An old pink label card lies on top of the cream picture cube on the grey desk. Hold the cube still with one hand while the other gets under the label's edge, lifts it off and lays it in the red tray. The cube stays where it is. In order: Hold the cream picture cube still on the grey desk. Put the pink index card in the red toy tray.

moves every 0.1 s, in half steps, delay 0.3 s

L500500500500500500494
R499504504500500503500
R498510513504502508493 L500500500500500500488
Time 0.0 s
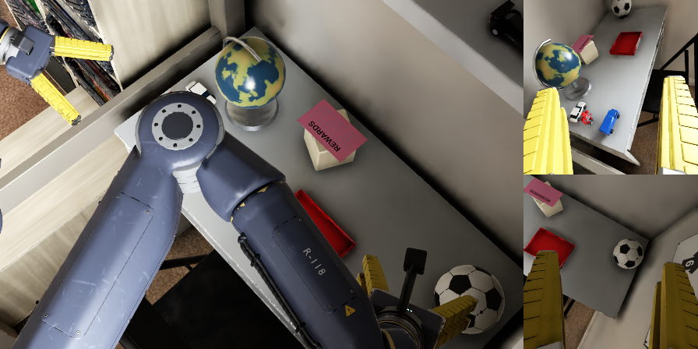C565 R550726313538573557589490455110e474679346 L422761418587538468460517410110e367773358

R498518526508502513500
R497526538510504520486 L500500500500500500492
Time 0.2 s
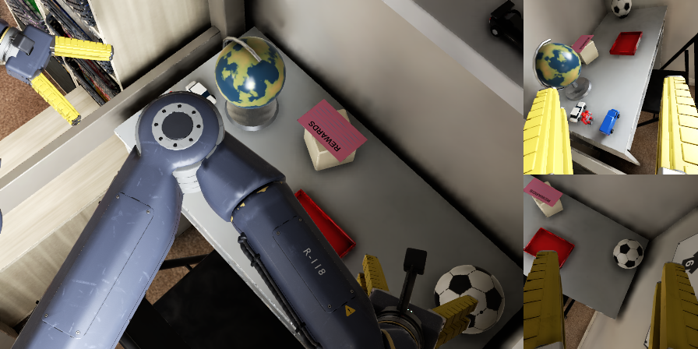C565 R550726313538573557588490455110e474679346 L422761418587538468460517410110e367773358

R497532548513506525500
R494538554515506529493 L500500500500500500493
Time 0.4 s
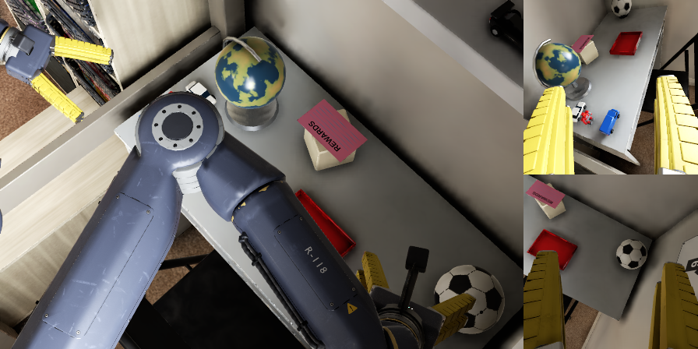C565 R550727315535573558588494454107e474679346 L422761418587538468460517410099e367773358

R496538555516506532500
R496540555516506532492 L500500500500500500493
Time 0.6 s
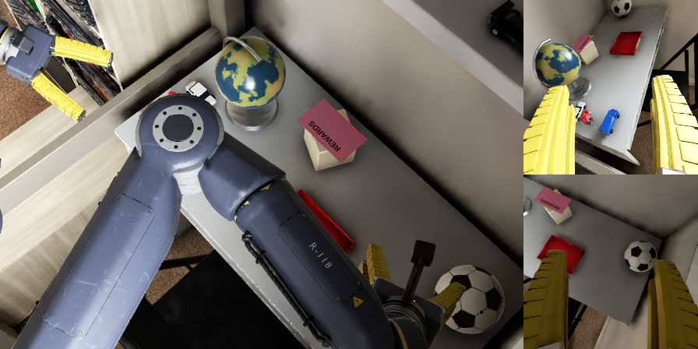C565 R550730319530573561588503452096e474681347 L422761418587538468460517410092e367773358

R493540555517506531500
R492542557517506531492 L500500500500500500493
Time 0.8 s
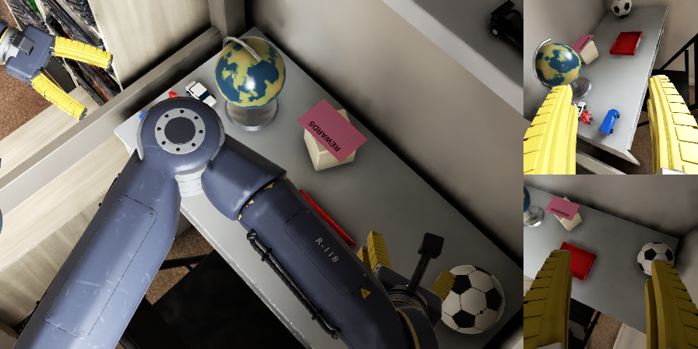C565 R549735325523573565585516451090e473683347 L422761418587538468460517410087e367773358

R495540556517506531500
R496544558515506529492 L500500500500500500493
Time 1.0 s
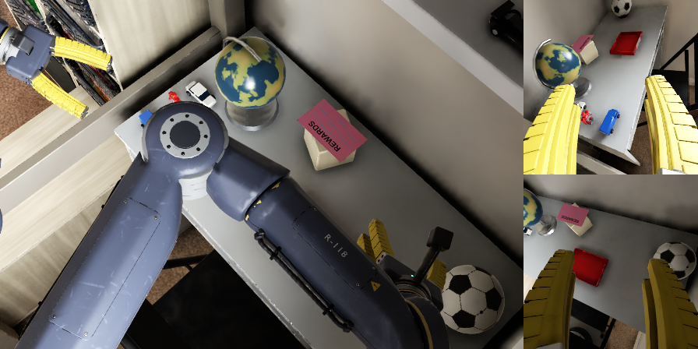C565 R549739331516571568582529450083e474685347 L422761418587538468460517410081e367773358

R495546559515506529500
R494548561517506531492 L500500500500500500492
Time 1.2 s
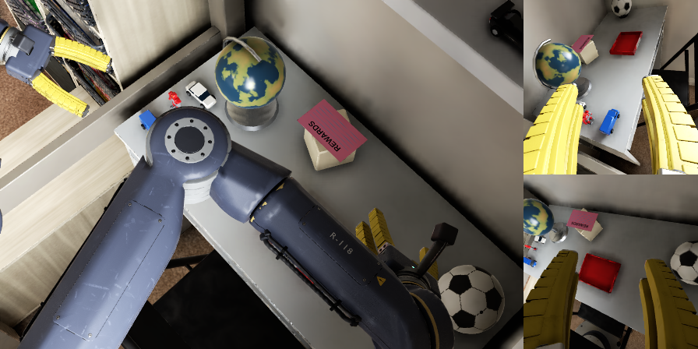C565 R548743338509568573576542451077e474688346 L422761418587538468460517410075e367773358

R495552559516506532500
R495554559516506532492 L500500500500500500493
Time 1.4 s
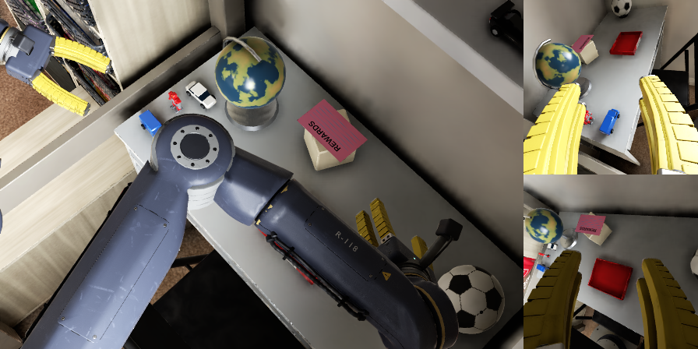C565 R547748344504565576570553452071e475692346 L422761418587539469460517410069e367773358

R496556562517506531500
R494560564515508529492 L500500500500500500492
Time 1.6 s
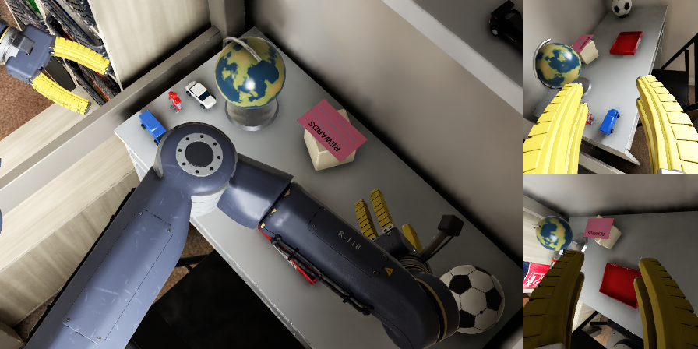C565 R547754351498560580562564454064e475697346 L422761418587539469460517410063e367773358

R494564564515508529500
R495566566517508531491
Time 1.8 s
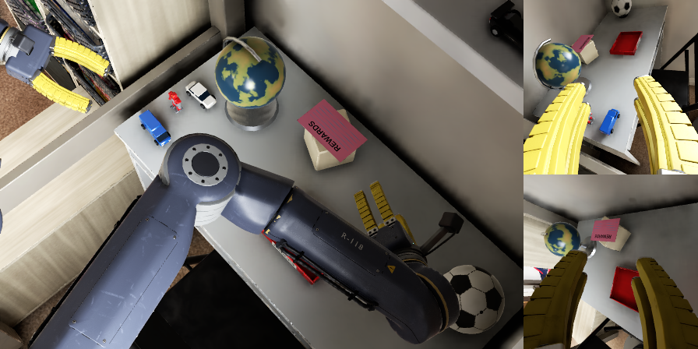C565 R546760357492555583552574457058e476702345 L422761418587539469460517410058e367773358

R496568568517508531500
R496570568515508529492
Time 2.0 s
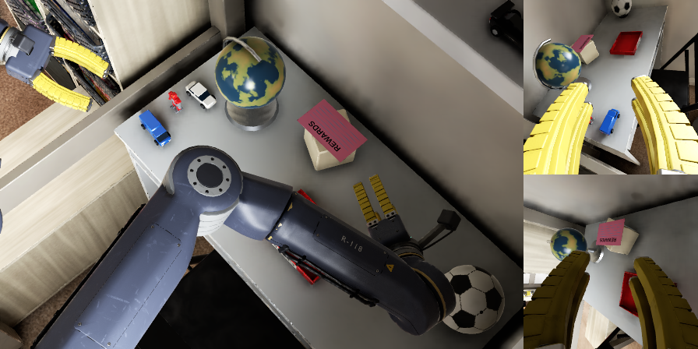C565 R546766364488549586542581460052e476709343 L422761418587539469460517410051e367773358

R497566563515508526500
R498562556513508525496
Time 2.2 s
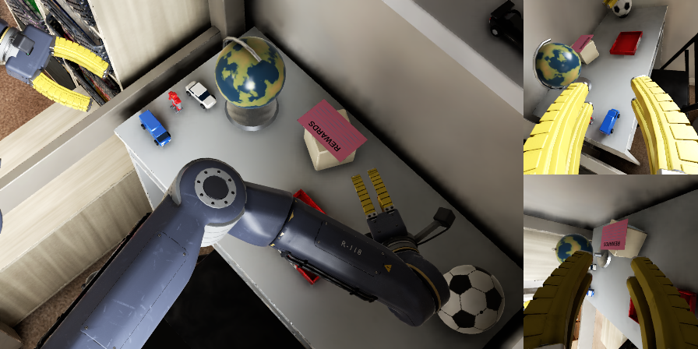C565 R545774372485542590531588464045e477715341 L422761418587539469460517410051e367773358

R498548546511506521500
R500534533506504515500
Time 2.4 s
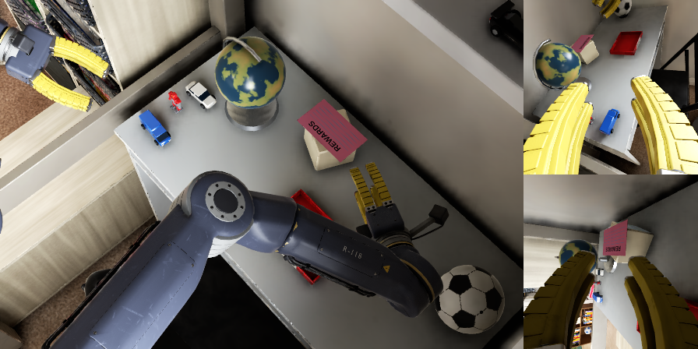C565 R544781379482534592520593469039e479719339 L422761418587539469460517410051e367773358

R501518518504504508500
R501508506
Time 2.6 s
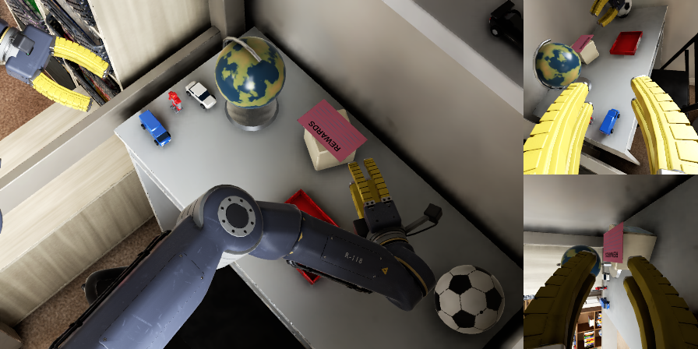C565 R544788385481528594510596474037e482723335 L422761418587539469460517410051e367773358

hold
hold
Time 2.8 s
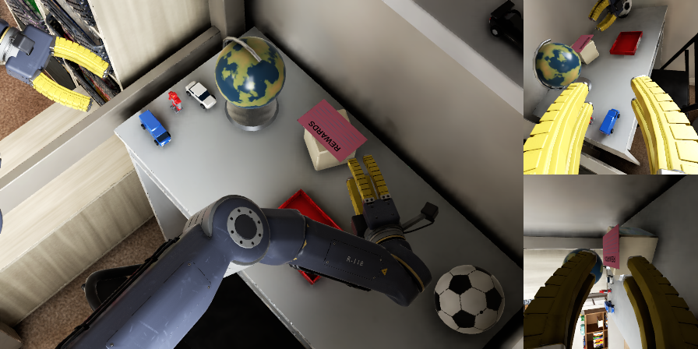C565 R544790388480524595505597476037e484726333 L422761418587539469460517410051e367773358

L504498501501498506500
L510496500503494512500
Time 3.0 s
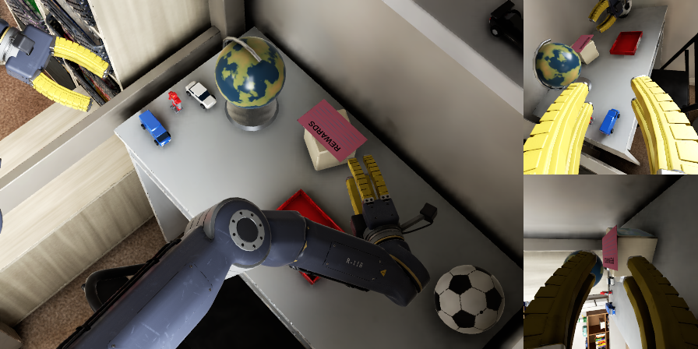C565 R544791388481524595504597476037e485727332 L422761418587539469460517410051e367773358

L513496500504492518500
L516494499504492521500
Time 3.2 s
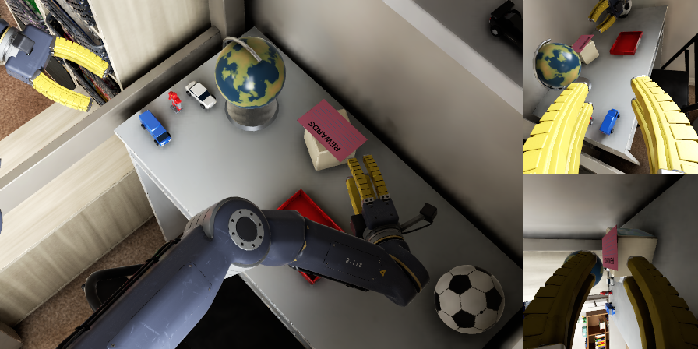C565 R544791388481524595504597476037e485727332 L422761419587539469460516410051e367773358

L520492500506488525500
L527490498508486529500
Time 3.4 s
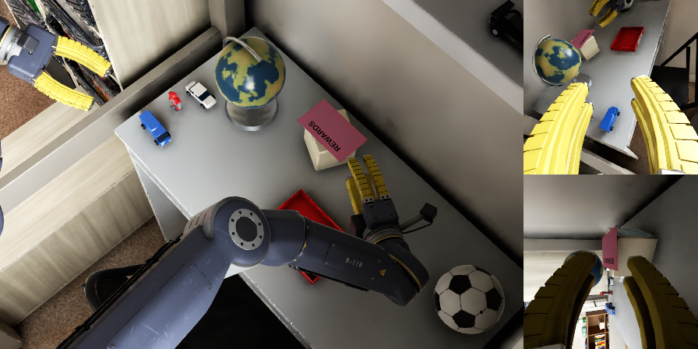C565 R544791388482524595504597476037e485727332 L424760418585544471461515409051e367773358

R500500500 L529490495510484530500
L531488496510484530500
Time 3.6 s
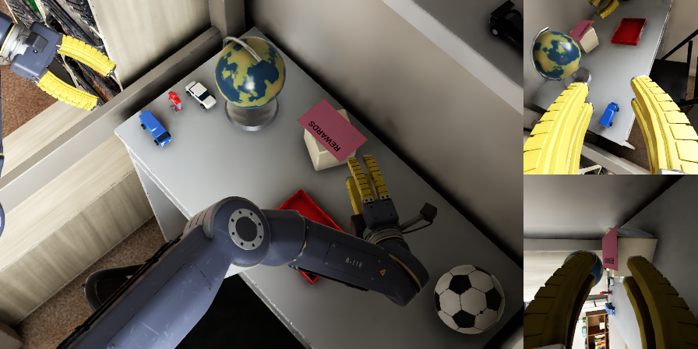C565 R544791388482524595504597476037e485727332 L425760419582552475463514408051e368772359

L535488494511484528500
L537486491514482528500
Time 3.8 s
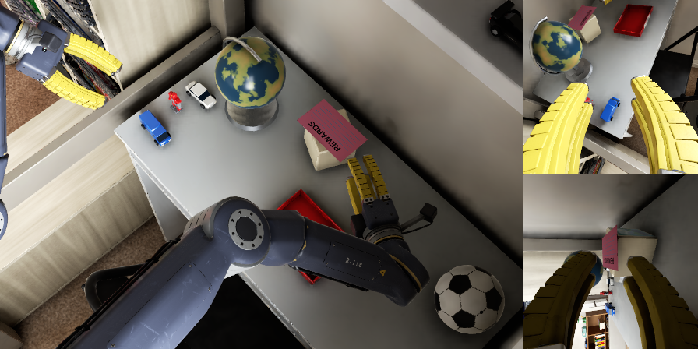C565 R544791388482524595504597476037e485727332 L429759418577561482467513406051e370771359

L541484489515480526500
L545482487517480523500e520486500
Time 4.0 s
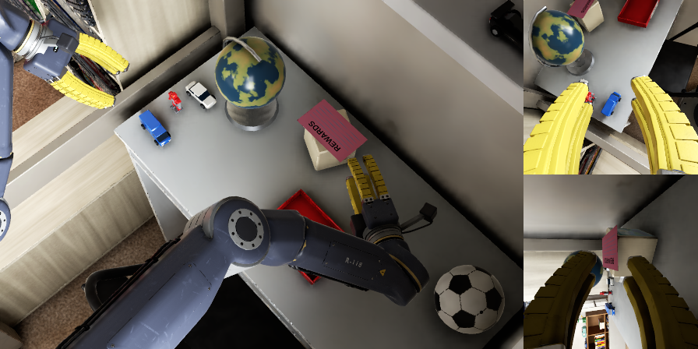C565 R544791388482524595505597476037e484727332 L432757418570570489472513405051e371770359

L552480482520480520500e516490499
L556478480524478515500e518490496
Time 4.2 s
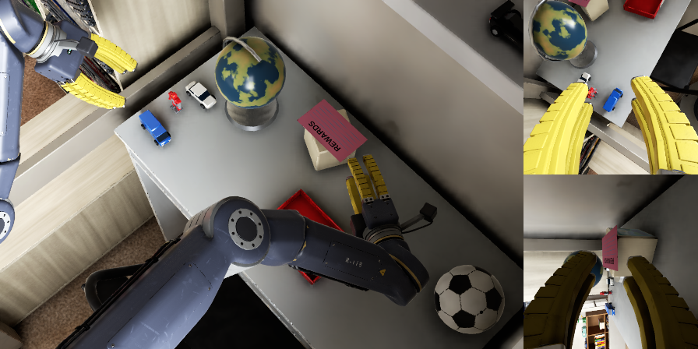C565 R544791388482524595505597476037e484727332 L436756416563578498477516404051e374769359

L564478476526480509500e526492485
L568480474528480506500e529494479
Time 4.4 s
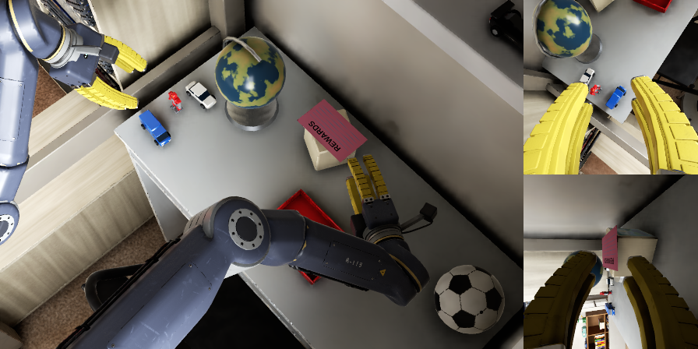C565 R544791388482524595504597476037e484727332 L441754415556583508483520404051e376767359

L573482470530482500500e527498475
L579484469532486494500e518502476
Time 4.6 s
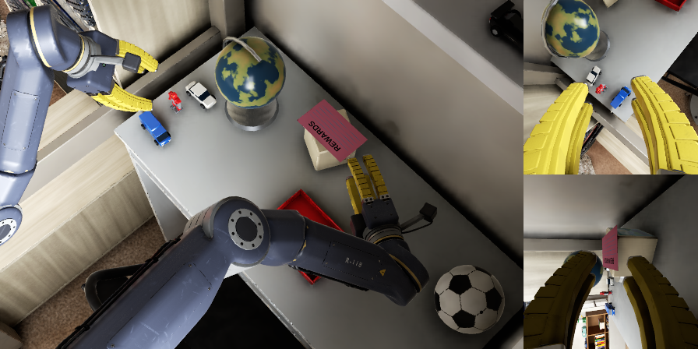C565 R544791388482524595504597476037e484727332 L448752413550584520489529405051e378766359

L581488469531490489500e511506478
L580492470531492486500e504508485
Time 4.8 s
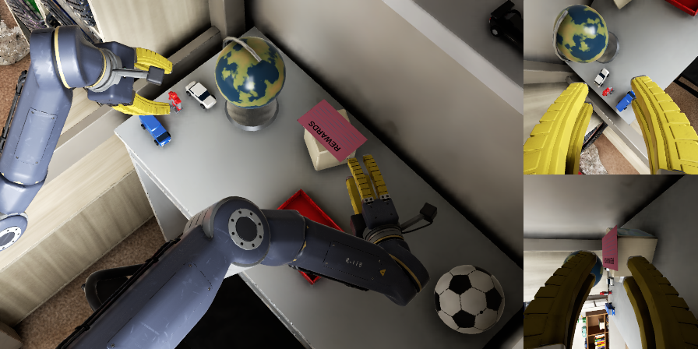C565 R544791388482524595505597476037e485727332 L455749410546583532496539408051e381765357

L582498472531498483500e498510486
L583506473530502480500e495514484
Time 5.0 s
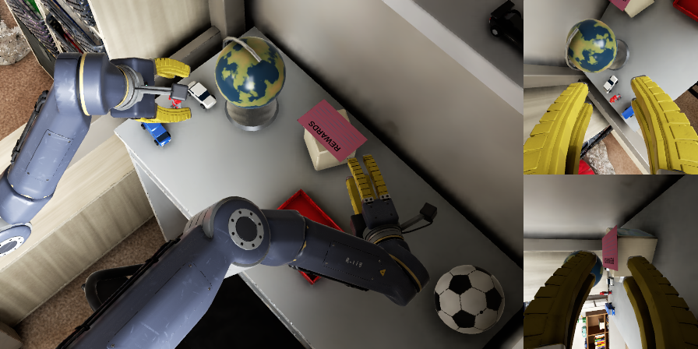C565 R544791388482524595504597476037e484727332 L464748406546577544501550413051e383765355

L585514477528506476500e492516484
L587520481527510475500e489512494
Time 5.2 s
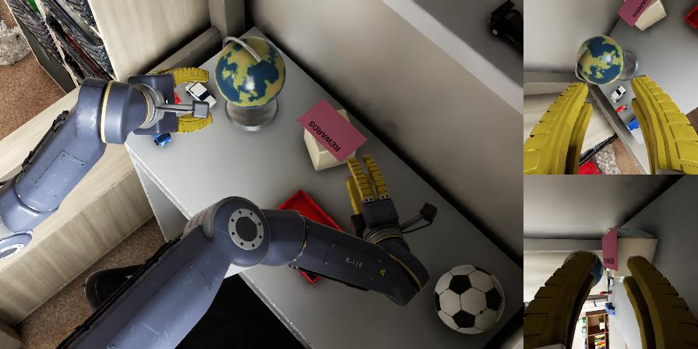C565 R544791388482524595505597476037e484727332 L473747403549569554506559420051e384765353

L588532487523514477500e491514488
L589542492521520479500e494508495
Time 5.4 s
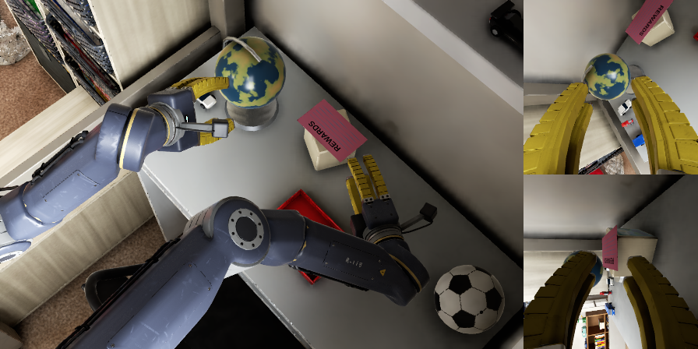C565 R544791388482524595505597476037e484727332 L482748400554558561510567427051e384766352

L587554498517524481500e493500510
L584562509513528482500e498494513
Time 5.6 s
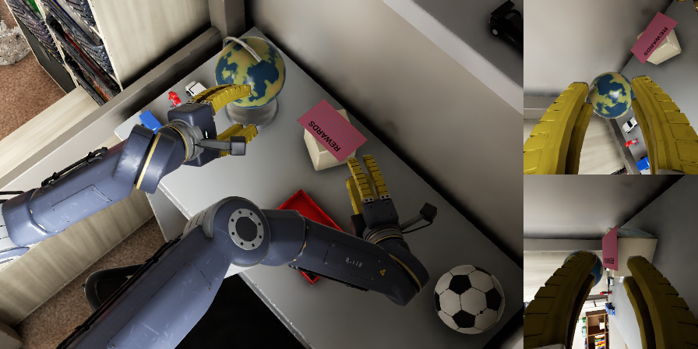C565 R544791388482524595505597476037e484727332 L492750398561547564513573433051e383767351

L579570515507530488500
L569570518503530492500
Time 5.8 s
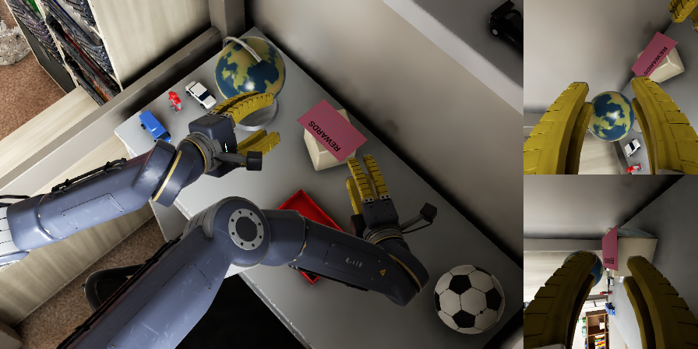C565 R544791388482524595504597476037e484727332 L502755397568538562514577438051e383768350

L547550518501522496500
L523530513498512499500
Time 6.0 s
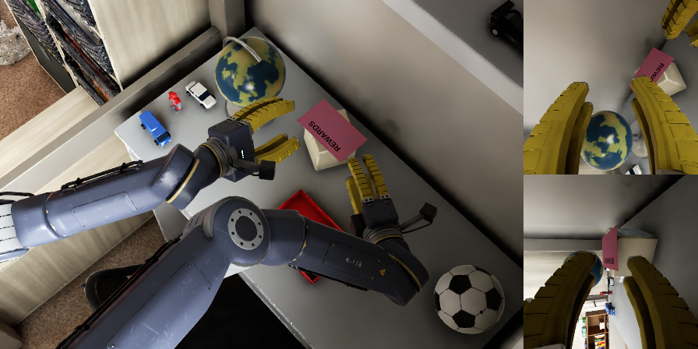C565 R544791388482524595505597476037e484727332 L511762398576531556512579440051e384767351

L515516506500508500500e501476531
L516518505500508500500e497462553
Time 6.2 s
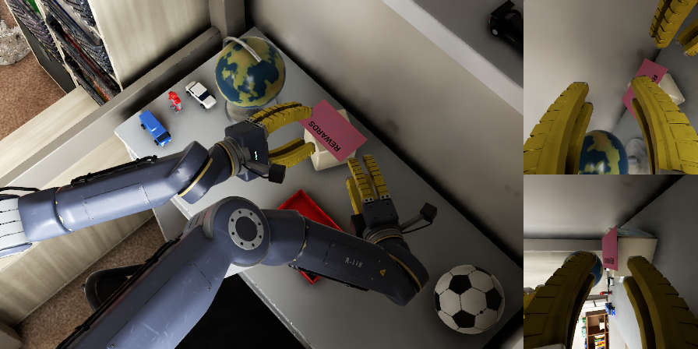C565 R544791388482524595505597476037e484727332 L518769400582529549508579440051e386764352

L516518505499508502500e500446570
L517516501497510500500e504426578
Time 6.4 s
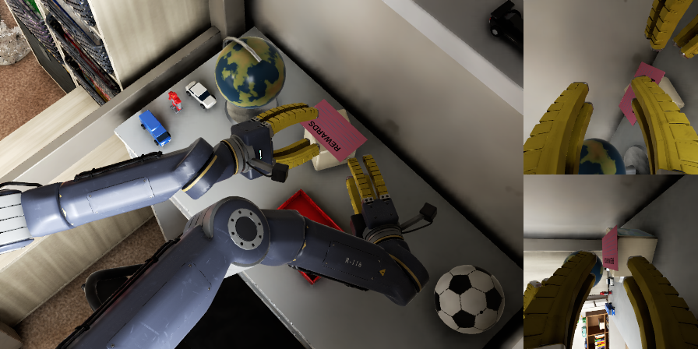C565 R544791388482524595505597476037e484727332 L520771400584529546506579439051e387762354

L513520510499508502500e510408580
L511530518498508503500e520400566
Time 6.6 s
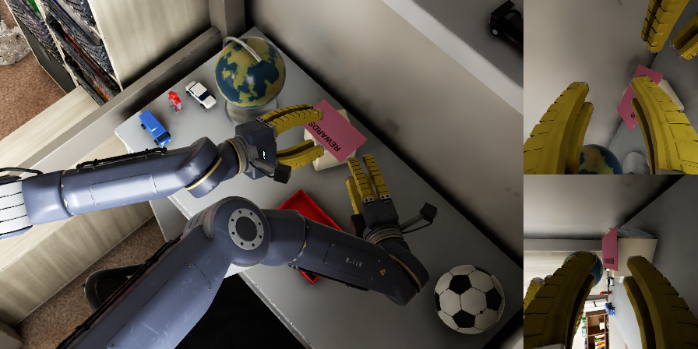C565 R544791388482524595504597476037e484727332 L522773401585529544504579439051e387759359

L513532522496510505500e532414537
L517528521496512505500e535442507
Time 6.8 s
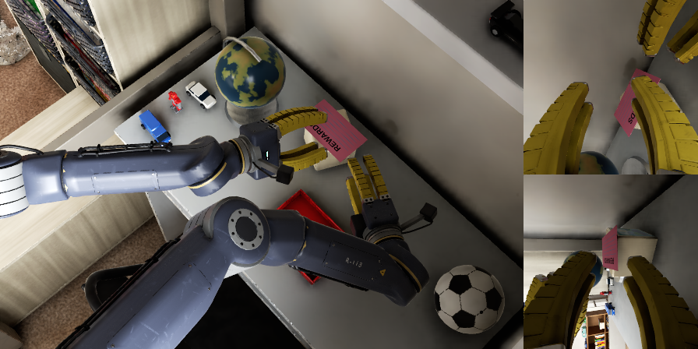C565 R544791388482524595504597476037e484727332 L525774400587528541503579439051e387752366

L516526515496512505500e532470487
L514520508496508505500e525486484
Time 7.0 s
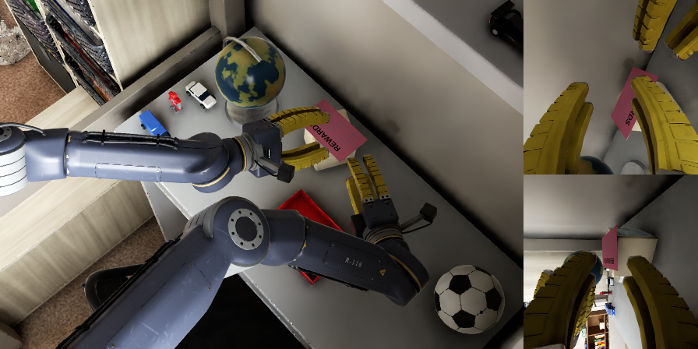C565 R544791388482524595505597476037e484727332 L526778403588529538500579439051e390742373

Le513492490
hold
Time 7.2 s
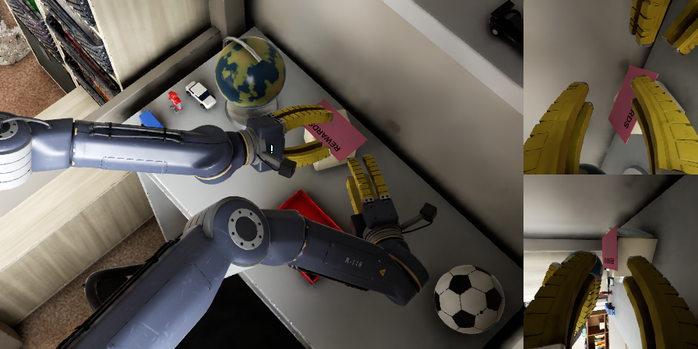C565 R544791388482524595505597476037e484727332 L528781405589531534496578438051e393736374

L500500500500500500500
hold
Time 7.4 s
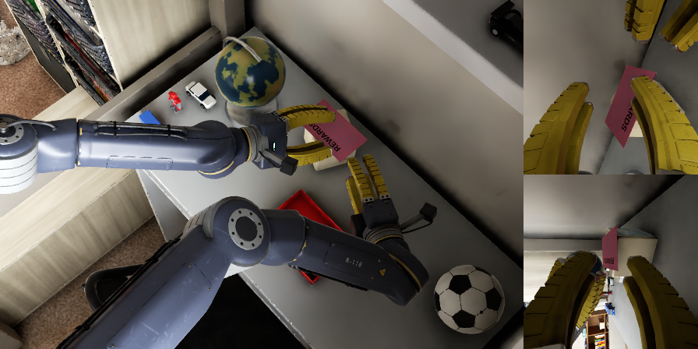C565 R544791388482524595504597476037e484727332 L529783406589533531494578437051e396734372

hold
hold
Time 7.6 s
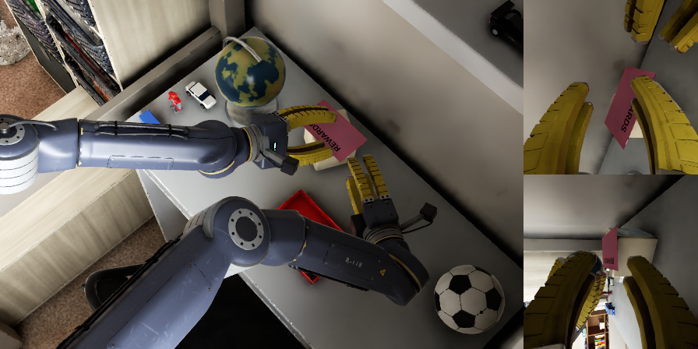C565 R544791388482524595505597476037e484727332 L529783406589533531494577437051e397734372

L500502500
hold
L500502500
L500502500
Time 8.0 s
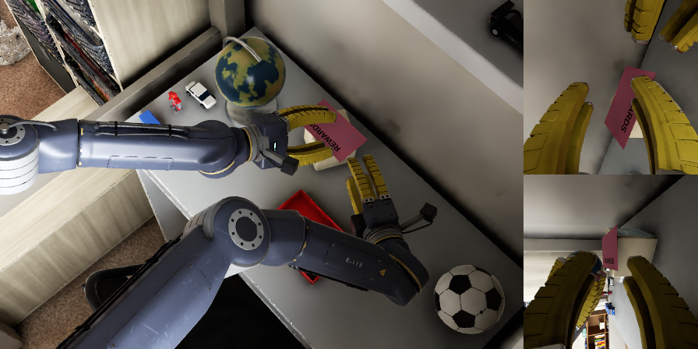C565 R544791388482524595504597476037e485727332 L529783406589533531494577437051e397734371

L500504500
hold
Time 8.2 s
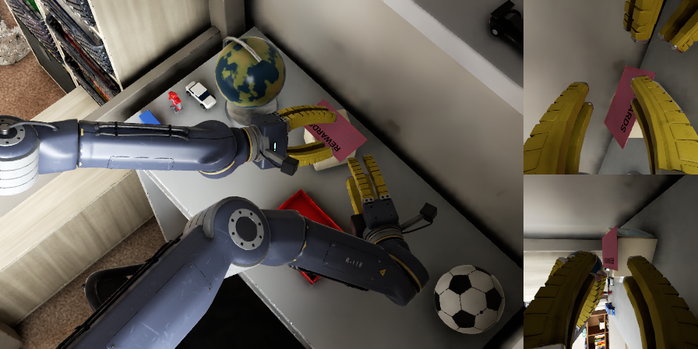C565 R544791388482524595504597476037e485727332 L529783406589533531494577437051e397734371

hold
L502502501
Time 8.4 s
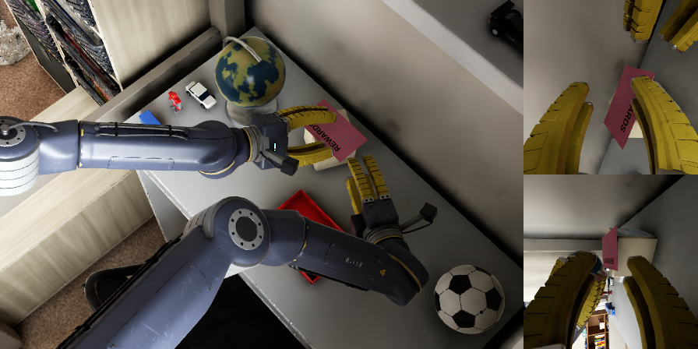C565 R544791388482524595504597476037e484727332 L529783406589533531494577437051e397735371

hold
L500502500
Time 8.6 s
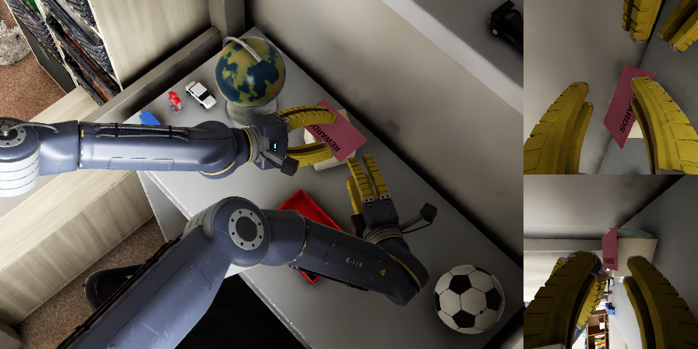C565 R544791388482524595504597476037e484727332 L529784406589533531494577437051e397735371

hold
hold
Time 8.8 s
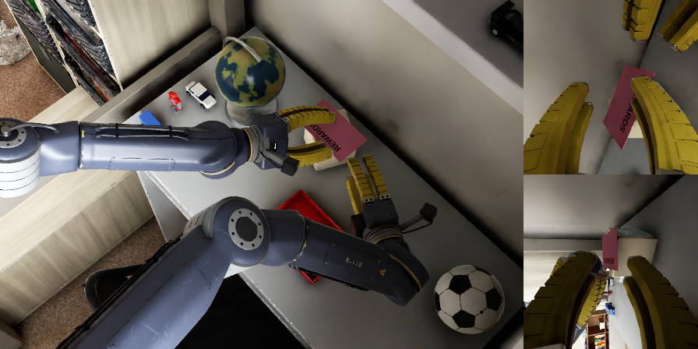C565 R544791388482524595504597476037e484727332 L529784406589533531494577437051e397735370

hold
L502502501
L502506501
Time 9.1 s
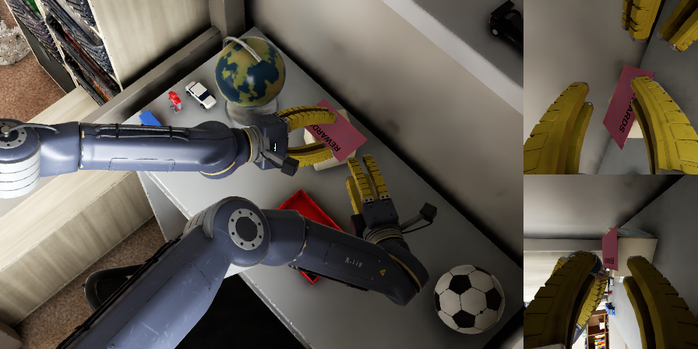C565 R544791388482524595504597476037e484727332 L529784406589533531494577437051e397735370

L502510501
L502510501
L503508502
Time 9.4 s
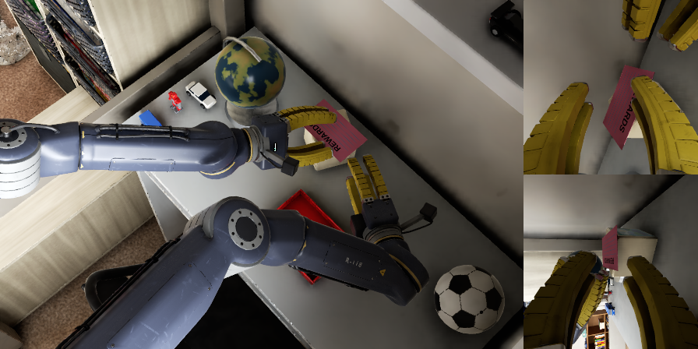C565 R544791388482524595505597476037e484727332 L529784406589533531494577437051e397735370

hold
hold
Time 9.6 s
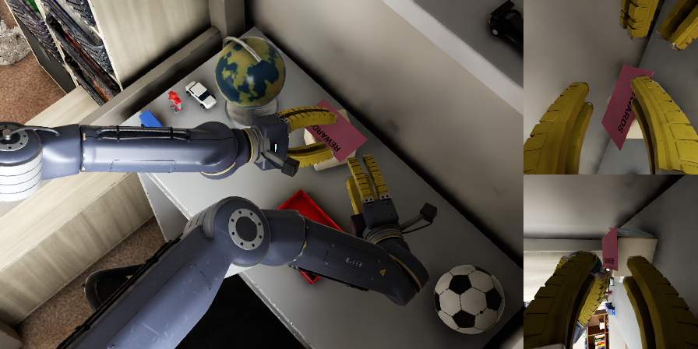C565 R544791388482524595505597476037e484727332 L529785406589533531494577437051e398736369

L499504502
hold
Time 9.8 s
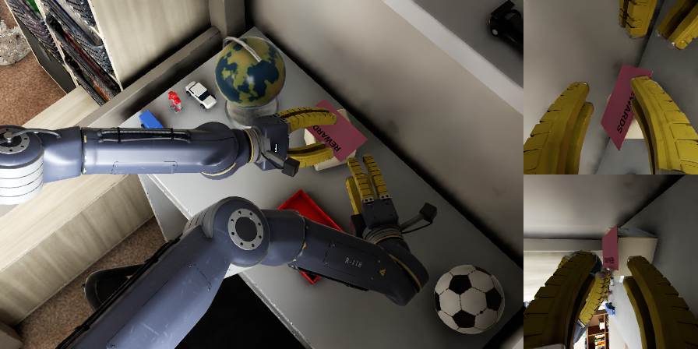C565 R544791388482524595505597476037e484727332 L530785406589533531494577437050e399736368

hold
hold
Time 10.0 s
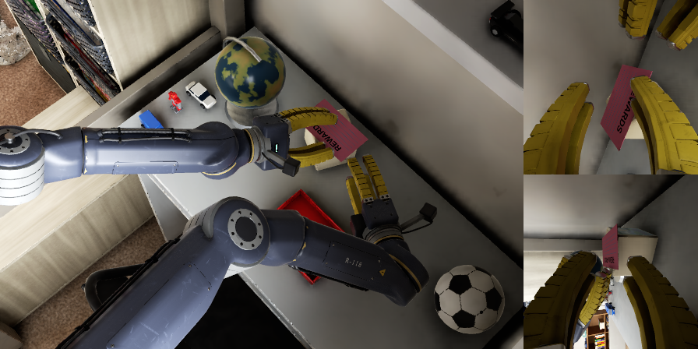C565 R544791388482524595505597476037e484727332 L530786406589533531493577437050e399736368

hold
R497508510
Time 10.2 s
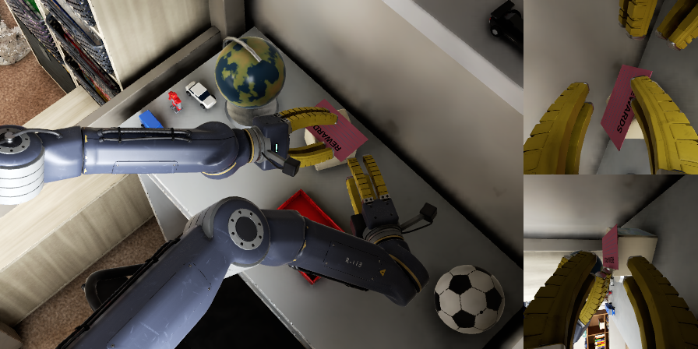C565 R544791388482524595505597476037e484727332 L530785406589533531493577437050e399736368

R495516524
R491522536
R490522543
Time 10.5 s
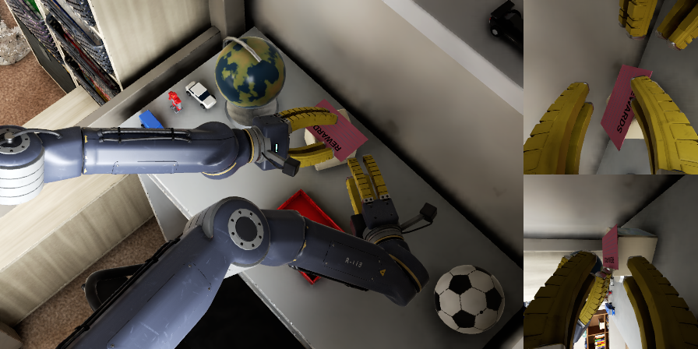C565 R544791388482524595505597476037e484727332 L530785406589533531494577437050e399736368

R490516543
R493510540
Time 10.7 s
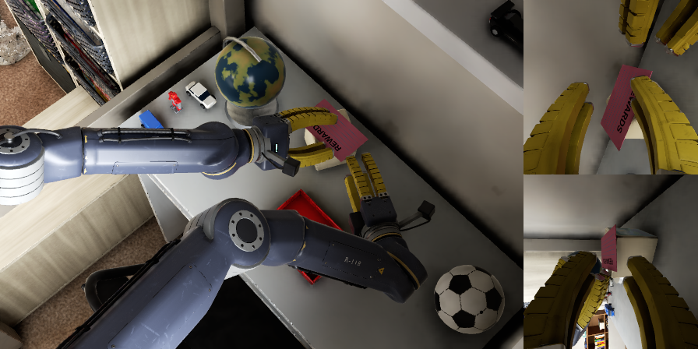C565 R543793391481524595504597476037e485727332 L530785406589533531494577437050e399736368

R495506534
R495502526
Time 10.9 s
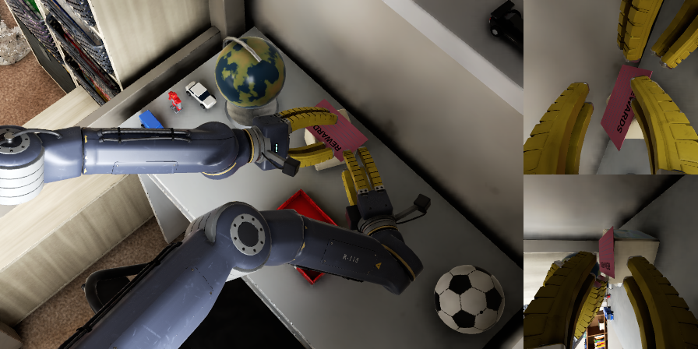C565 R542795395481524595505597477037e485729331 L530785406589533531494577437050e399736368

R498500513
R501500506
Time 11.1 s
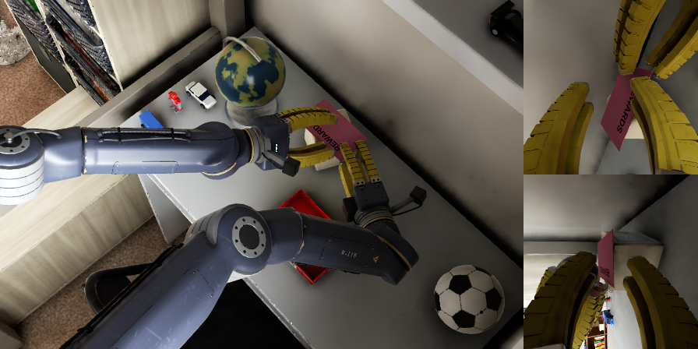C565 R541796400481524595505597477037e485729331 L530785406589533531494577437050e399736368

hold
R500502500500500500463 L500506503
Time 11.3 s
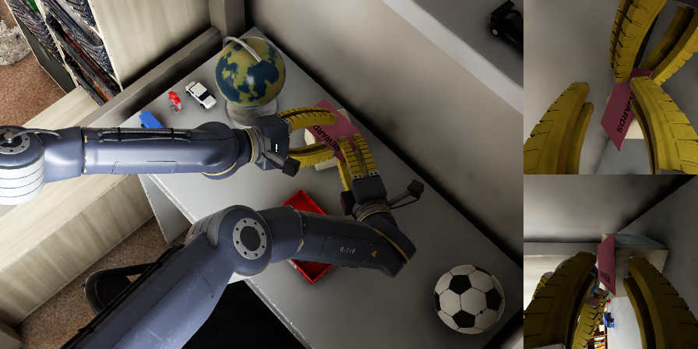C565 R541796403481524595504597476037e485730331 L530785406589533531494577437050e399736368

hold
L499504502
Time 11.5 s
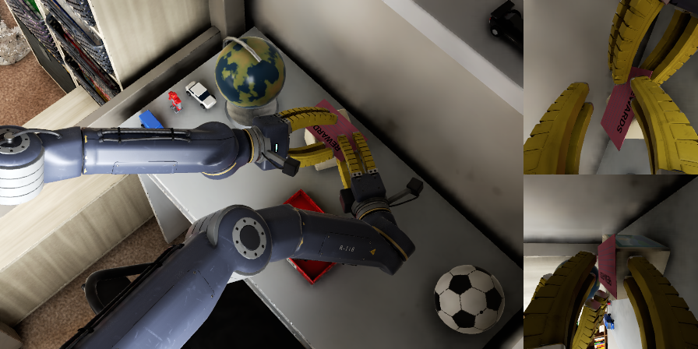C565 R541796403481524595504597476037e485729331 L530785406589533531494577437050e399736368

hold
hold
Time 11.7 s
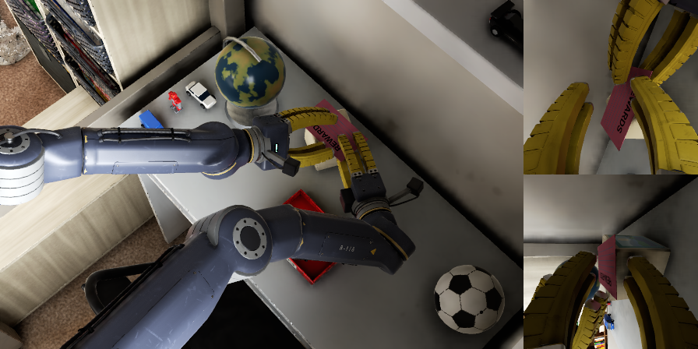C565 R541796403481524595505597476037e485730331 L530786406589533531494577437050e399736368

hold
hold
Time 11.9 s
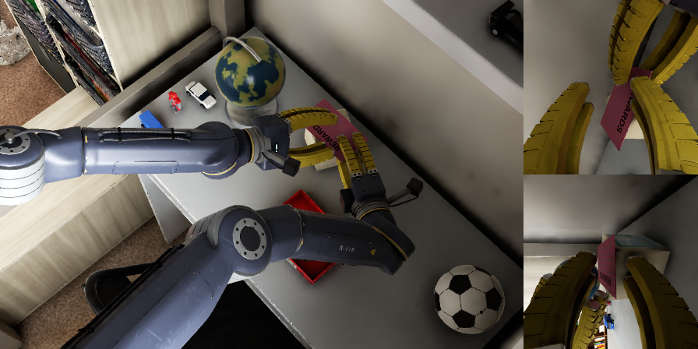C565 R540796403481524595504597476032e485730331 L530786406589533531493577437050e399736368

L499506502
hold
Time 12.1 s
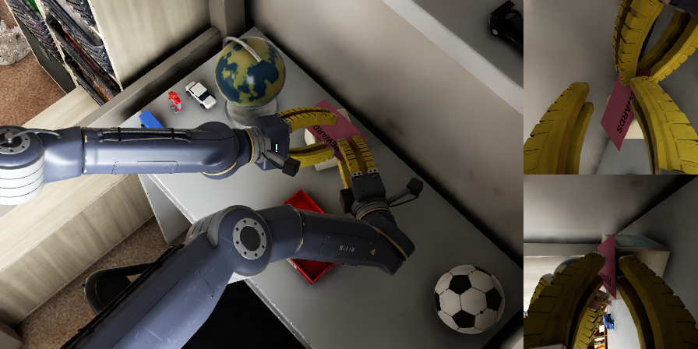C565 R540796403481524595504597476008e485730331 L530785406589533531494577437050e399736368

hold
hold
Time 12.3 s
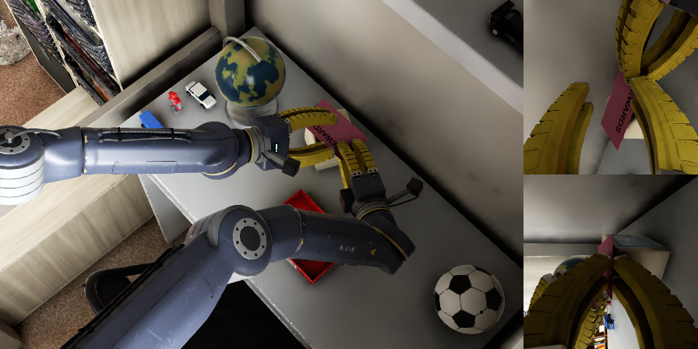C565 R540796403481524595504597476000e485730331 L530785406589533531494577437050e399736368

hold
hold
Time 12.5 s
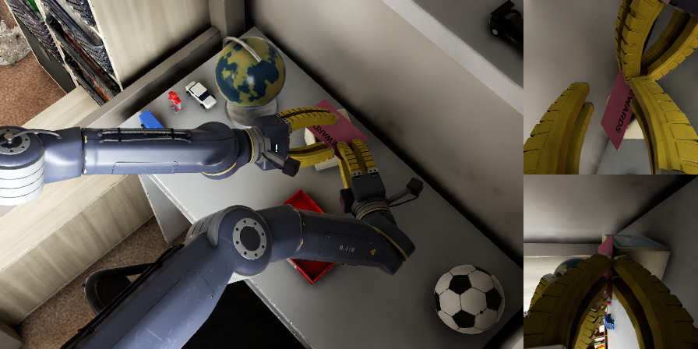C565 R540796403481524595504597477000e485730331 L530786406589533531494577437050e399736368

R502502501
hold
R500502500
hold
R502500501
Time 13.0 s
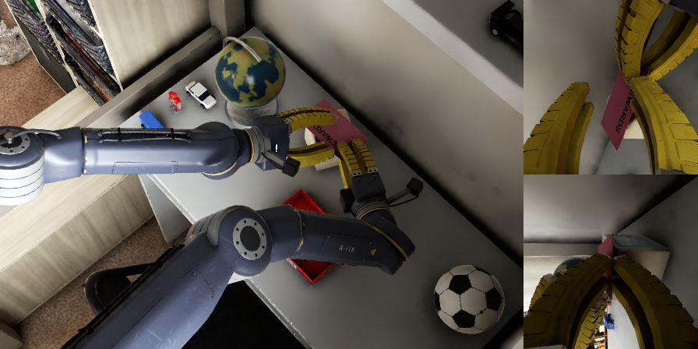C565 R541796404481524595504597477000e485730330 L530786406589533531494577437050e399736368

R509490502
R517480501
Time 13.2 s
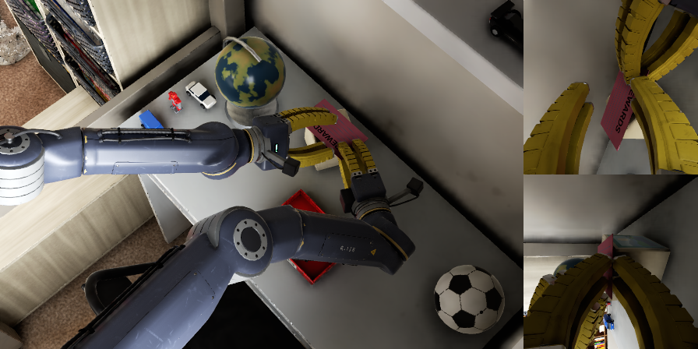C565 R541797403481524595504597477000e485730330 L530786406589533531494577437050e399736368

R524476501
R527474501
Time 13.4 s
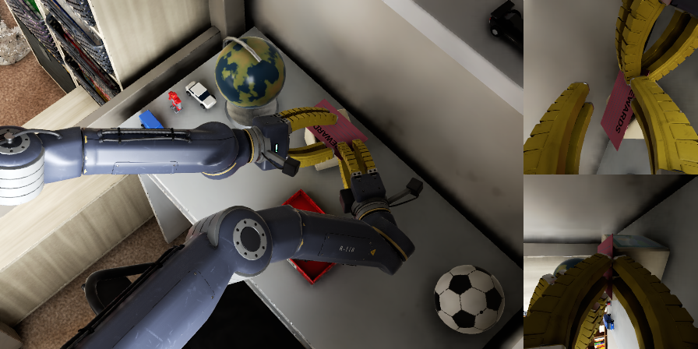C565 R541797404481524595504597477000e485730330 L530786406589533531494577437050e399736368

R530474497
R530472493 L500502503
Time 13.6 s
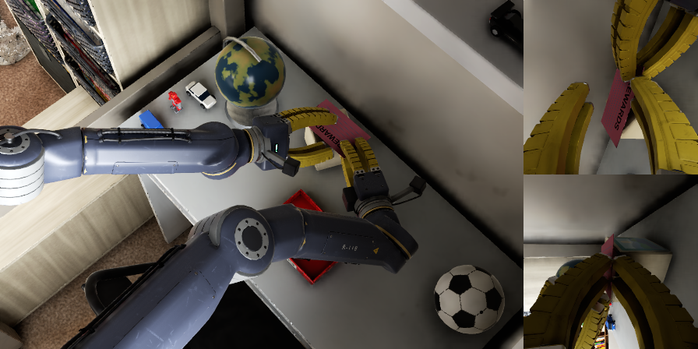C565 R542794404481524595505597477000e486729330 L530786406589533531494577437050e399736368

R535472481 L496490502
R534472468498500499500 L490474500501500498504e480478540
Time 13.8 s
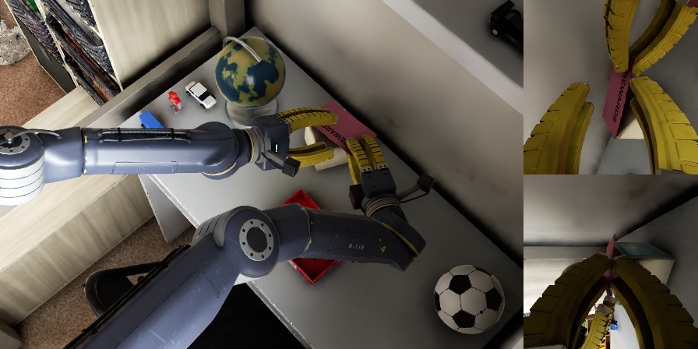C565 R545792404481524595504597476000e488727329 L530786406589533531494577437050e399736368

R527476445497500500500e514478498 L471456498
R518482426496500502500 L452446494501500496508
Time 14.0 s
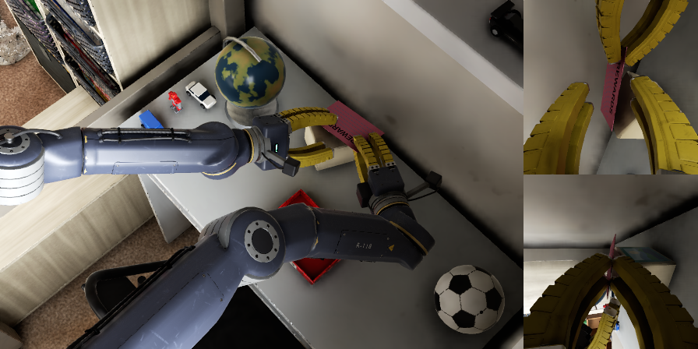C565 R548789403481524595504597476000e490726328 L530785406589533531494577437050e399736368

R503490414495500504500 L433438492501500496500
R485498411490500503500 L427434490502502494512
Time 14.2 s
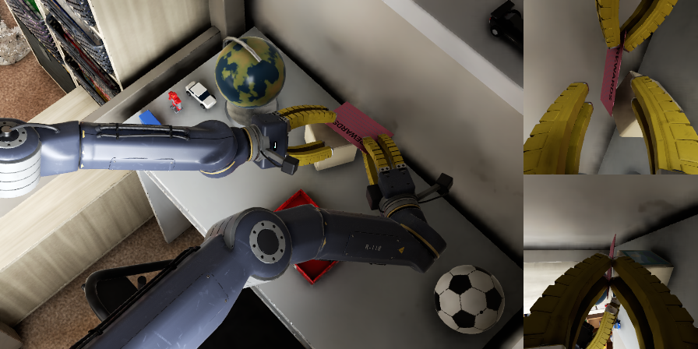C565 R552786400482525595505597476000e492724328 L529783406589532531494578437051e397734372

R463510417486500505500 L429434491502502494500
R443520426484498505500 L439442491502502494514
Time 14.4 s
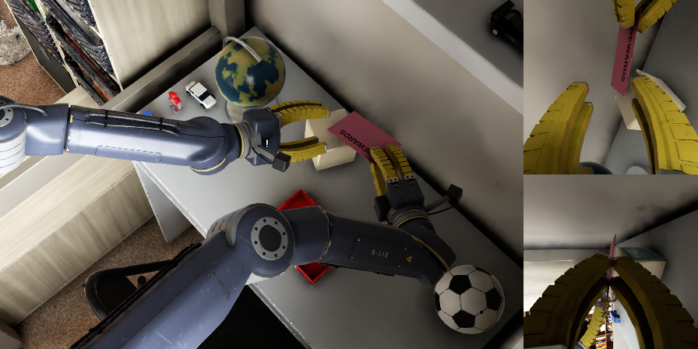C565 R555783392482526595504597474000e493722328 L524777406590531532495578437051e390730381

R427528434480498507500e446504534 L455456493
R421532442477498507500 L470470497501500498500
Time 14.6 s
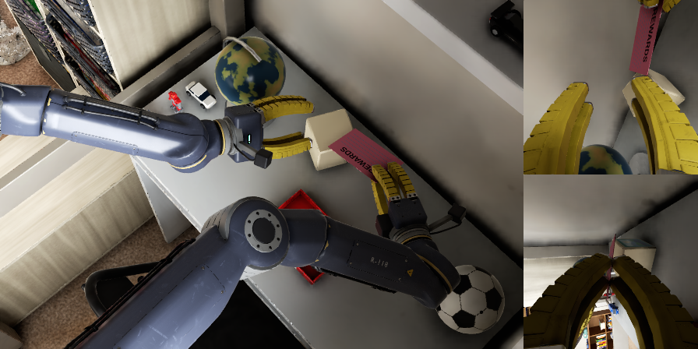C565 R553783382483529594503596471000e490721331 L516770404590529532497578438051e381726390

R422532451480498507500 L486484499
R430530457481498505500 L496494499
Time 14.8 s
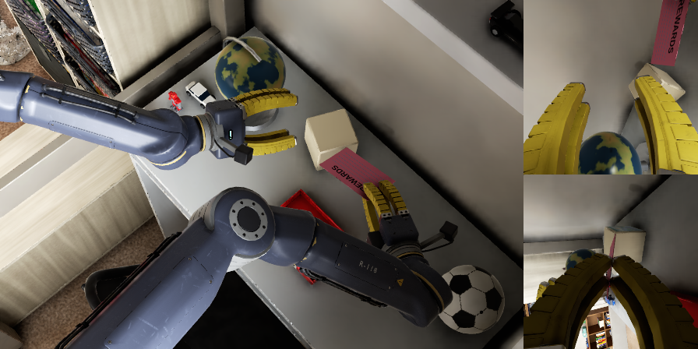C565 R548785374482535592501594465000e485721334 L509764403591527532498579439065e373723396

R444524468486500505500
R461516478489498504500
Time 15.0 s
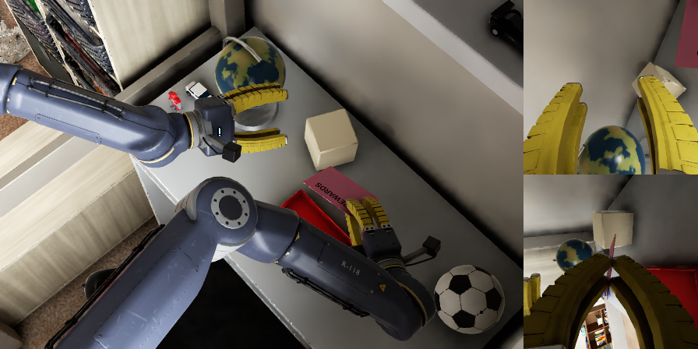C565 R539788367482542589499590457000e479721338 L505760403591526532499579439066e370721398

R480510490
R494504498
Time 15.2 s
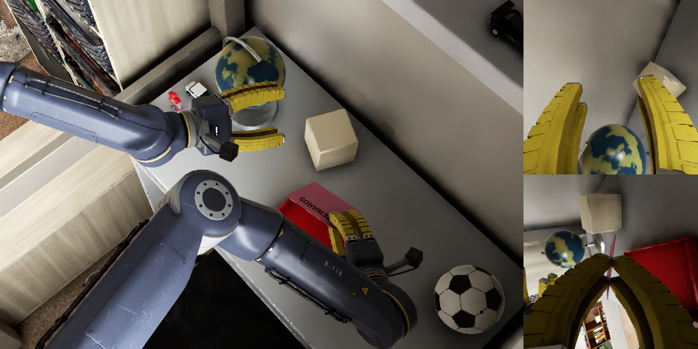C565 R532791362481548586497587451000e473722341 L505760403591526532499579439066e369721399

R498502499500500500500
hold
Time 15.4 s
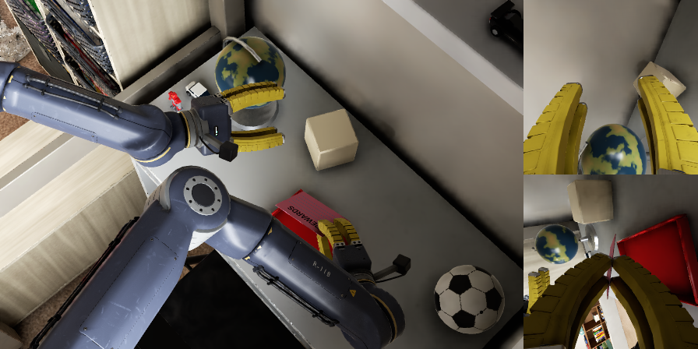C565 R528793360481551584496585448000e470722342 L505760403591526532499579439066e369721399

hold
R500510500
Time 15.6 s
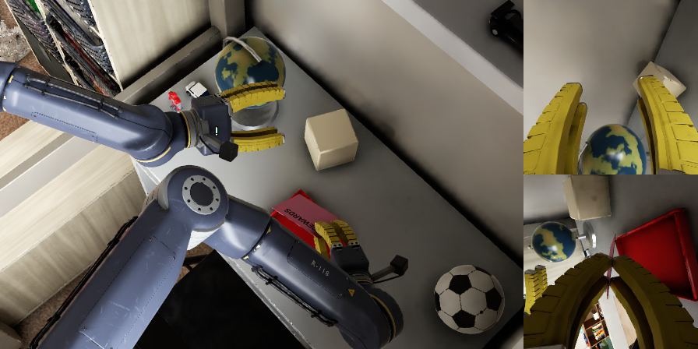C565 R527793359480551583496585447000e470722342 L505760403591526532499579439066e369721399

R500522500
R500530500
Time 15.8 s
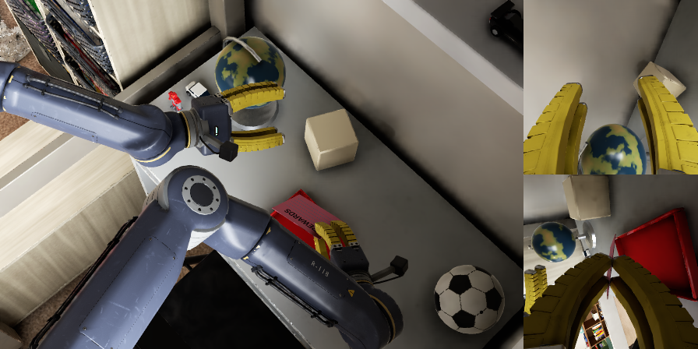C565 R527793359480551584496585447000e470722342 L505760403591526532499579439066e369721399

R499534502
R498532499
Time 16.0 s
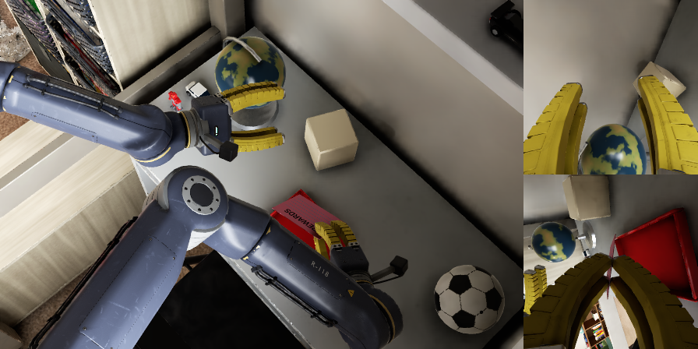C565 R527794359480551584496585447000e470723342 L505760403591526532499579439066e369721399

R500526500500500500512
hold
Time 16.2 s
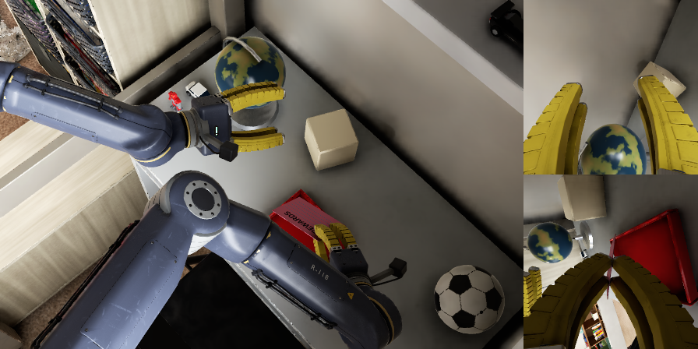C565 R527797359480551584496585447000e470725341 L505760403591526532499579439066e369721399

R500504500
R500500500
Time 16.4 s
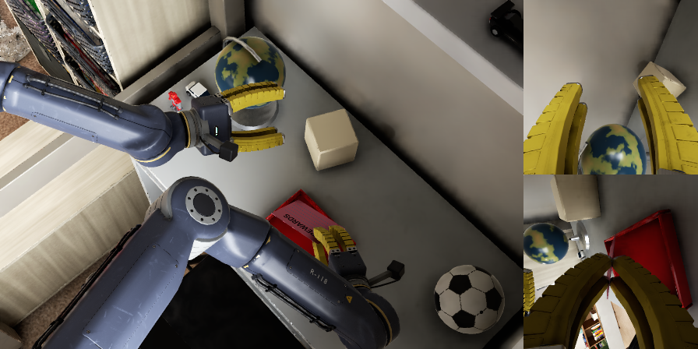C565 R527801359480551584496585447000e470728340 L505760403591526532499579439066e369721399

hold
hold
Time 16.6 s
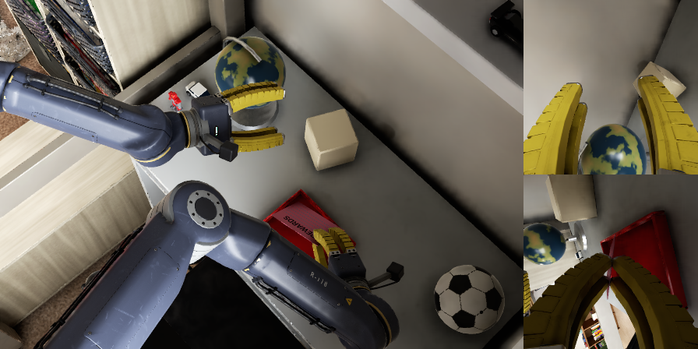C565 R527803359479551584496585447000e470729339 L505760403591526532499579439066e369721399

hold
hold
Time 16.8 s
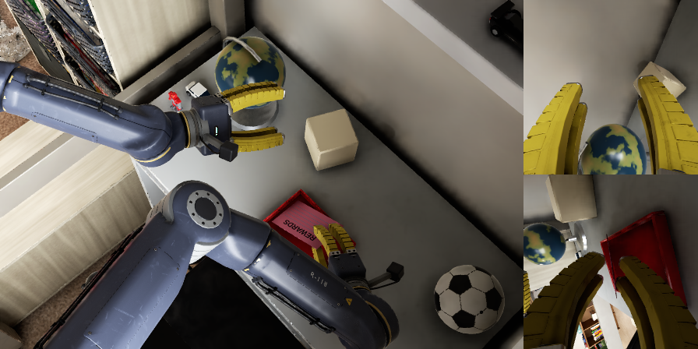C565 R527803359479551584496585447019e470729340 L505760403591526532499579439066e369721399

hold
hold
R500498500
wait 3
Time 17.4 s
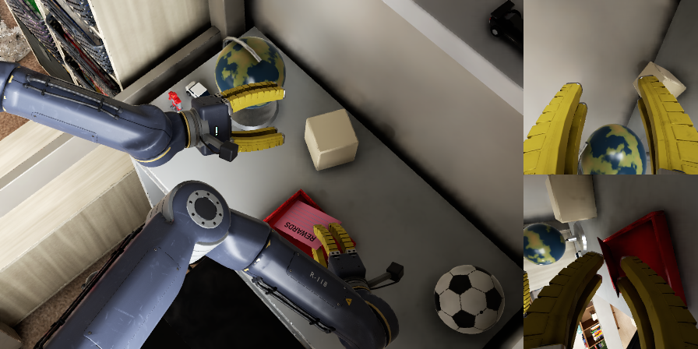C565 R527803359480551583496585447019e470729340 L505760403591526532499579439066e369721399

R501498488
R503494477
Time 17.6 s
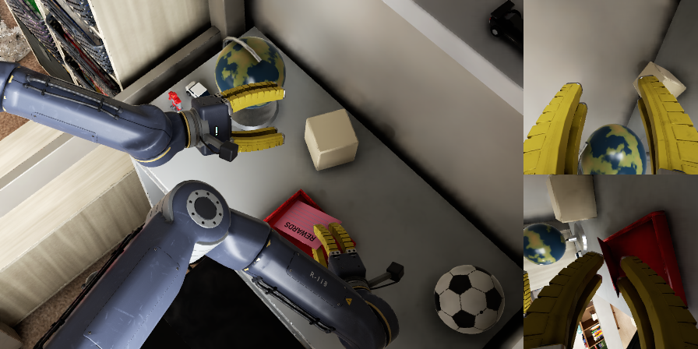C565 R527802359480551583496585447019e470729340 L505760403591526532499579439066e369721399

R503486470
R503474467500502500525
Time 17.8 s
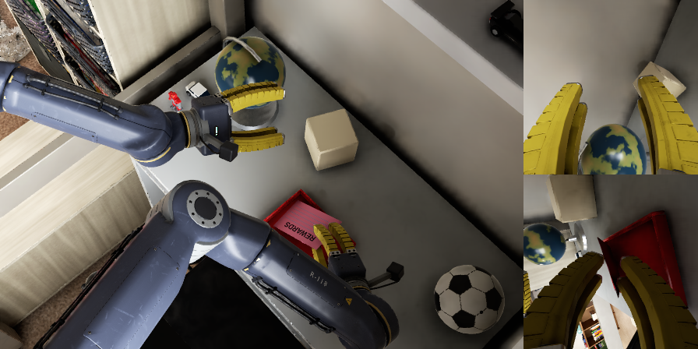C565 R527802359479551583496585447019e470729340 L505760403591526532499579439066e369721399

R498450466497502498500e506456515
R495428464492504494540e502428527
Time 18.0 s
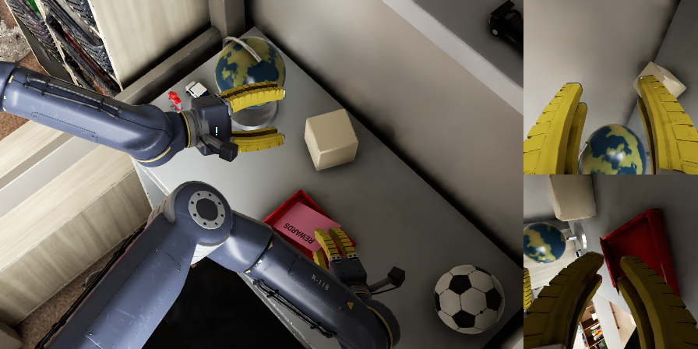C565 R527801356480551583496585447019e471729339 L505760403591526532499579439066e369721399

R489418462484508491540e497400533
R483424459482510491540e483408532
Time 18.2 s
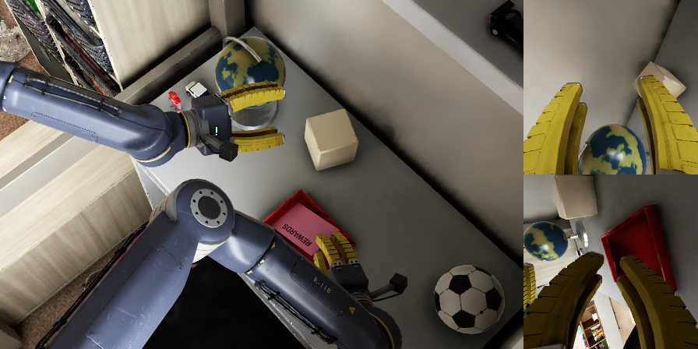C565 R527798352481552583496585447019e472728339 L505760403591526532499579439066e369721399

R484440468484508491540e475438526
R489462479489506494540e478466516
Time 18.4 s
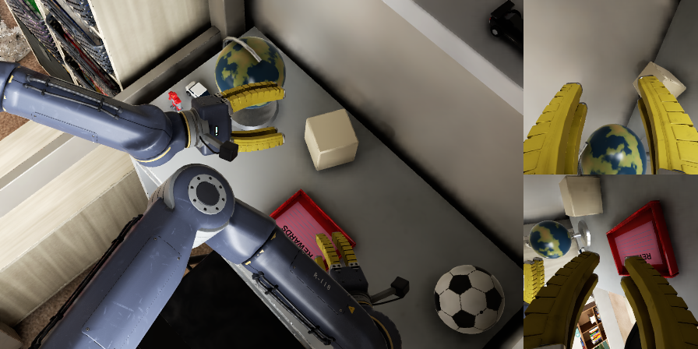C565 R526789348485555582497583444036e472720342 L505760403591526532499579439066e369721399

R494482491494502498540
R498494496497500500533
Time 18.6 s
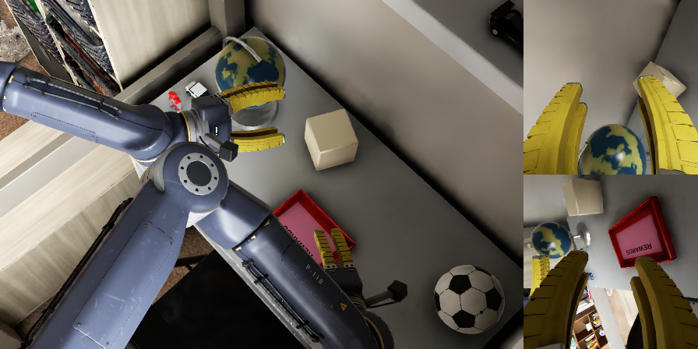C565 R525781344490561579497579438061e470710346 L505760403591526532499579439066e369721399

hold
hold
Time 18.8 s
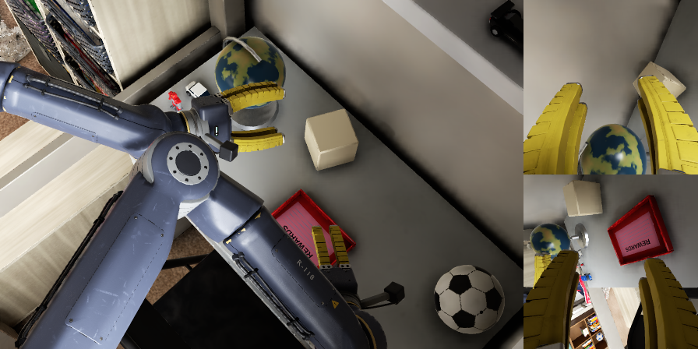C565 R524778342493564577498577436083e468706348 L505760403591526532499579439066e369721399

hold
hold
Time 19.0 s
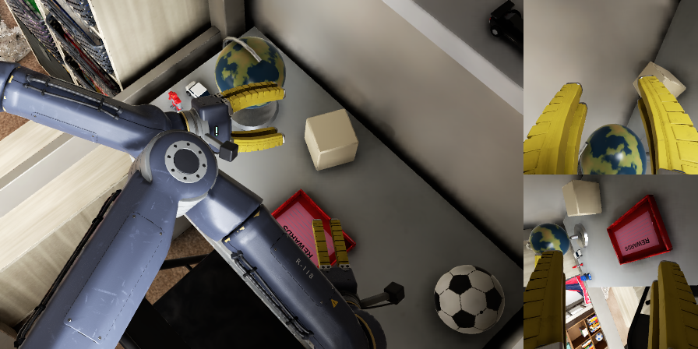C565 R523778342493565576498576435109e467706348 L505760403591526532499579439066e369721399

hold
hold
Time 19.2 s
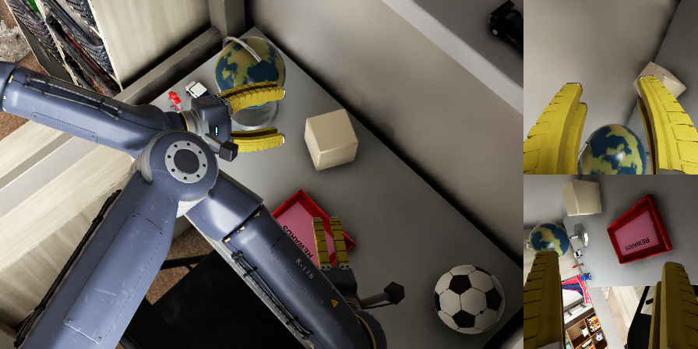C565 R523778342493564576498576435110e467705348 L505760403591526532499579439066e369721399

hold
hold
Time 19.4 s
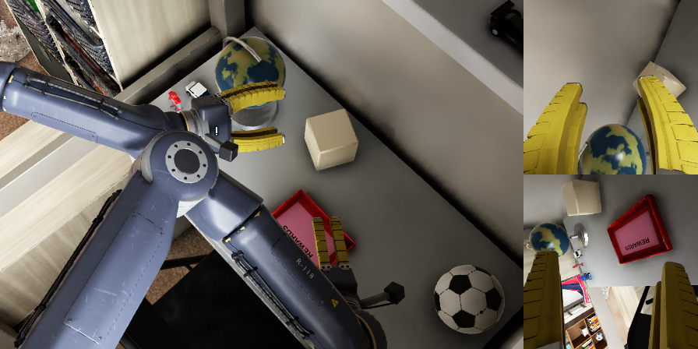C565 R523778342493564576498576435110e467705348 L505760403591526532499579439066e369721399

hold
hold
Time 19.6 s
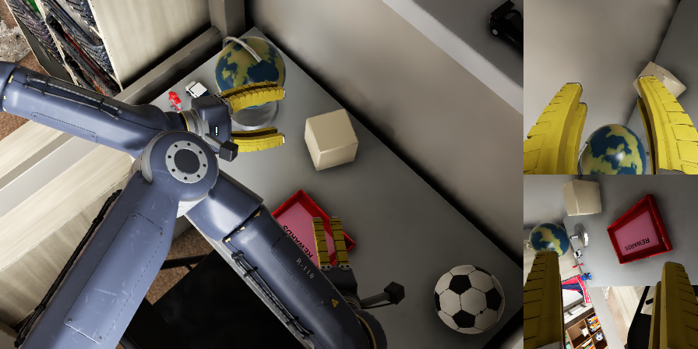C565 R523778342493564576498576435110e467705348 L505760403591526532499579439066e369721399

hold
hold
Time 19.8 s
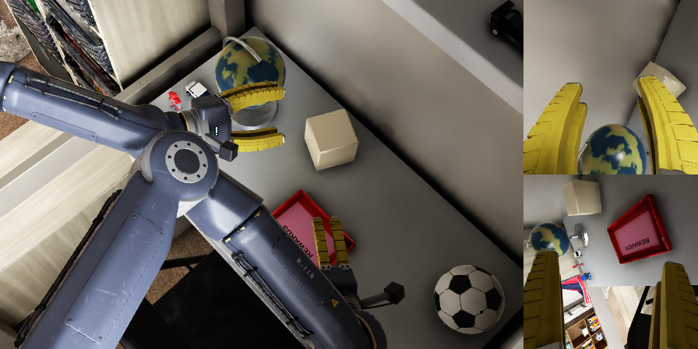C565 R523778342493564576498576435110e467705348 L505760403591526532499579439066e369721399

done
